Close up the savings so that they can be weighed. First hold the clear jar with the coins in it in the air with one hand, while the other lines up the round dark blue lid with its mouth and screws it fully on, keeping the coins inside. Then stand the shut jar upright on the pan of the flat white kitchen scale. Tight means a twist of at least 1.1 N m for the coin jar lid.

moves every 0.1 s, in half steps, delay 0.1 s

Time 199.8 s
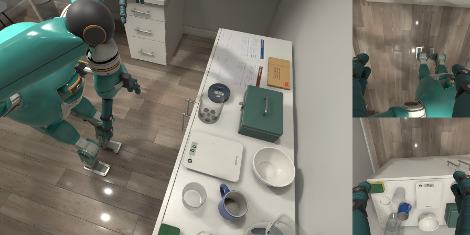C556 R466605326501600500529500596126t500425646i512574647m488574647e399573305 L457603443500600500472500404126t500575645i512426647m488426647e439581507

hold
R503502501502502499500 L504502499
R506508504506506500500 L512506498499500498500
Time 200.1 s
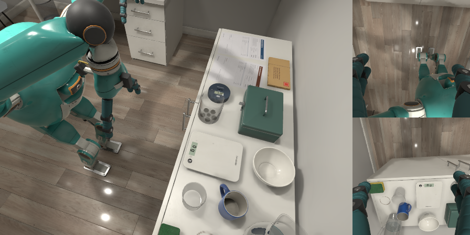C556 R466605326501600500529500596126t500425646i512574647m488574647e399573305 L458603443500600500472500404126t500575645i512426647m488426647e439581507

R512516509515514501500 L523516494498500494500e514514497
R518526515522522501500 L537524489497500491500e524524496
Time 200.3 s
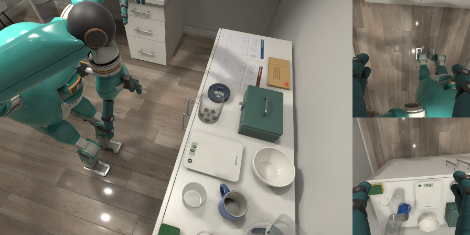C556 R467606327501600504532496595126t500425646i512574647m488574647e399573304 L459604443502600500471500404126t500575645i512426647m488426647e439581507

R526538519530530502500 L554534485496500489500e524524496
R530548525539538501500 L569544480496500489500
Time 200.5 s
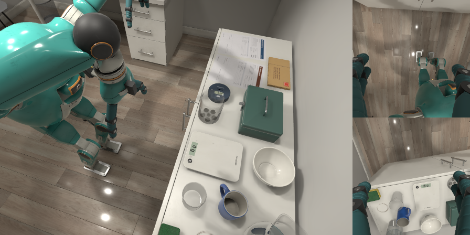C556 R469609329501599513541488590126t500425646i512574647m488574647e400575303 L464607441505600499471500404126t500575645i512426647m488426647e441584506

R533554529542542500500 L577552477496500489500
R537556532542542500500 L581556476498500488500
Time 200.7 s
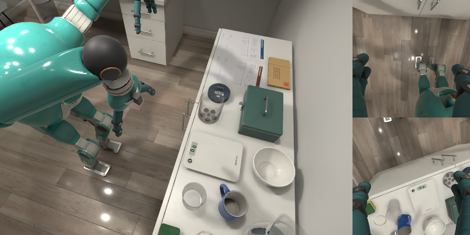C556 R473615332504596527554475580126t500425646i512574647m488574647e400579300 L472612439509600497471500404126t500575645i512426647m488426647e444586505

R537556532543542502500 L581560478497500486500
R535556534545542501500 L583562477495500487500
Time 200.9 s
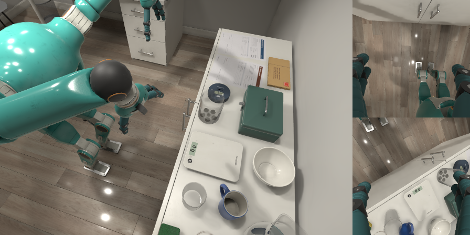C556 R477621336509591541566464566126t500425646i512574647m488574647e400583296 L481619436513599497471501404126t500575645i512426647m488426647e447588504

R535558534544542499500 L583560477495500487500e519514487
R535558532544542499500 L581560478495500487500
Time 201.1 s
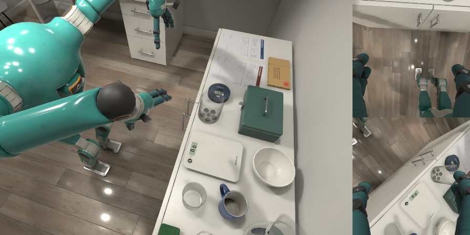C556 R481627340516583554575455548126t500425646i512574647m488574647e400587292 L490625434518598495471500404126t500575645i512426647m488426647e449590503

R533558533545542501500 L581560478495500487500
R535558534545542501500 L583562477495498487500
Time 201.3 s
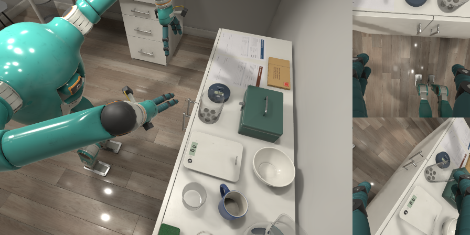C556 R485633344525573563582449527126t500425646i512574647m488574647e398592288 L499632431522597494471500404126t500575645i512426647m488426647e451592501

R536558536542542500500e493532479 L583560477495498487500
R535558539542542500500e496520489 L583560477495500487500
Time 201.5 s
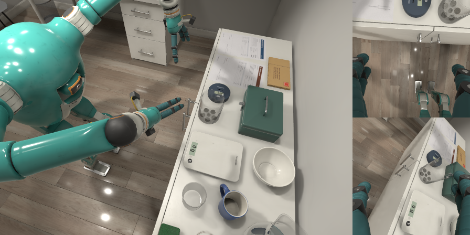C556 R489639348535563570585447505126t500425646i512574647m488574647e397597285 L508639429526596492472500404126t500575645i512426647m488426647e454594498

R533556539544542499500e506524494 L581560478496500489500
R534558537544542499500e514544491 L584560479497500491500
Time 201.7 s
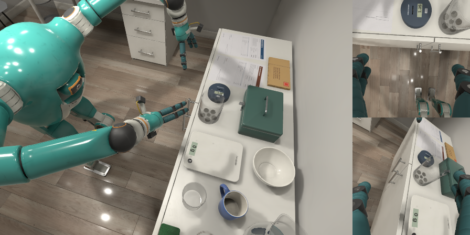C556 R493645352546552572584448484126t500425646i512574647m488574647e397599284 L517645426530595491471500404126t500575645i512426647m488426647e457597495

R533556533540540501500e519568487 L579556478497500492500
R530550532536536500500e518584485 L571552479
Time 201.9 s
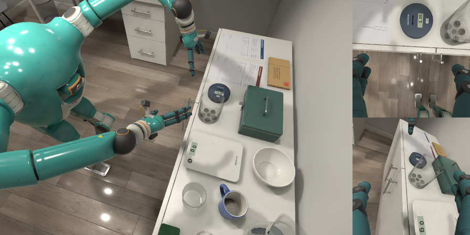C556 R497651356557540572580453463126t500425646i512574647m488574647e398603283 L526652424533594490471500404126t500575645i512426647m488426647e461600491

R528546531534534501500 L565546481
R525544529532532501500 L558542484
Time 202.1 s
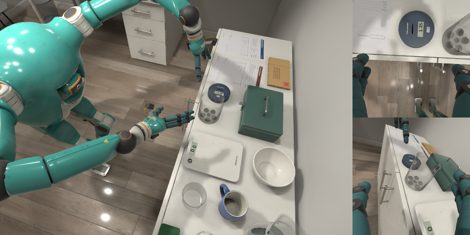C556 R501656359566531568574459447126t500425646i512574647m488574647e400612282 L533657422533594490471500404126t500575645i512426647m488426647e464603486

R525544529532530499500 L550538487
R527542529532532499500 L545534489
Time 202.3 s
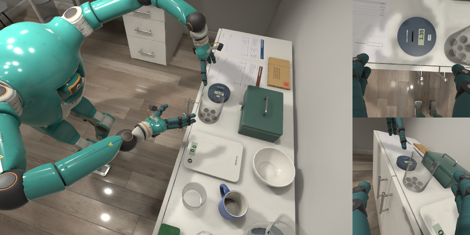C556 R504661362574524563567467434126t500425646i512574647m488574647e402625280 L539662420533594490471500404126t500575645i512426647m488426647e467606481

R530546532536536500500 L540532488
R533546533540538499500 L533528491
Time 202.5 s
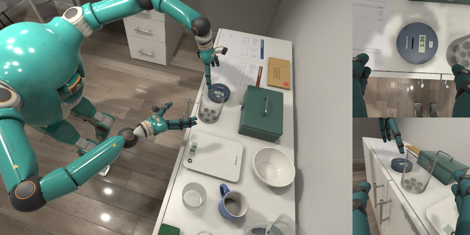C556 R507665365581517556559476423126t500425646i512574647m488574647e403642282 L544665419533594490471500404126t500575645i512426647m488426647e468609477

R528544526537536497500 L518520496
R522534522529530498500 L508510497
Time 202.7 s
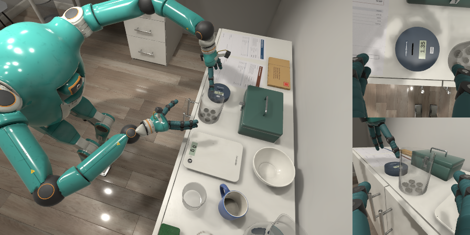C556 R510671368588510546547488413126t500425646i512574647m488574647e403662289 L547668418533594490471500404126t500575645i512426647m488426647e470611473

R514520516519522500500
R508512510513514500500e492558549
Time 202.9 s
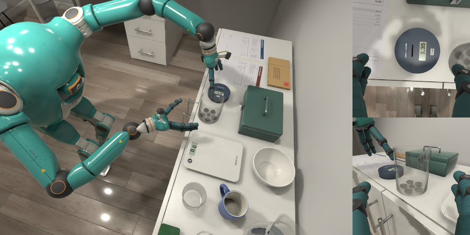C556 R512674370592506538538497408126t500425646i512574647m488574647e402676297 L547669417534594490471500404126t500575645i512426647m488426647e470612472

Re492534526
R501502502
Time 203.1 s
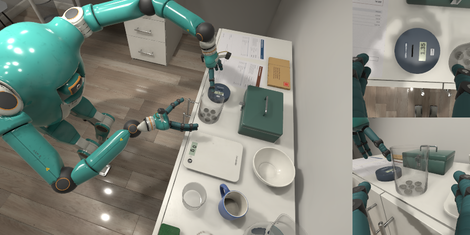C556 R513675371594505534534500406126t500425646i512574647m488574647e401683303 L547669418534594490471500404126t500575645i512426647m488426647e470612472

hold
R501500502
hold
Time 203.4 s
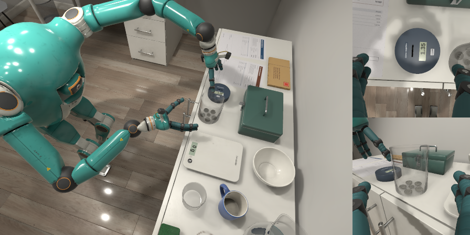C556 R513675371594505534534500406126t500425646i512574647m488574647e401684304 L547669418534593490471500404126t500575645i512426647m488426647e470612472

Rt500502500i500499500m500499500
R505500502t500505500i500495500m500495500
R510502505
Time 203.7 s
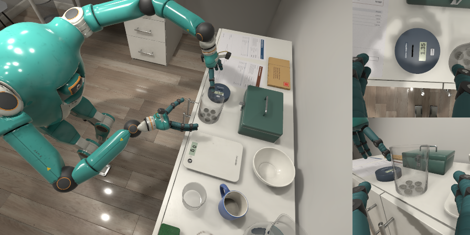C556 R513675371594505534534500406126t500426646i512573647m488573647e401684304 L547669418534593490471500404126t500575645i512426647m488426647e470612472

R522502509t500504500i500496500m500496500
R535504515t500503501i500498501m500498501
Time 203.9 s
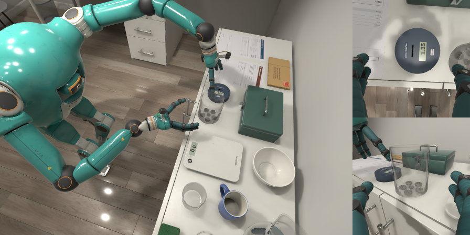C556 R515675372594505534534500406122t500430646i512569647m488569647e402684305 L547669418534594490471500404126t500575645i512426647m488426647e470612472

R545504518t500499500i500500499m500500499
R552504520t500503501i500497501m500497501
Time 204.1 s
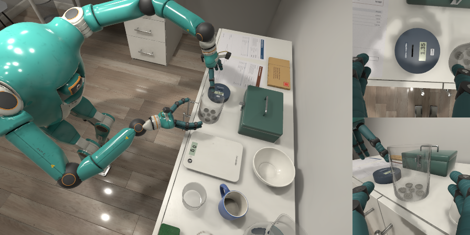C556 R519676373594505534534500406120t500431646i512568647m488568647e404684307 L547669418534594490471500404126t500575645i512426647m488426647e470612472

R556504521t500512503i500490502m500490502
R557502522t500501500i500499500m500499500
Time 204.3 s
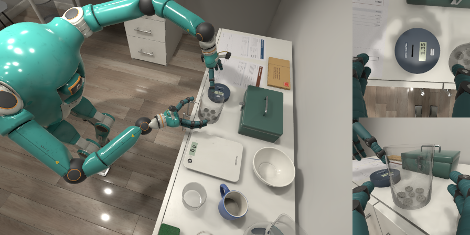C556 R525676376594504534534500406118t500432646i512567647m488567647e408683311 L547669418534594490471500404126t500575645i512426647m488426647e470612472

R553500519t500506501i500495501m500495501
R546502516t500494497i500505498m500505498e533480533
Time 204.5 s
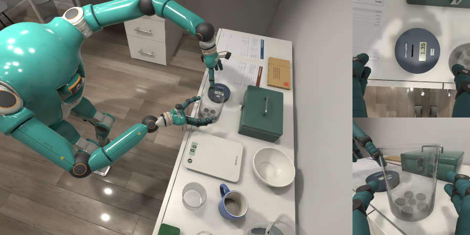C556 R531676378594504535535500406110t500436648i512563648m488563648e413681316 L547669418534594490471500404126t500575645i512426647m488426647e470612472

R534502511t500496498e524484526
R522500509e515490518
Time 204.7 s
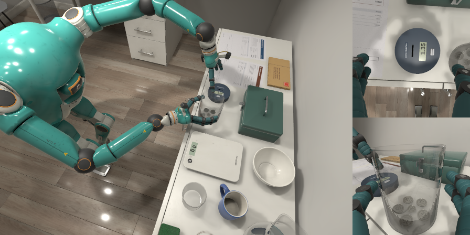C556 R536677380594505535535500406112t500435647i512564648m488564648e416679320 L547669418534594490471500404126t500575645i512426647m488426647e470612472

R512500504e508496510
Re503498503
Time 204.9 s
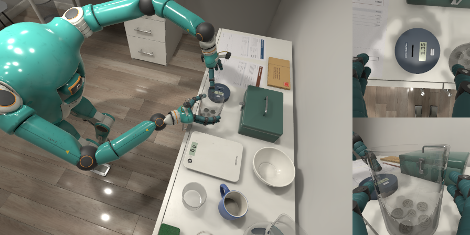C556 R538677381594505534535500406117t500432646i512567647m488567647e418678322 L547669418534594490471500404126t500575645i512426647m488426647e470612472

L500500500
hold
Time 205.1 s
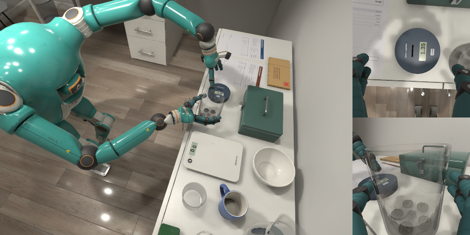C556 R538677381594505534534500406118t500432645i512567646m488567646e419678322 L547669418534594490471500404126t500575645i512426647m488426647e470612472

Rt500502500i500498500m500498500 Lt500498500i500502500m500502500
Rt500506500i500494500m500494500 Lt500496501i500503501m500503501
Lt500499500i500501500m500501500
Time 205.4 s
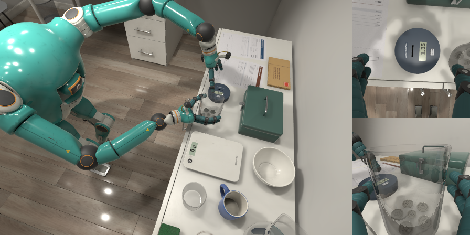C556 R538677381594505534534500406116t500433645i512566646m488566646e419678322 L547669418534594490471500404126t500574646i512427647m488427647e470612472

Ri500495500m500495500 Lt500495501i500504501m500504501
Rt500502500i500495500m500495500 Lt500500499i500500499m500500499
Ri500495500m500495500 Lt500496501i500503501m500503501
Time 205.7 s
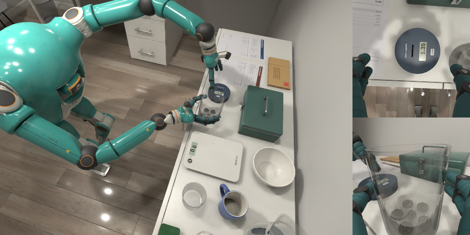C556 R538677381594505534534500406106t500438645i512561646m488561646e419678322 L547669418534594490471500404124t500571646i512429647m488429647e470612472

Rt500502500i500495500m500495500 Lt500502499i500499499m500499499
Rt500503500i500495500m500495500
Rt500504500i500495500m500495500 Lt500502499
Rt500504500i500494500m500494500
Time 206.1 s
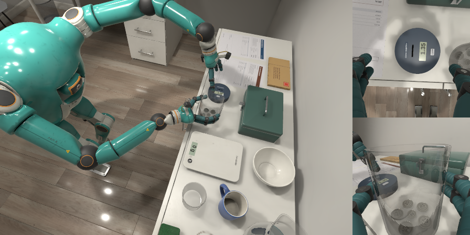C556 R538677381594505534534500406097t500440646i512555646m488555646e419678322 L547669418534594490471500404125t500572646i512430647m488430647e470612472

Rt500499500i500494500m500494500
Rt500506501i500495501m500495501
Rt500517501i500489501m500489501
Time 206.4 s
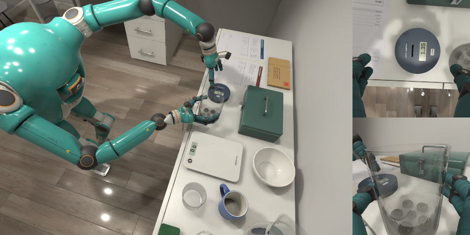C556 R538677381594505534534500406095t500441645i512553646m488553646e419678322 L547669418534594490471500404126t500572645i512429646m488429646e470612472

Rt500528500i500483500m500483500
Rt500528500i500481500m500481500
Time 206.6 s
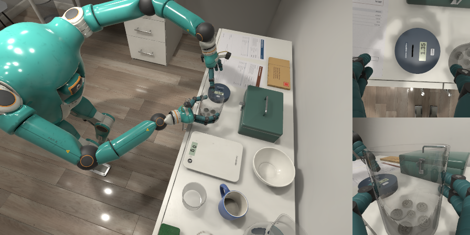C556 R538677381594505534534500406092t500443646i512552647m488552647e419678322 L547669418534594490471500404126t500572645i512429646m488429646e470612472

R500496500t500529499i500478499m500478499
R500490500
R494480500502498499500 L502506495
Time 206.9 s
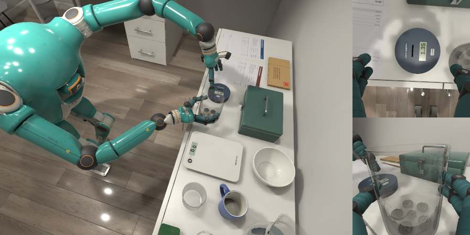C556 R538676381594505534534500406092t500443646i512552647m488552647e419678322 L547669418534594490471500404126t500572645i512429646m488429646e470612472

R483470500502496499500 L505514490
R465462497500492500500 L511528483
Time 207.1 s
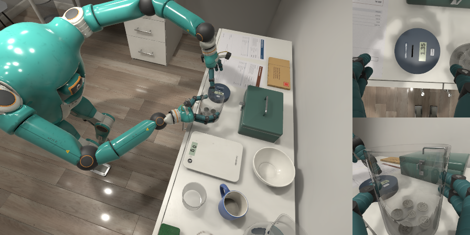C556 R537674381594504535535500406091t500443646i512552647m488552647e419677321 L548670417534594490471500404126t500572645i512429646m488429646e470613472

R446458498500486500500 L519542476499500498500
R429464497500484500500e476472426 L522554478
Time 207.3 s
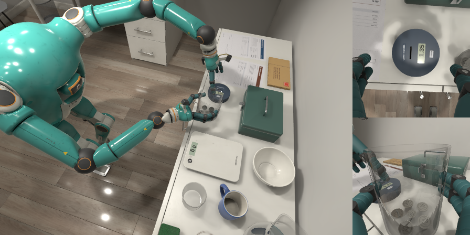C556 R534670381593504537537500407091t500443646i512552647m488552647e418675317 L549672416534594490471500404126t500572645i512429646m488429646e471614470

R419474499500482500500 L523558486
R416486498500484500500 L519548493
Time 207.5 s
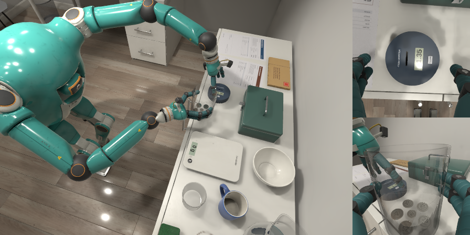C556 R527666380590504543543500410091t500443646i512552647m488552647e415672309 L551678413534593489471500404126t500572645i512429646m488429646e472618466

R416494498500488500500 L511532496
R415498500500492500500 L506516498
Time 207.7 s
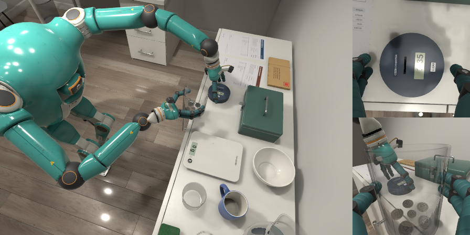C556 R517664380588504548548500412091t500443646i512552647m488552647e411671302 L553684412534593489471500404126t500572645i512429646m488429646e472622462

R415498500e451514464 L504504499
R420500501e453514470
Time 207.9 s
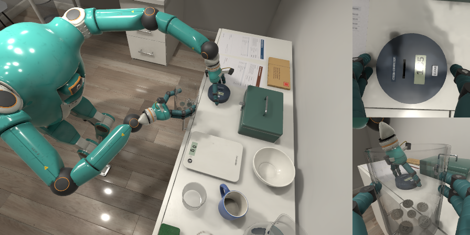C556 R508664380586504550550501414091t500443646i512552647m488552647e406672297 L554686412534593489471500404126t500572645i512429646m488429646e473623461

R430502499499498498500
R447502500
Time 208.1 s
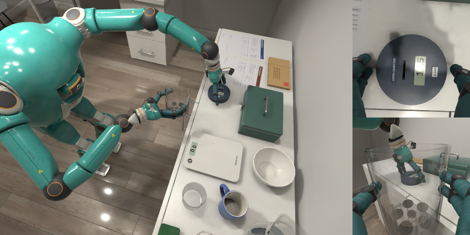C556 R499664380586504551551500414091t500443646i512552647m488552647e401674294 L554686412535593489471500404126t500572645i512429646m488429646e473623461

R468500501
R485498501
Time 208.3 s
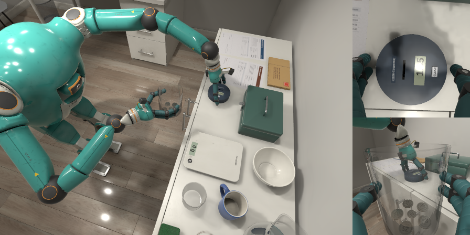C556 R493664380586504551551500414091t500443646i512552647m488552647e397676292 L554686412535593489471500404126t500572645i512429646m488429646e473623461

R496500499
hold
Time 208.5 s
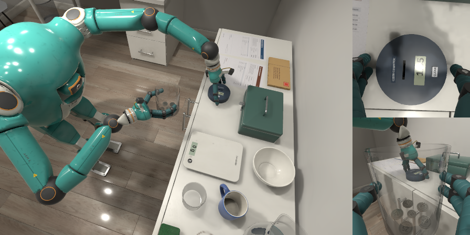C556 R491664380586504551551500414091t500443646i512552647m488552647e396676292 L554686412535593489471500404126t500572645i512429646m488429646e473623461

R500500500
Lt500498500i500502500m500502500
Lt500494500i500506500m500506500
hold
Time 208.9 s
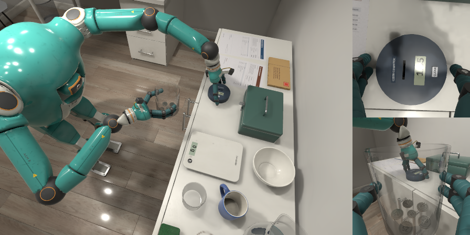C556 R491664380586504551551500414091t500443646i512552647m488552647e396676292 L554686412535593489471500404123t500571645i512430646m488430646e473623461

Lt500496500i500505500m500505500
Lt500497500i500505500m500505500
Li500505500m500505500
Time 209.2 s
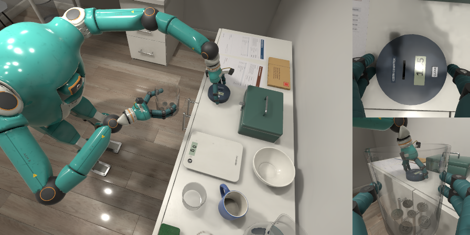C556 R491664380586504551551500414091t500443646i512552647m488552647e396676292 L554686412535593489471500404114t500566645i512435647m488435647e473623461

Lt500497500i500505500m500505500
Lt500497500i500505500m500505500
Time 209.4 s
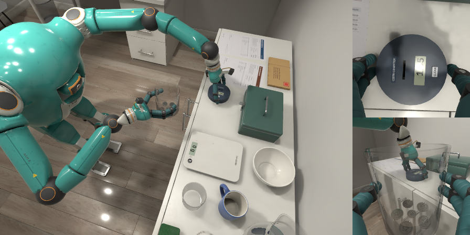C556 R491664380586504551551500414091t500443646i512552647m488552647e396676292 L554686412535593489471500404109t500565645i512438647m488438647e473623461

Lt500497500i500505500m500505500
Lt500501500i500505500m500501500
Li500505500
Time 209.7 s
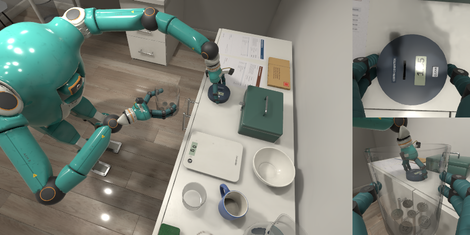C556 R491664380586504551551500414091t500443646i512552647m488552647e396676292 L554686412535593489471500404104t500563645i512443646m488441646e473623461

Lt500497501i500502501m500502501
Lt500485502i500508501m500510501
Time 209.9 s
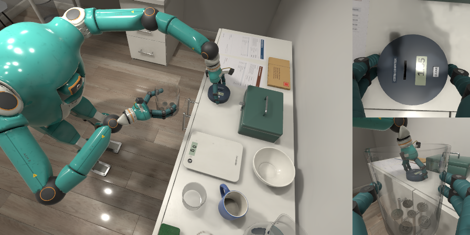C556 R491664380586504551551500414091t500443646i512552647m488552647e396676292 L554686412535593489471500404105t500565645i512444646m488441646e473623461

Lt500475502i500515501m500518501
Lt500471500i500521500m500522500
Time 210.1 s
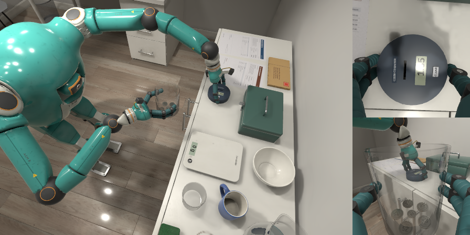C556 R491664380586504551551500414091t500443646i512552647m488552647e396676292 L554686412535593489471500404102t500562646i512444647m488442647e473623461

L500496500
L500490500t500472500i500522500m500524500
L498476501
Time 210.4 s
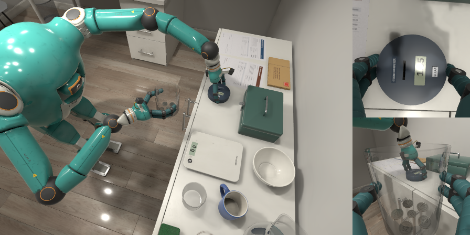C556 R491664380586504551551500414091t500443646i512552647m488552647e396676292 L554686412535593490471500404100t500560646i512445647m488442646e473623461

L498462501500498500500
L494446500500492500500
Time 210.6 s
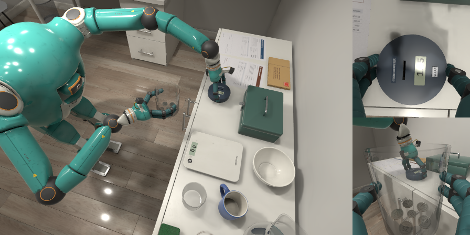C556 R491664380586504551551500414091t500443646i512552647m488552647e396676292 L554684412535593489471500404100t500560646i512445647m488442646e472622461

L489434498500486500500
L478424493500480500500
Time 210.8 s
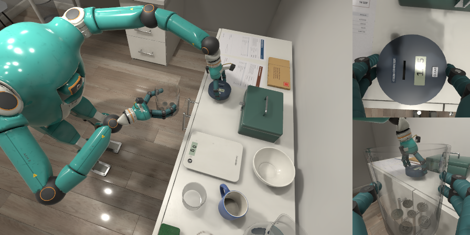C556 R491664380586504551551500414091t500443646i512552647m488552647e396676292 L553678412535593490474500404100t500560646i512445647m488442646e472619462

L466422487501474502500e487444500
L452422483501472502500
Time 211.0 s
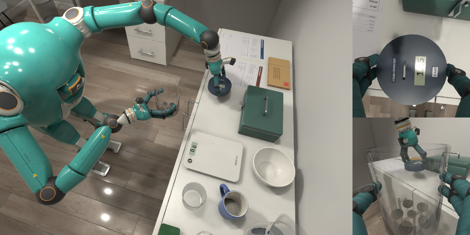C556 R491664380586504551551500414091t500443646i512552647m488552647e396676292 L551670411536593493481500402100t500560646i512445647m488442646e471614462

L441422476501470502500
L434422470500472500500
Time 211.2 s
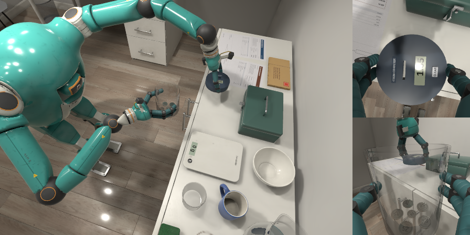C556 R491664380586504551551500414091t500443646i512552647m488552647e396676292 L546661409536593497491500400100t500560646i512445647m488442646e470608463

L429424466500472500500
R500498500501500502500 L427430466501472502500
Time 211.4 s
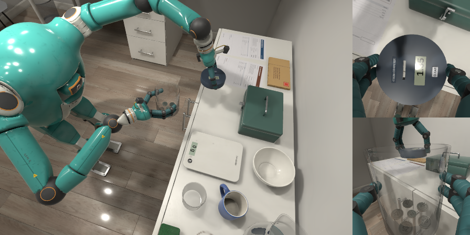C556 R491664380586504551551500414091t500443646i512552647m488552647e396676292 L539653406536593500502500400100t500560646i512445647m488442646e468602463

L429438466501470502500
R499500503 L432454464501470502500
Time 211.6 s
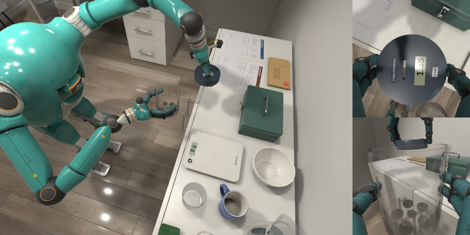C556 R491664380586504551551500414091t500443646i512552647m488552647e396676292 L531645403536593504513499401100t500560646i512445647m488442646e466597461

L434468462501472502500
L436482463501472502500
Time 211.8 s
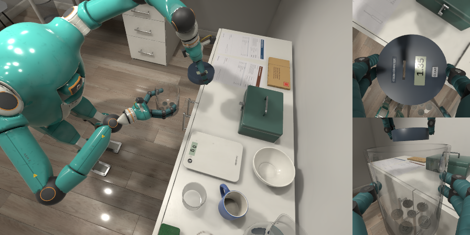C556 R491664380586504551551501414091t500443646i512552647m488552647e396676292 L524640399535593508524499403100t500560646i512445647m488442646e464593459

L440492462501472502500
L440498462501472502500
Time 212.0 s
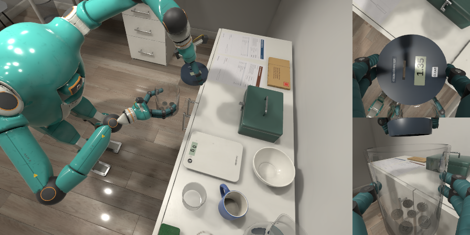C556 R491664380586504551551501414091t500443646i512552647m488552647e396676292 L517637395534593512534500406100t500560646i512445647m488442646e463590456

L440500462502472499500
L440500462500472500500e485482458
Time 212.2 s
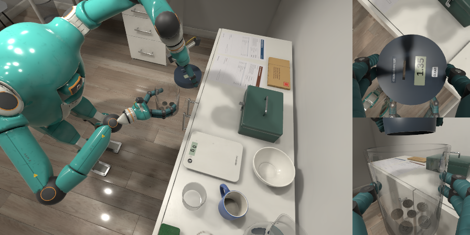C556 R491664380586504551551501414091t500443646i512552647m488552647e396676292 L510637391532593516544500410100t500560646i512445647m488442646e462589452

L441500464500470500500
L446498468500470500500
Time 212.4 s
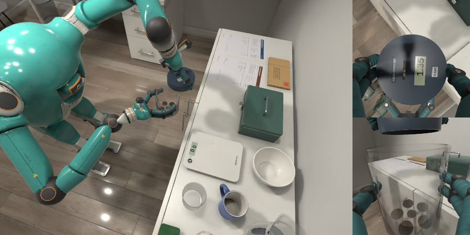C556 R491664380586504551551501414091t500443646i512552647m488552647e396676292 L504637387531593519553500415100t500560646i512445647m488442646e461587447

L454500472501472502500
L464500477501476502500
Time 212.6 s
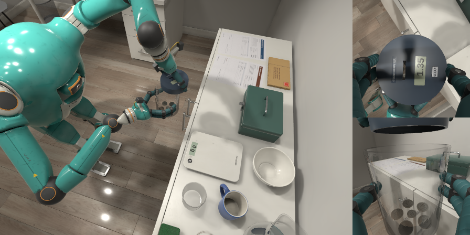C556 R491664380586504551551501414091t500443646i512552647m488552647e396676292 L498637384529593523563500422100t500560646i512445647m488442646e459586443

L475502483500480500500
L487504492500486500500
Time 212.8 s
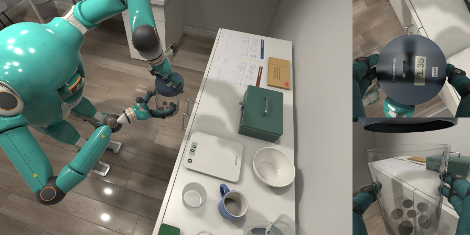C556 R491664380586504551551501414091t500443646i512552647m488552647e396676292 L493637381526593525570500428100t500560646i512445647m488442646e458586439

L494506496
L497506499501498502500
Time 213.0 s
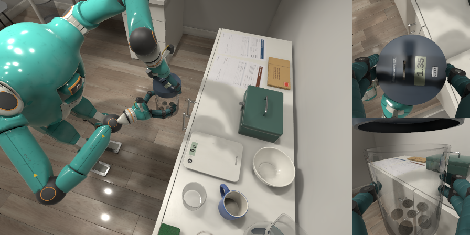C556 R491664380586504551551501414091t500443646i512552647m488552647e396676292 L492638380525593527574500433100t500560646i512445647m488442646e457586438

L500502500500498500500
hold
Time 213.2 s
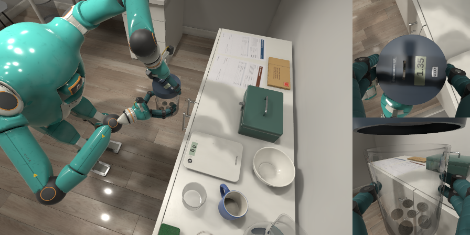C556 R491664380586504551551501414091t500443646i512552647m488552647e396676292 L491638380524593527574500433100t500560646i512445647m488442646e457587437

hold
hold
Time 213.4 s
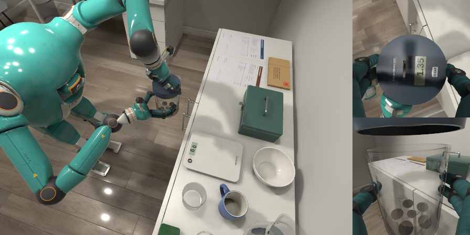C556 R491664380586504551551501414091t500443646i512552647m488552647e396676292 L491639380524593527575500434100t500560646i512445647m488442646e457587437

L501502502
L501504504
L501508504
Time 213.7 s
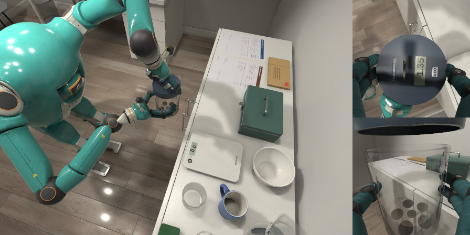C556 R491664380586504551551501414091t500443646i512552647m488552647e396676292 L491639380524593527575500434100t500560646i512445647m488442646e458587437

L501508504
L501510504
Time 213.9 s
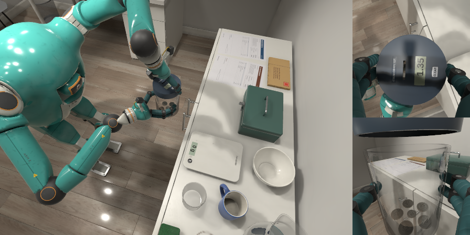C556 R491664380586504551551501414091t500443646i512552647m488552647e396676292 L492639381524593527575500434100t500560646i512445647m488442646e458587438

L501510502
L498510501
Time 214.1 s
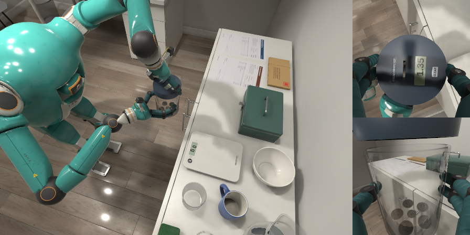C556 R491664380586504551551501414091t500443646i512552647m488552647e396676292 L492640381524593527575500434100t500560646i512445647m488442646e458587438

L498510501
L500510500
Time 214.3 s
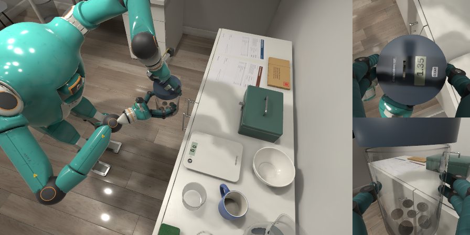C556 R491664380586504551551501414091t500443646i512552647m488552647e396676292 L492642381524593527575500433100t500560646i512445647m488442646e459588438

L500510500
L500510500
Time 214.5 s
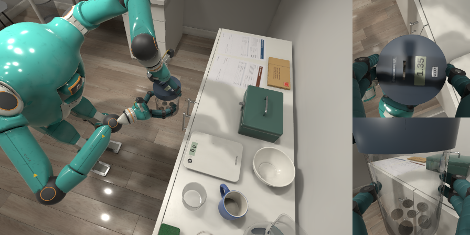C556 R491664380586504551551501414091t500443646i512552647m488552647e396676292 L492643381524593527575500433100t500560646i512445647m488442646e459588438

L500510500
L500508500
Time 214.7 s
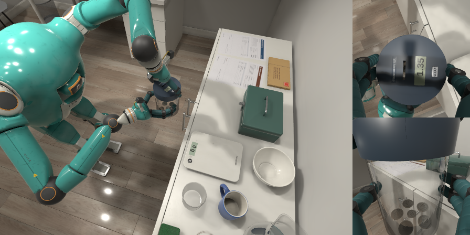C556 R491664380586504551551501414091t500443646i512552647m488552647e396676292 L492644381524593527575500433100t500560646i512445647m488442646e459588439

L500506500
hold
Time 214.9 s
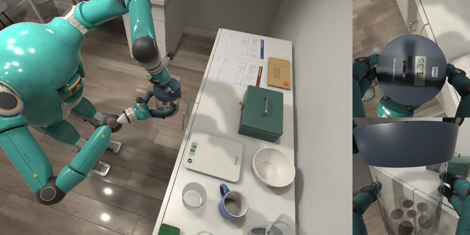C556 R491664380586504551551501414091t500443646i512552647m488552647e396676292 L492645381524593527575500434100t500560646i512445647m488442646e459589439

hold
R500498500
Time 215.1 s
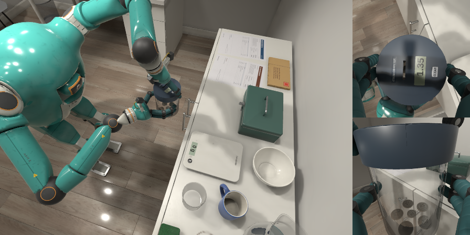C556 R491664380586504551551501414091t500443646i512552647m488552647e396676292 L492645381524593527575500434100t500560646i512445647m488442646e459589439

L500500500500508500500
L500502500500516500500
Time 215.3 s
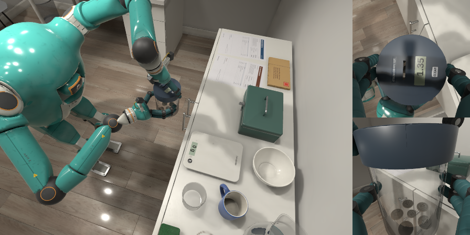C556 R491664380586504551551501414091t500443646i512552647m488552647e396676292 L492645381524593527574500433100t500560646i512445647m488442646e459589439

L499502503500526500500
L499502503500534500500
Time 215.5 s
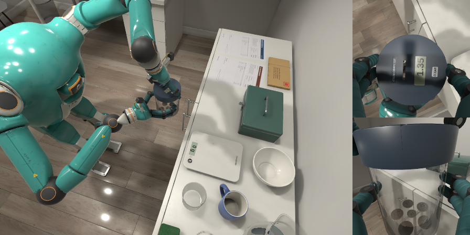C556 R491664380586504551551501414091t500443646i512552647m488552647e396676292 L492645381526593525569500428100t500560646i512445647m488442646e460589440

L499500503500538500500
L499500503500540500500
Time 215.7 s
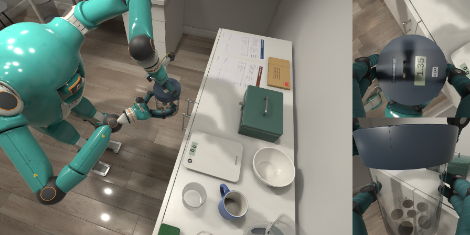C556 R491664380586504551551501414091t500443646i512552647m488552647e396676292 L492645381530593521559500419100t500561646i512445647m488442646e460589442

R500498500500500500500 L499502503501540502500
L501502502501540502500
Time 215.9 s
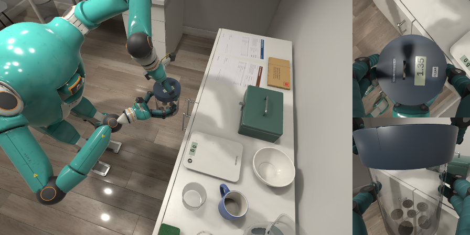C556 R491664380586504551551501414091t500443646i512552647m488552647e396676292 L492645381532593516546500411100t500561646i512445647m488442646e461588445

L501502502498540501500
L501502502498540501500
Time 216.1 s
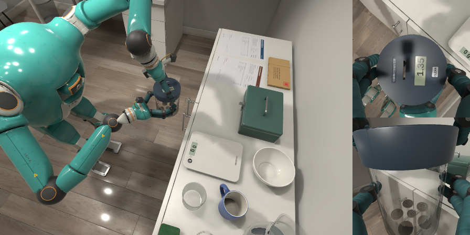C556 R491664380586504551551501414091t500443646i512552647m488552647e396676292 L492645381534593511532500405100t500561646i512445647m488442646e462589448

L499502503500538500500
L499500503500538500500
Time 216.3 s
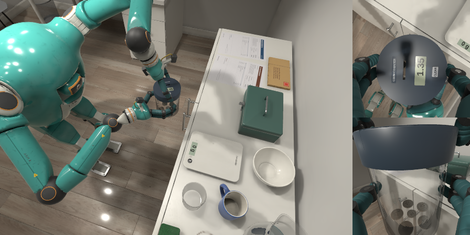C556 R491664380586504551551500414091t500443646i512552647m488552647e396676292 L492646381535593506518499402100t500561646i512445647m488442646e462589452

L501502502500540500500
L501502502500540500500
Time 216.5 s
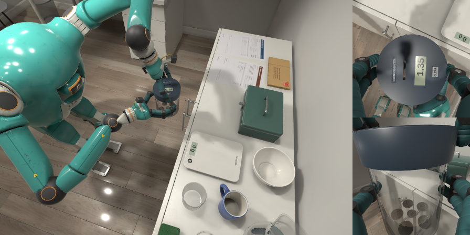C556 R491664380586504551551500414091t500443646i512552647m488552647e396676292 L492645381536593501504499400100t500561645i512445647m488442646e463590455

R499498498500500500500 L501502502500538500500
R499498498 L501502502500538500500
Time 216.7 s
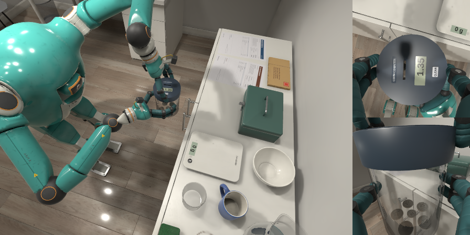C556 R491664380586504551551500414091t500443646i512552647m488552647e396676292 L492646381536593496489500401100t500561645i512445647m488442646e463591458

L501500504501540502500
L501502504501540502500
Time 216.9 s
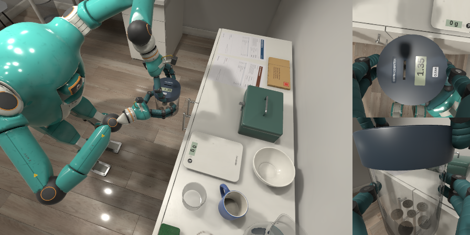C556 R491664380586504551551500414091t500443646i512552647m488552647e396676292 L492646381534593490475499403100t500561645i512445647m488443646e464592461

L501502504500538500500
L501502502500538500500
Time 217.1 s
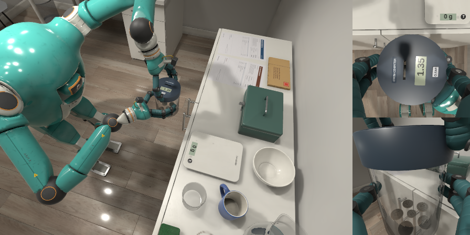C556 R491664380586504551551500414091t500443646i512552647m488552647e396676292 L492646381532594485461499408100t500561645i512445647m488443646e465593464

L501502502500540500500
L501502502500540500500
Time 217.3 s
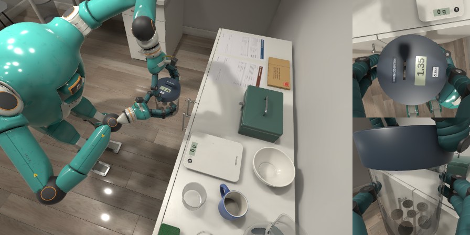C556 R491664380586504551551500414091t500443646i512552647m488552647e396676292 L492646381530594481448499415100t500561645i512445647m488443646e465595467

L501502504500538500500
L501502504500538500500
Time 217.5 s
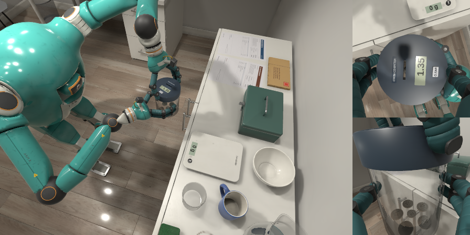C556 R491664380586504551551500414091t500443646i512552647m488551647e396676292 L492646381527593477436499423100t500561645i512445647m488443646e465596469

L503502503500540500500
L503502503501540502500
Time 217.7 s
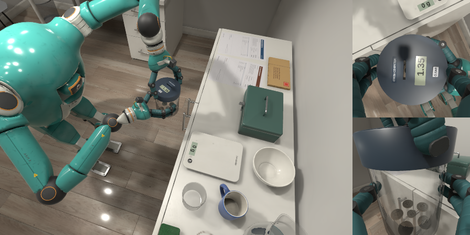C556 R491664380586504551551500414091t500443646i512551647m488551647e396676292 L492646381523593473425499433100t500561645i512445647m488443646e466598471

L503502501503538501500
L503502501502538499500
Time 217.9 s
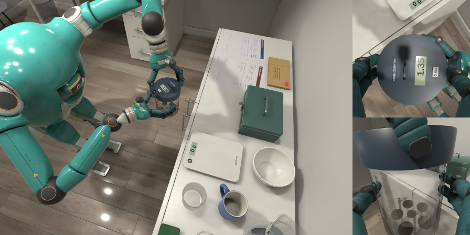C556 R491664380586504551551500414091t500443646i512551647m488551647e396676292 L492646381518594470416498445100t500561645i512445647m488443646e466600472

L501502502500540500500
L503502503500540500500
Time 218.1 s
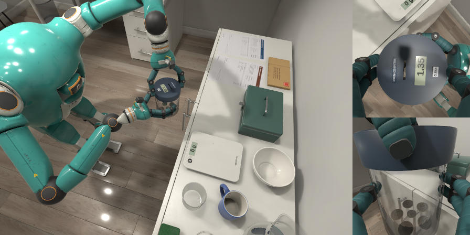C556 R491664380586504551551500414091t500443646i512551647m488551647e396676292 L492646381514594468409499458100t500561645i512445647m488443646e467601473

L503502503500538500500
L503502501500538500500
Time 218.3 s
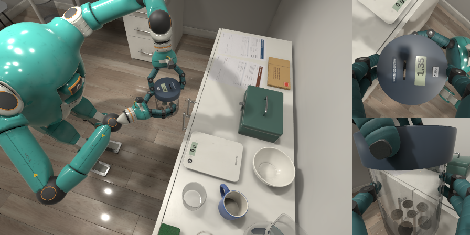C556 R491664380586505551551500414091t500443646i512551647m488551647e396676292 L492646381509594466404499472100t500561645i512445647m488443646e467603473

L503502501500540500500
L503502501500540500500
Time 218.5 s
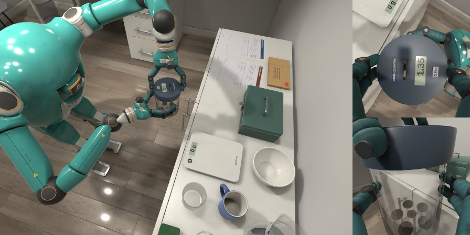C556 R491664380586505551551500414091t500443646i512551647m488551647e396676292 L492646381504593464401498486100t500561645i512445647m488443646e468605473

L503502501502540499500
L503502501502538499500
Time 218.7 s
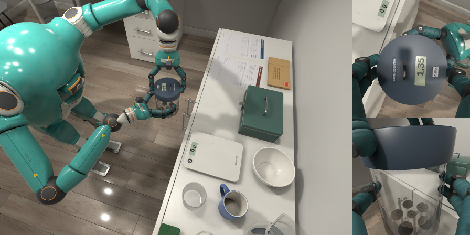C556 R491664380586505551551500414091t500443646i512551647m488551647e396676292 L492646381498593464400498501100t500561645i512445647m488443646e469606472

L503504501500538500500
L503504501500540500500
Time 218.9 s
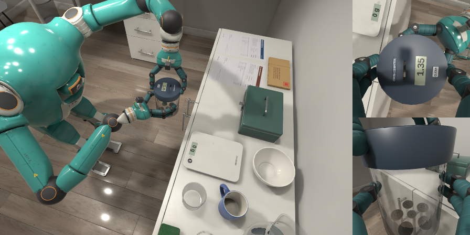C556 R491664380586505551551500414091t500443646i512551647m488551647e396676292 L492646381493593465401498515100t500561645i512445647m488443646e469607470

L503502501500536500500
L503502501502532499500
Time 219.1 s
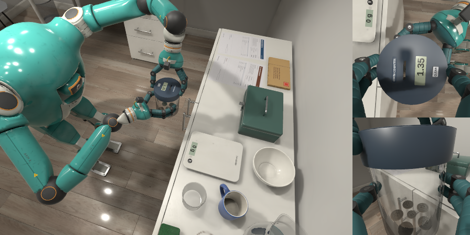C556 R491664380586505550551500414091t500443646i512551647m488551647e396676292 L492646381488593466404498529100t500561645i512445647m488443646e470609468

L501502502502528499500
L501502502500524500500
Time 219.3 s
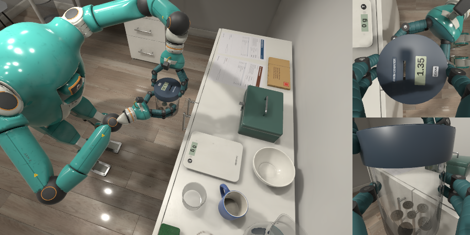C556 R491664380587505550550499413091t500443646i512551647m488551646e396676292 L493646381484593468408498539099t500561645i512445647m488443646e470610466

L501502502500524500500
L501502502500526500500
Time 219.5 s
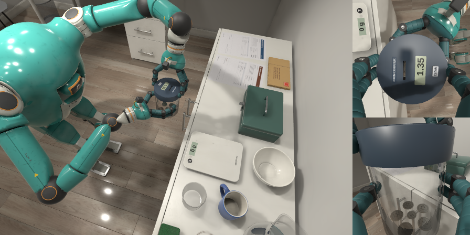C556 R491664380587505549549499413091t500443646i512551647m488551646e396677293 L493646381482593469411498545100t500561645i512445647m488443646e470610465

L500502500500522500500
L498502501501516497500
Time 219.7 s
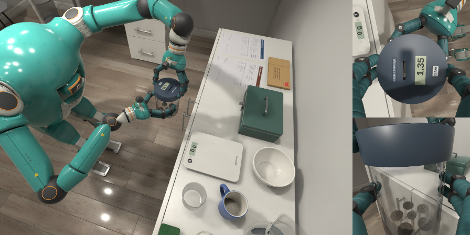C556 R491664380587505548548499413091t500443646i512551646m488551646e396677293 L493646381480593470414498551099t500561645i512445647m488443646e471611463

L499502503501514497500
L499504503502514499500
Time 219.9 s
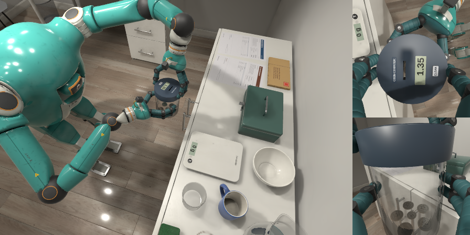C556 R491664380588505548548499412091t500443646i512551646m488551646e396677293 L493646381480593470416498554099t500561645i512445647m488443646e471611463

L499504503500514500500
R500500500500500500500 L500498500500498500500
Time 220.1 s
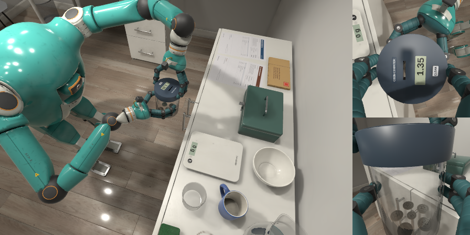C556 R491664380588505547548499412091t500443646i512551646m488551646e396677293 L493646381479593471417498555100t500561645i512445647m488443646e471611462

hold
hold
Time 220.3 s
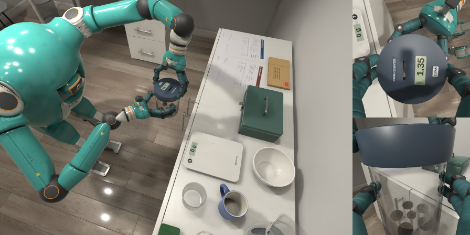C556 R491664380589505545546499411091t500443646i512551647m488551646e396678294 L493646381480593470415498553099t500561645i512445647m488443646e471611462

R499500498
hold
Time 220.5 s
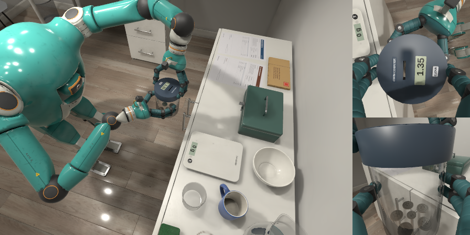C556 R491664380588505547547499412091t500443646i512551647m488551646e396678294 L493646381480593470415498553100t500561645i512445647m488443646e471611462

Lt500486501i500511500m500512501
Lt500499500i500501500m500501500
Lt500502500i500498500m500498500
Lt500503500i500497500m500497500
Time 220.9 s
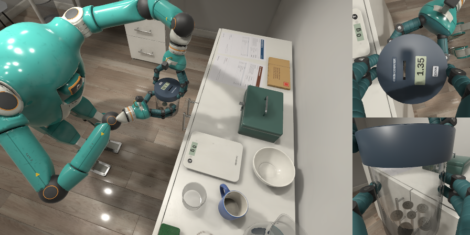C556 R491664380588505547547499412091t500443646i512551647m488551646e396678294 L493646381479593471415498553101t500561645i512444646m488442646e471611462

Lt500503500i500497500m500497500
L500500500t500506500i500491500m500493500
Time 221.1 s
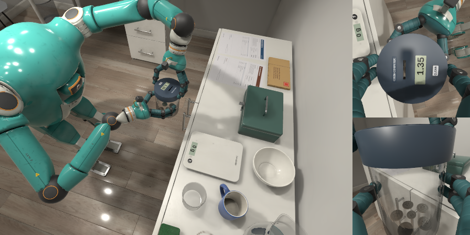C556 R491664380588505547547499412091t500443646i512551647m488551646e396678293 L493646381479593471416498554105t500563645i512442646m488440646e471611462

Lt500506500i500488500m500491500
Lt500506500i500491500
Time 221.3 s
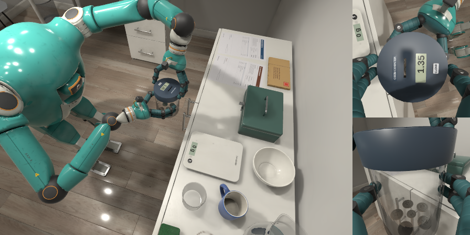C556 R491664380588505547547499412091t500443646i512551647m488551646e396677293 L493646381479593471416498554110t500566645i512440646m488438646e471611462

Lt500503500
Li500499500
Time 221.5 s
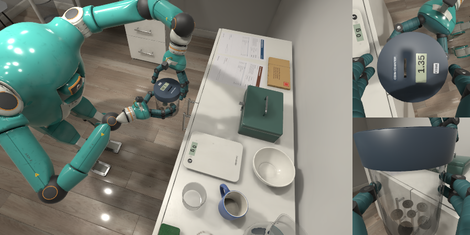C556 R491664380588505547548499412091t500443646i512551647m488551646e396677293 L493646381479593471416498554122t500570645i512431646m488431646e471611462

hold
Lt500499500
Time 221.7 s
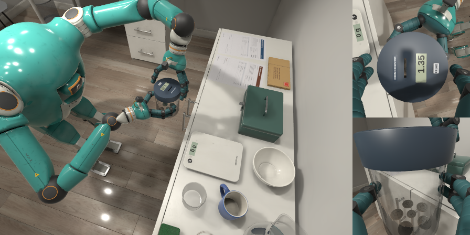C556 R491664380588505548548499412091t500443646i512551647m488551646e396678293 L493646381479593471416498554124t500572645i512430646m488430646e471611462

L500494500
L498484501
L498466501
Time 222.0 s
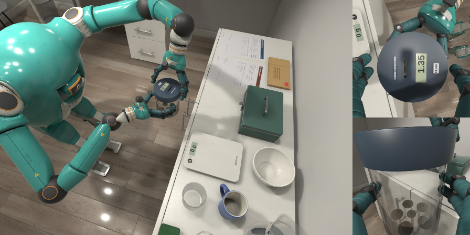C556 R491664380588505548548499412091t500443646i512551647m488551646e396678293 L493646381479593471416498554123t500571645i512430646m488430646e471611462

R502500499 L500446500
R506498494500502500500 L498432505
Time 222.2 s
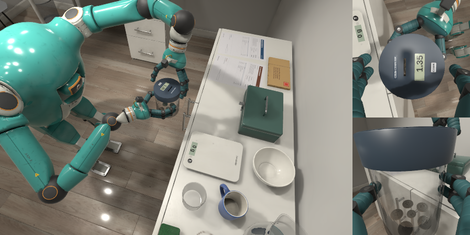C556 R491664380588505548548499412091t500443646i512551647m488551646e396678293 L493643381479593471416498554123t500571645i512430646m488430646e470609462

R515498482500504500500 L494432513
R525498470499508498500 L490444527
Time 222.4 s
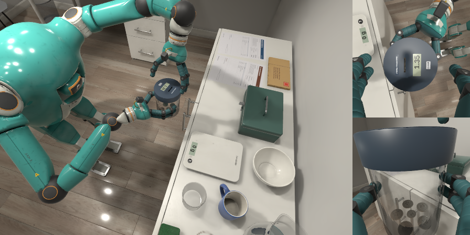C556 R492664379588505547547499412091t500443646i512551647m488551646e396677293 L493635381479593471416498554123t500570645i512430646m488430646e469606460

R539498459501512497500 L485462541
R548498449502514499500e504496499 L481482553
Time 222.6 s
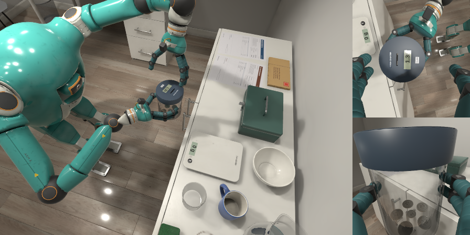C556 R495664376589505545545499411091t500443646i512551647m488551646e396677293 L492629384479593471416498554123t500570645i512430646m488430646e469603461

R553498441499516498500e506490498 L477494561
R556496436499518498500e507494502 L478498563500500500500
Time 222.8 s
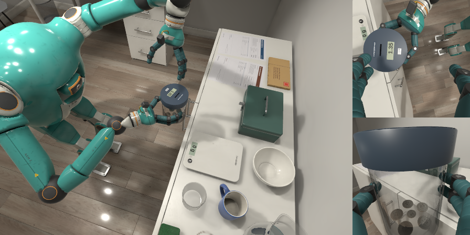C556 R500664371592504540540499408091t500443646i512551647m488551646e396677293 L490626389479593471416498554123t500570645i512430646m488430646e468602467

R557498438501518497500e510498505 L480500558
R558498437501518497500e513500508 L482502546
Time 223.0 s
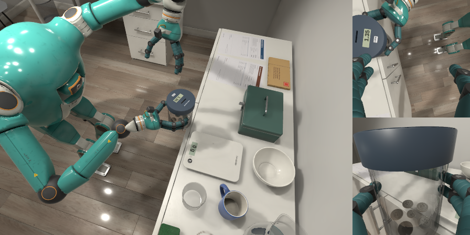C556 R506664363594503534534498406091t500443646i512551647m488551646e397676293 L487626396480593470416499554123t500570645i512430646m488430646e467603474

R558496435499518498500e514498510 L489500534
R558496435499518498500 L492500520
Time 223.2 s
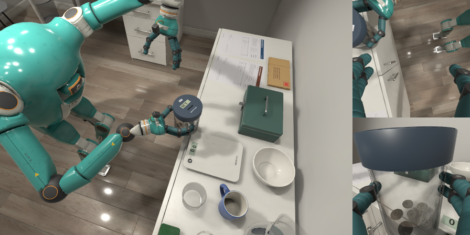C556 R512664356596502528528499404091t500443646i512551647m488551646e399676294 L485626402480593470416499554123t500570645i512430646m488430646e466603480

R556496436501518497500e517512524 L496500508
R556502436501518497500e518514528
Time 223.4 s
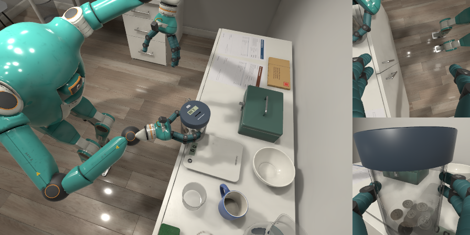C556 R519663349598502521521498402091t500443646i512551647m488551646e400676295 L484626404480593470416499554123t500570645i512430646m488430646e465603482

R558504435499518498500
R557506438499518498500
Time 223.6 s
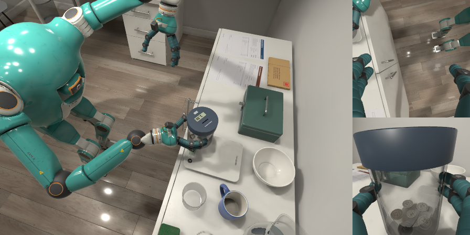C556 R525664342599501515515499401091t500443646i512551647m488551646e402677298 L484626404479593471416498554123t500570645i512430646m488430646e465604482

R553514441501518497500
R545518448502516499500
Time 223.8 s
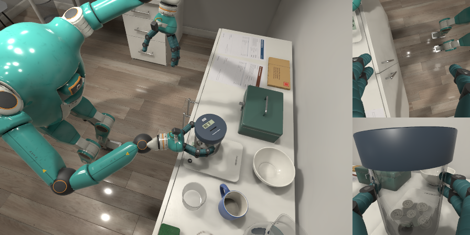C556 R531664335600501509509498400091t500443646i512551647m488551646e405677301 L484626404479593471416498554123t500570645i512430646m488430646e465603482

R535518460500512500500
R524514472499508498500
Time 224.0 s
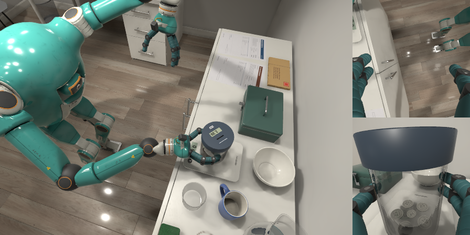C556 R536667329600500503503499400091t500443646i512551647m488551646e407678305 L485626404479593471416498554123t500570645i512430646m488430646e465603482

R514514485
R504512494
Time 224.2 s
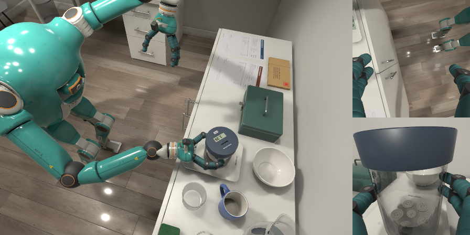C556 R539669326600500500500498400091t500443646i512551647m488551646e409679307 L484626404479593471416498554123t500570645i512430646m488430646e465603482

R501512497
R500510500
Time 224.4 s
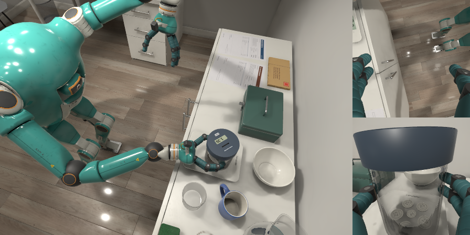C556 R540670325600500499499498400091t500443646i512551647m488551646e409680308 L485626404479593471416498554123t500570645i512430646m488430646e465603482

R501506502
R500504500
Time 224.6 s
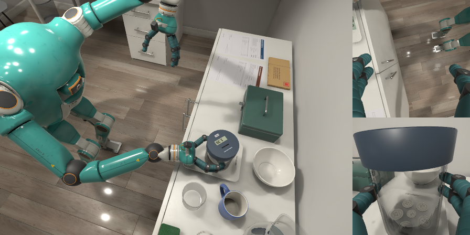C556 R540671325600500499499498400091t500443646i512551647m488551646e409681309 L484626404479593471416498554123t500570645i512430646m488430646e465603482

hold
hold
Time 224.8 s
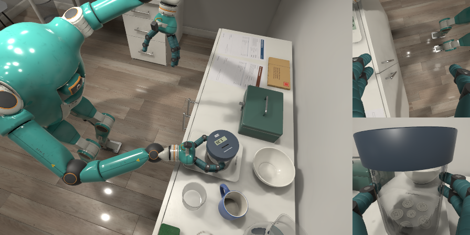C556 R540672325600499499499498400091t500443646i512551647m488551646e409681309 L485626404479593471416498554123t500570645i512430646m488430646e465603482

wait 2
R500502500
R500506500
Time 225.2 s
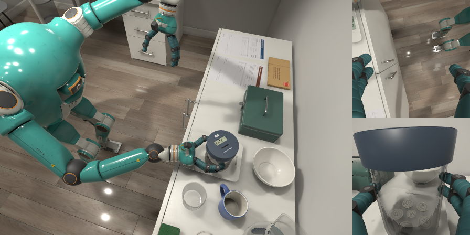C556 R540672325600500499499498400091t500443646i512551647m488551646e409681309 L485626404479593471416498554123t500570645i512430646m488430646e465603482

R500510500
R498512501
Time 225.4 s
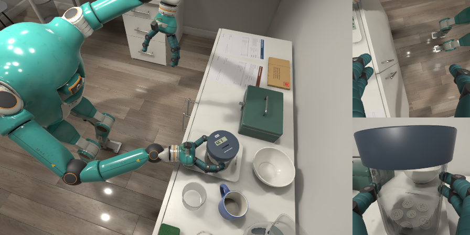C556 R540672325600499499499498400091t500443646i512551647m488551646e409681310 L484626404479593471416498554123t500570645i512430646m488430646e465603482

R500498500
R500498500
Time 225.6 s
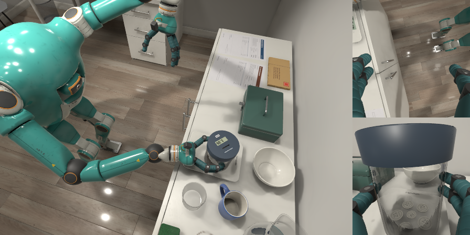C556 R540672325600499499499499400091t500443646i512551647m488551646e409681310 L484626404479593471416498554123t500570645i512430646m488430646e465603482

hold
hold
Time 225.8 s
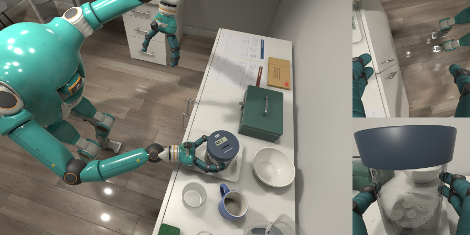C556 R540672325600500499499499400091t500443646i512551647m488551646e409681309 L485626404479593471416498554123t500570645i512430646m488430646e465604482

hold
hold
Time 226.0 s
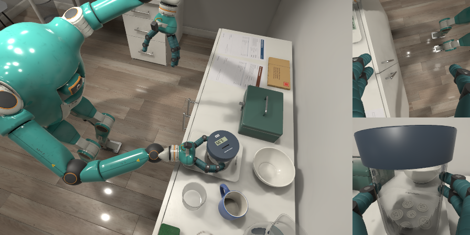C556 R540672325600500499499498400091t500443646i512551647m488551646e409681309 L484626404479593471416498554123t500570645i512430646m488430646e465604482

Rt500517500i500487500m500487500
R498500501t500503500i500498500m500498500
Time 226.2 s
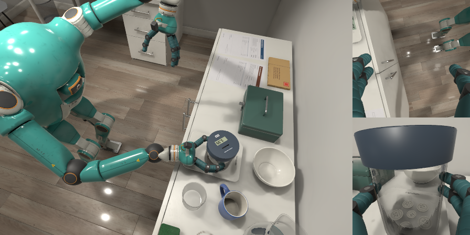C556 R540672325600500499499498400091t500443646i512551647m488551646e409681309 L484626404479593471416498554123t500570645i512430646m488430646e465603482

Rt500499500i500501500m500501500
Rt500498500i500503500m500503500
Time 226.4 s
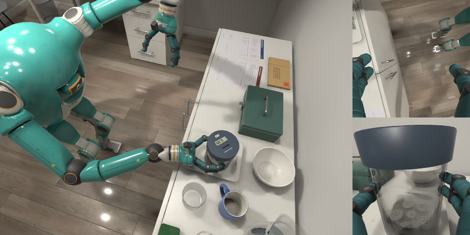C556 R540672325600500499499498400093t500442645i512552647m488552646e409681309 L484626404479593471416498554123t500570645i512430646m488430646e465603482

Rt500497500i500503500m500503500
Rt500495500i500506500m500507500
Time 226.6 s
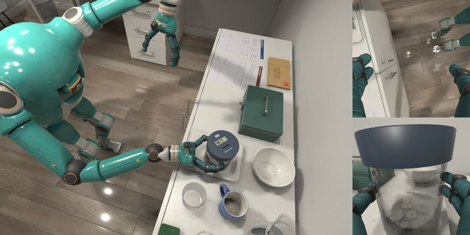C556 R540672325600500499499498400096t500440645i512553646m488553646e409681309 L484626404479593471416498554123t500570645i512430646m488430646e465603482

R500500500t500490500i500514500m500514500
Rt500489500m500514500
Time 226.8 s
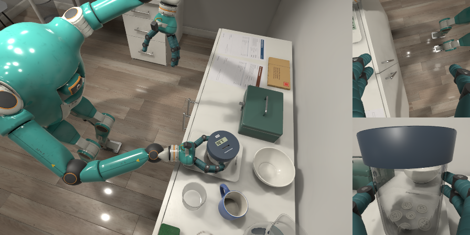C556 R540672325600500499499498400100t500438645i512556647m488556646e409681309 L484626404479593471416498554123t500570645i512430646m488430646e465603482

Ri500510500
Rt500497500
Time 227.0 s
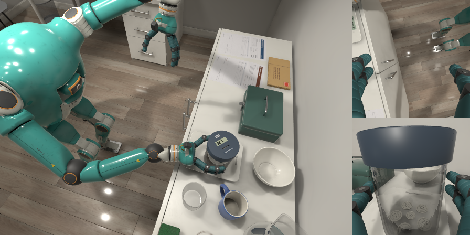C556 R540672325600500499499498400117t500431645i512565647m488566647e409681309 L484626404479593471416498554123t500570645i512430646m488430646e465603482

hold
Rt500501500
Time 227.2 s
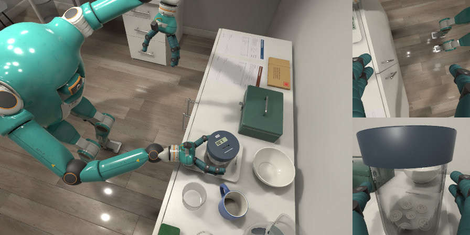C556 R540672325600500499499498400125t500428645i512569647m488569646e409681309 L484626404479593471416498554123t500570645i512430646m488430646e465603482

R496500499t500501500
R487500500
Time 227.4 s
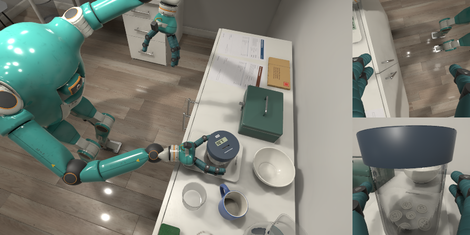C556 R540672325600500499499498400124t500428645i512570647m488570646e409681309 L484626404479593471416498554123t500570645i512430646m488430646e465603482

R472494499
R453484499
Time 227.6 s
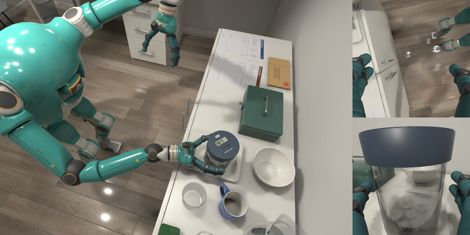C556 R538672325600500499499498400124t500429645i512570647m488570646e408682309 L484626404479593471416498554123t500570645i512430646m488430646e465603482

R435470502500498500500
R422456500500494500500e447486434
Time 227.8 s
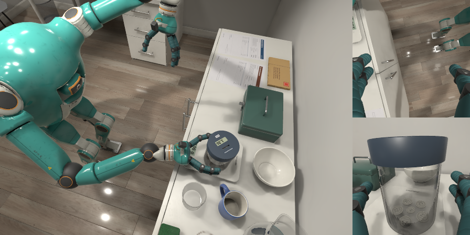C556 R534671325600500499499498400124t500429645i512570647m488570646e404683306 L485626404479593471416498554123t500570645i512430646m488430646e465603482

R420446501500488500500
R428444500500484500500
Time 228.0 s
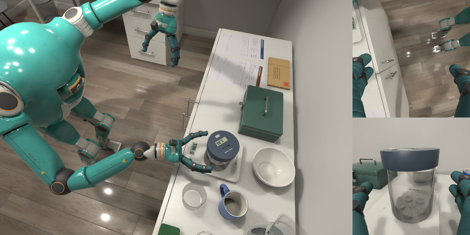C556 R525666325600500501501498400124t500429645i512570647m488570646e398682299 L484626404479593471416498554123t500570645i512430646m488430646e465603482

R443452501500484500500
R464466500500486500500
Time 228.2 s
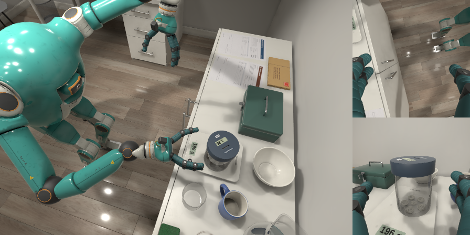C556 R517660325600500506506499400124t500429645i512570647m488570646e393678291 L484626404479593471416498554123t500570645i512430646m488430646e465603482

R483482500
R494492500500496500500
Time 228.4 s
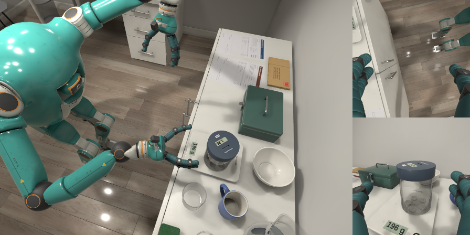C556 R513656325599500511511499401124t500429645i512570647m488570646e390674286 L484626404479593471416498554123t500570645i512430646m488430646e465603482

hold
hold
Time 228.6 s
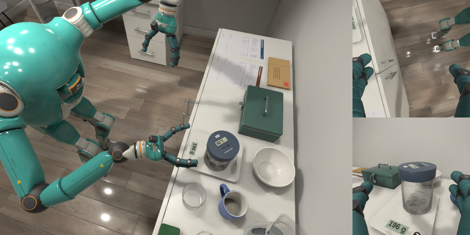C556 R512655325599500513513499401124t500429645i512570647m488570646e389673285 L484626404479593471416498554123t500570645i512430646m488430646e465603482

hold
hold
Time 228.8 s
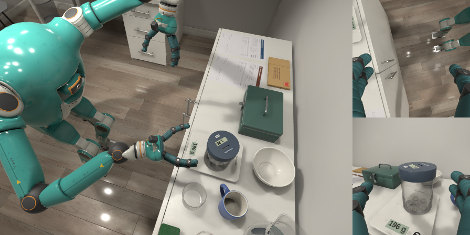C556 R512655325599500513513499401124t500429645i512570647m488570646e389673285 L484626404479593471416498554123t500570645i512430646m488430646e465603482

hold
hold
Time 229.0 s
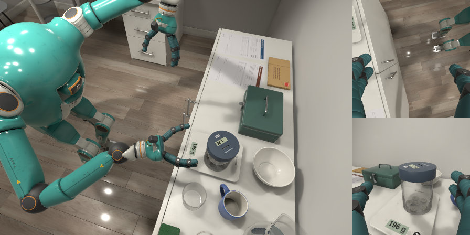C556 R512655325599500513513499401124t500429645i512570647m488570646e389673285 L484626404479593471416498554123t500570645i512430646m488430646e465603482

hold
hold
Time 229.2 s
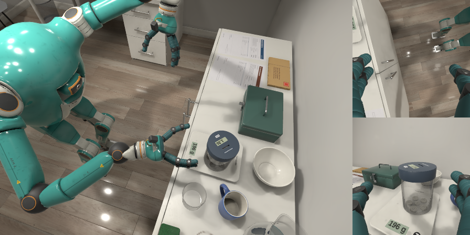C556 R512655325599500513513499401124t500429645i512570647m488570646e389673285 L484626404479593471416498554123t500570645i512430646m488430646e465603482

hold
hold
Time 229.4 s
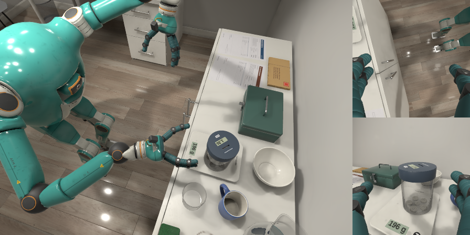C556 R512655325599500513513499401124t500429645i512570647m488570646e389673285 L484626404479593471416498554123t500570645i512430646m488430646e465603482

done
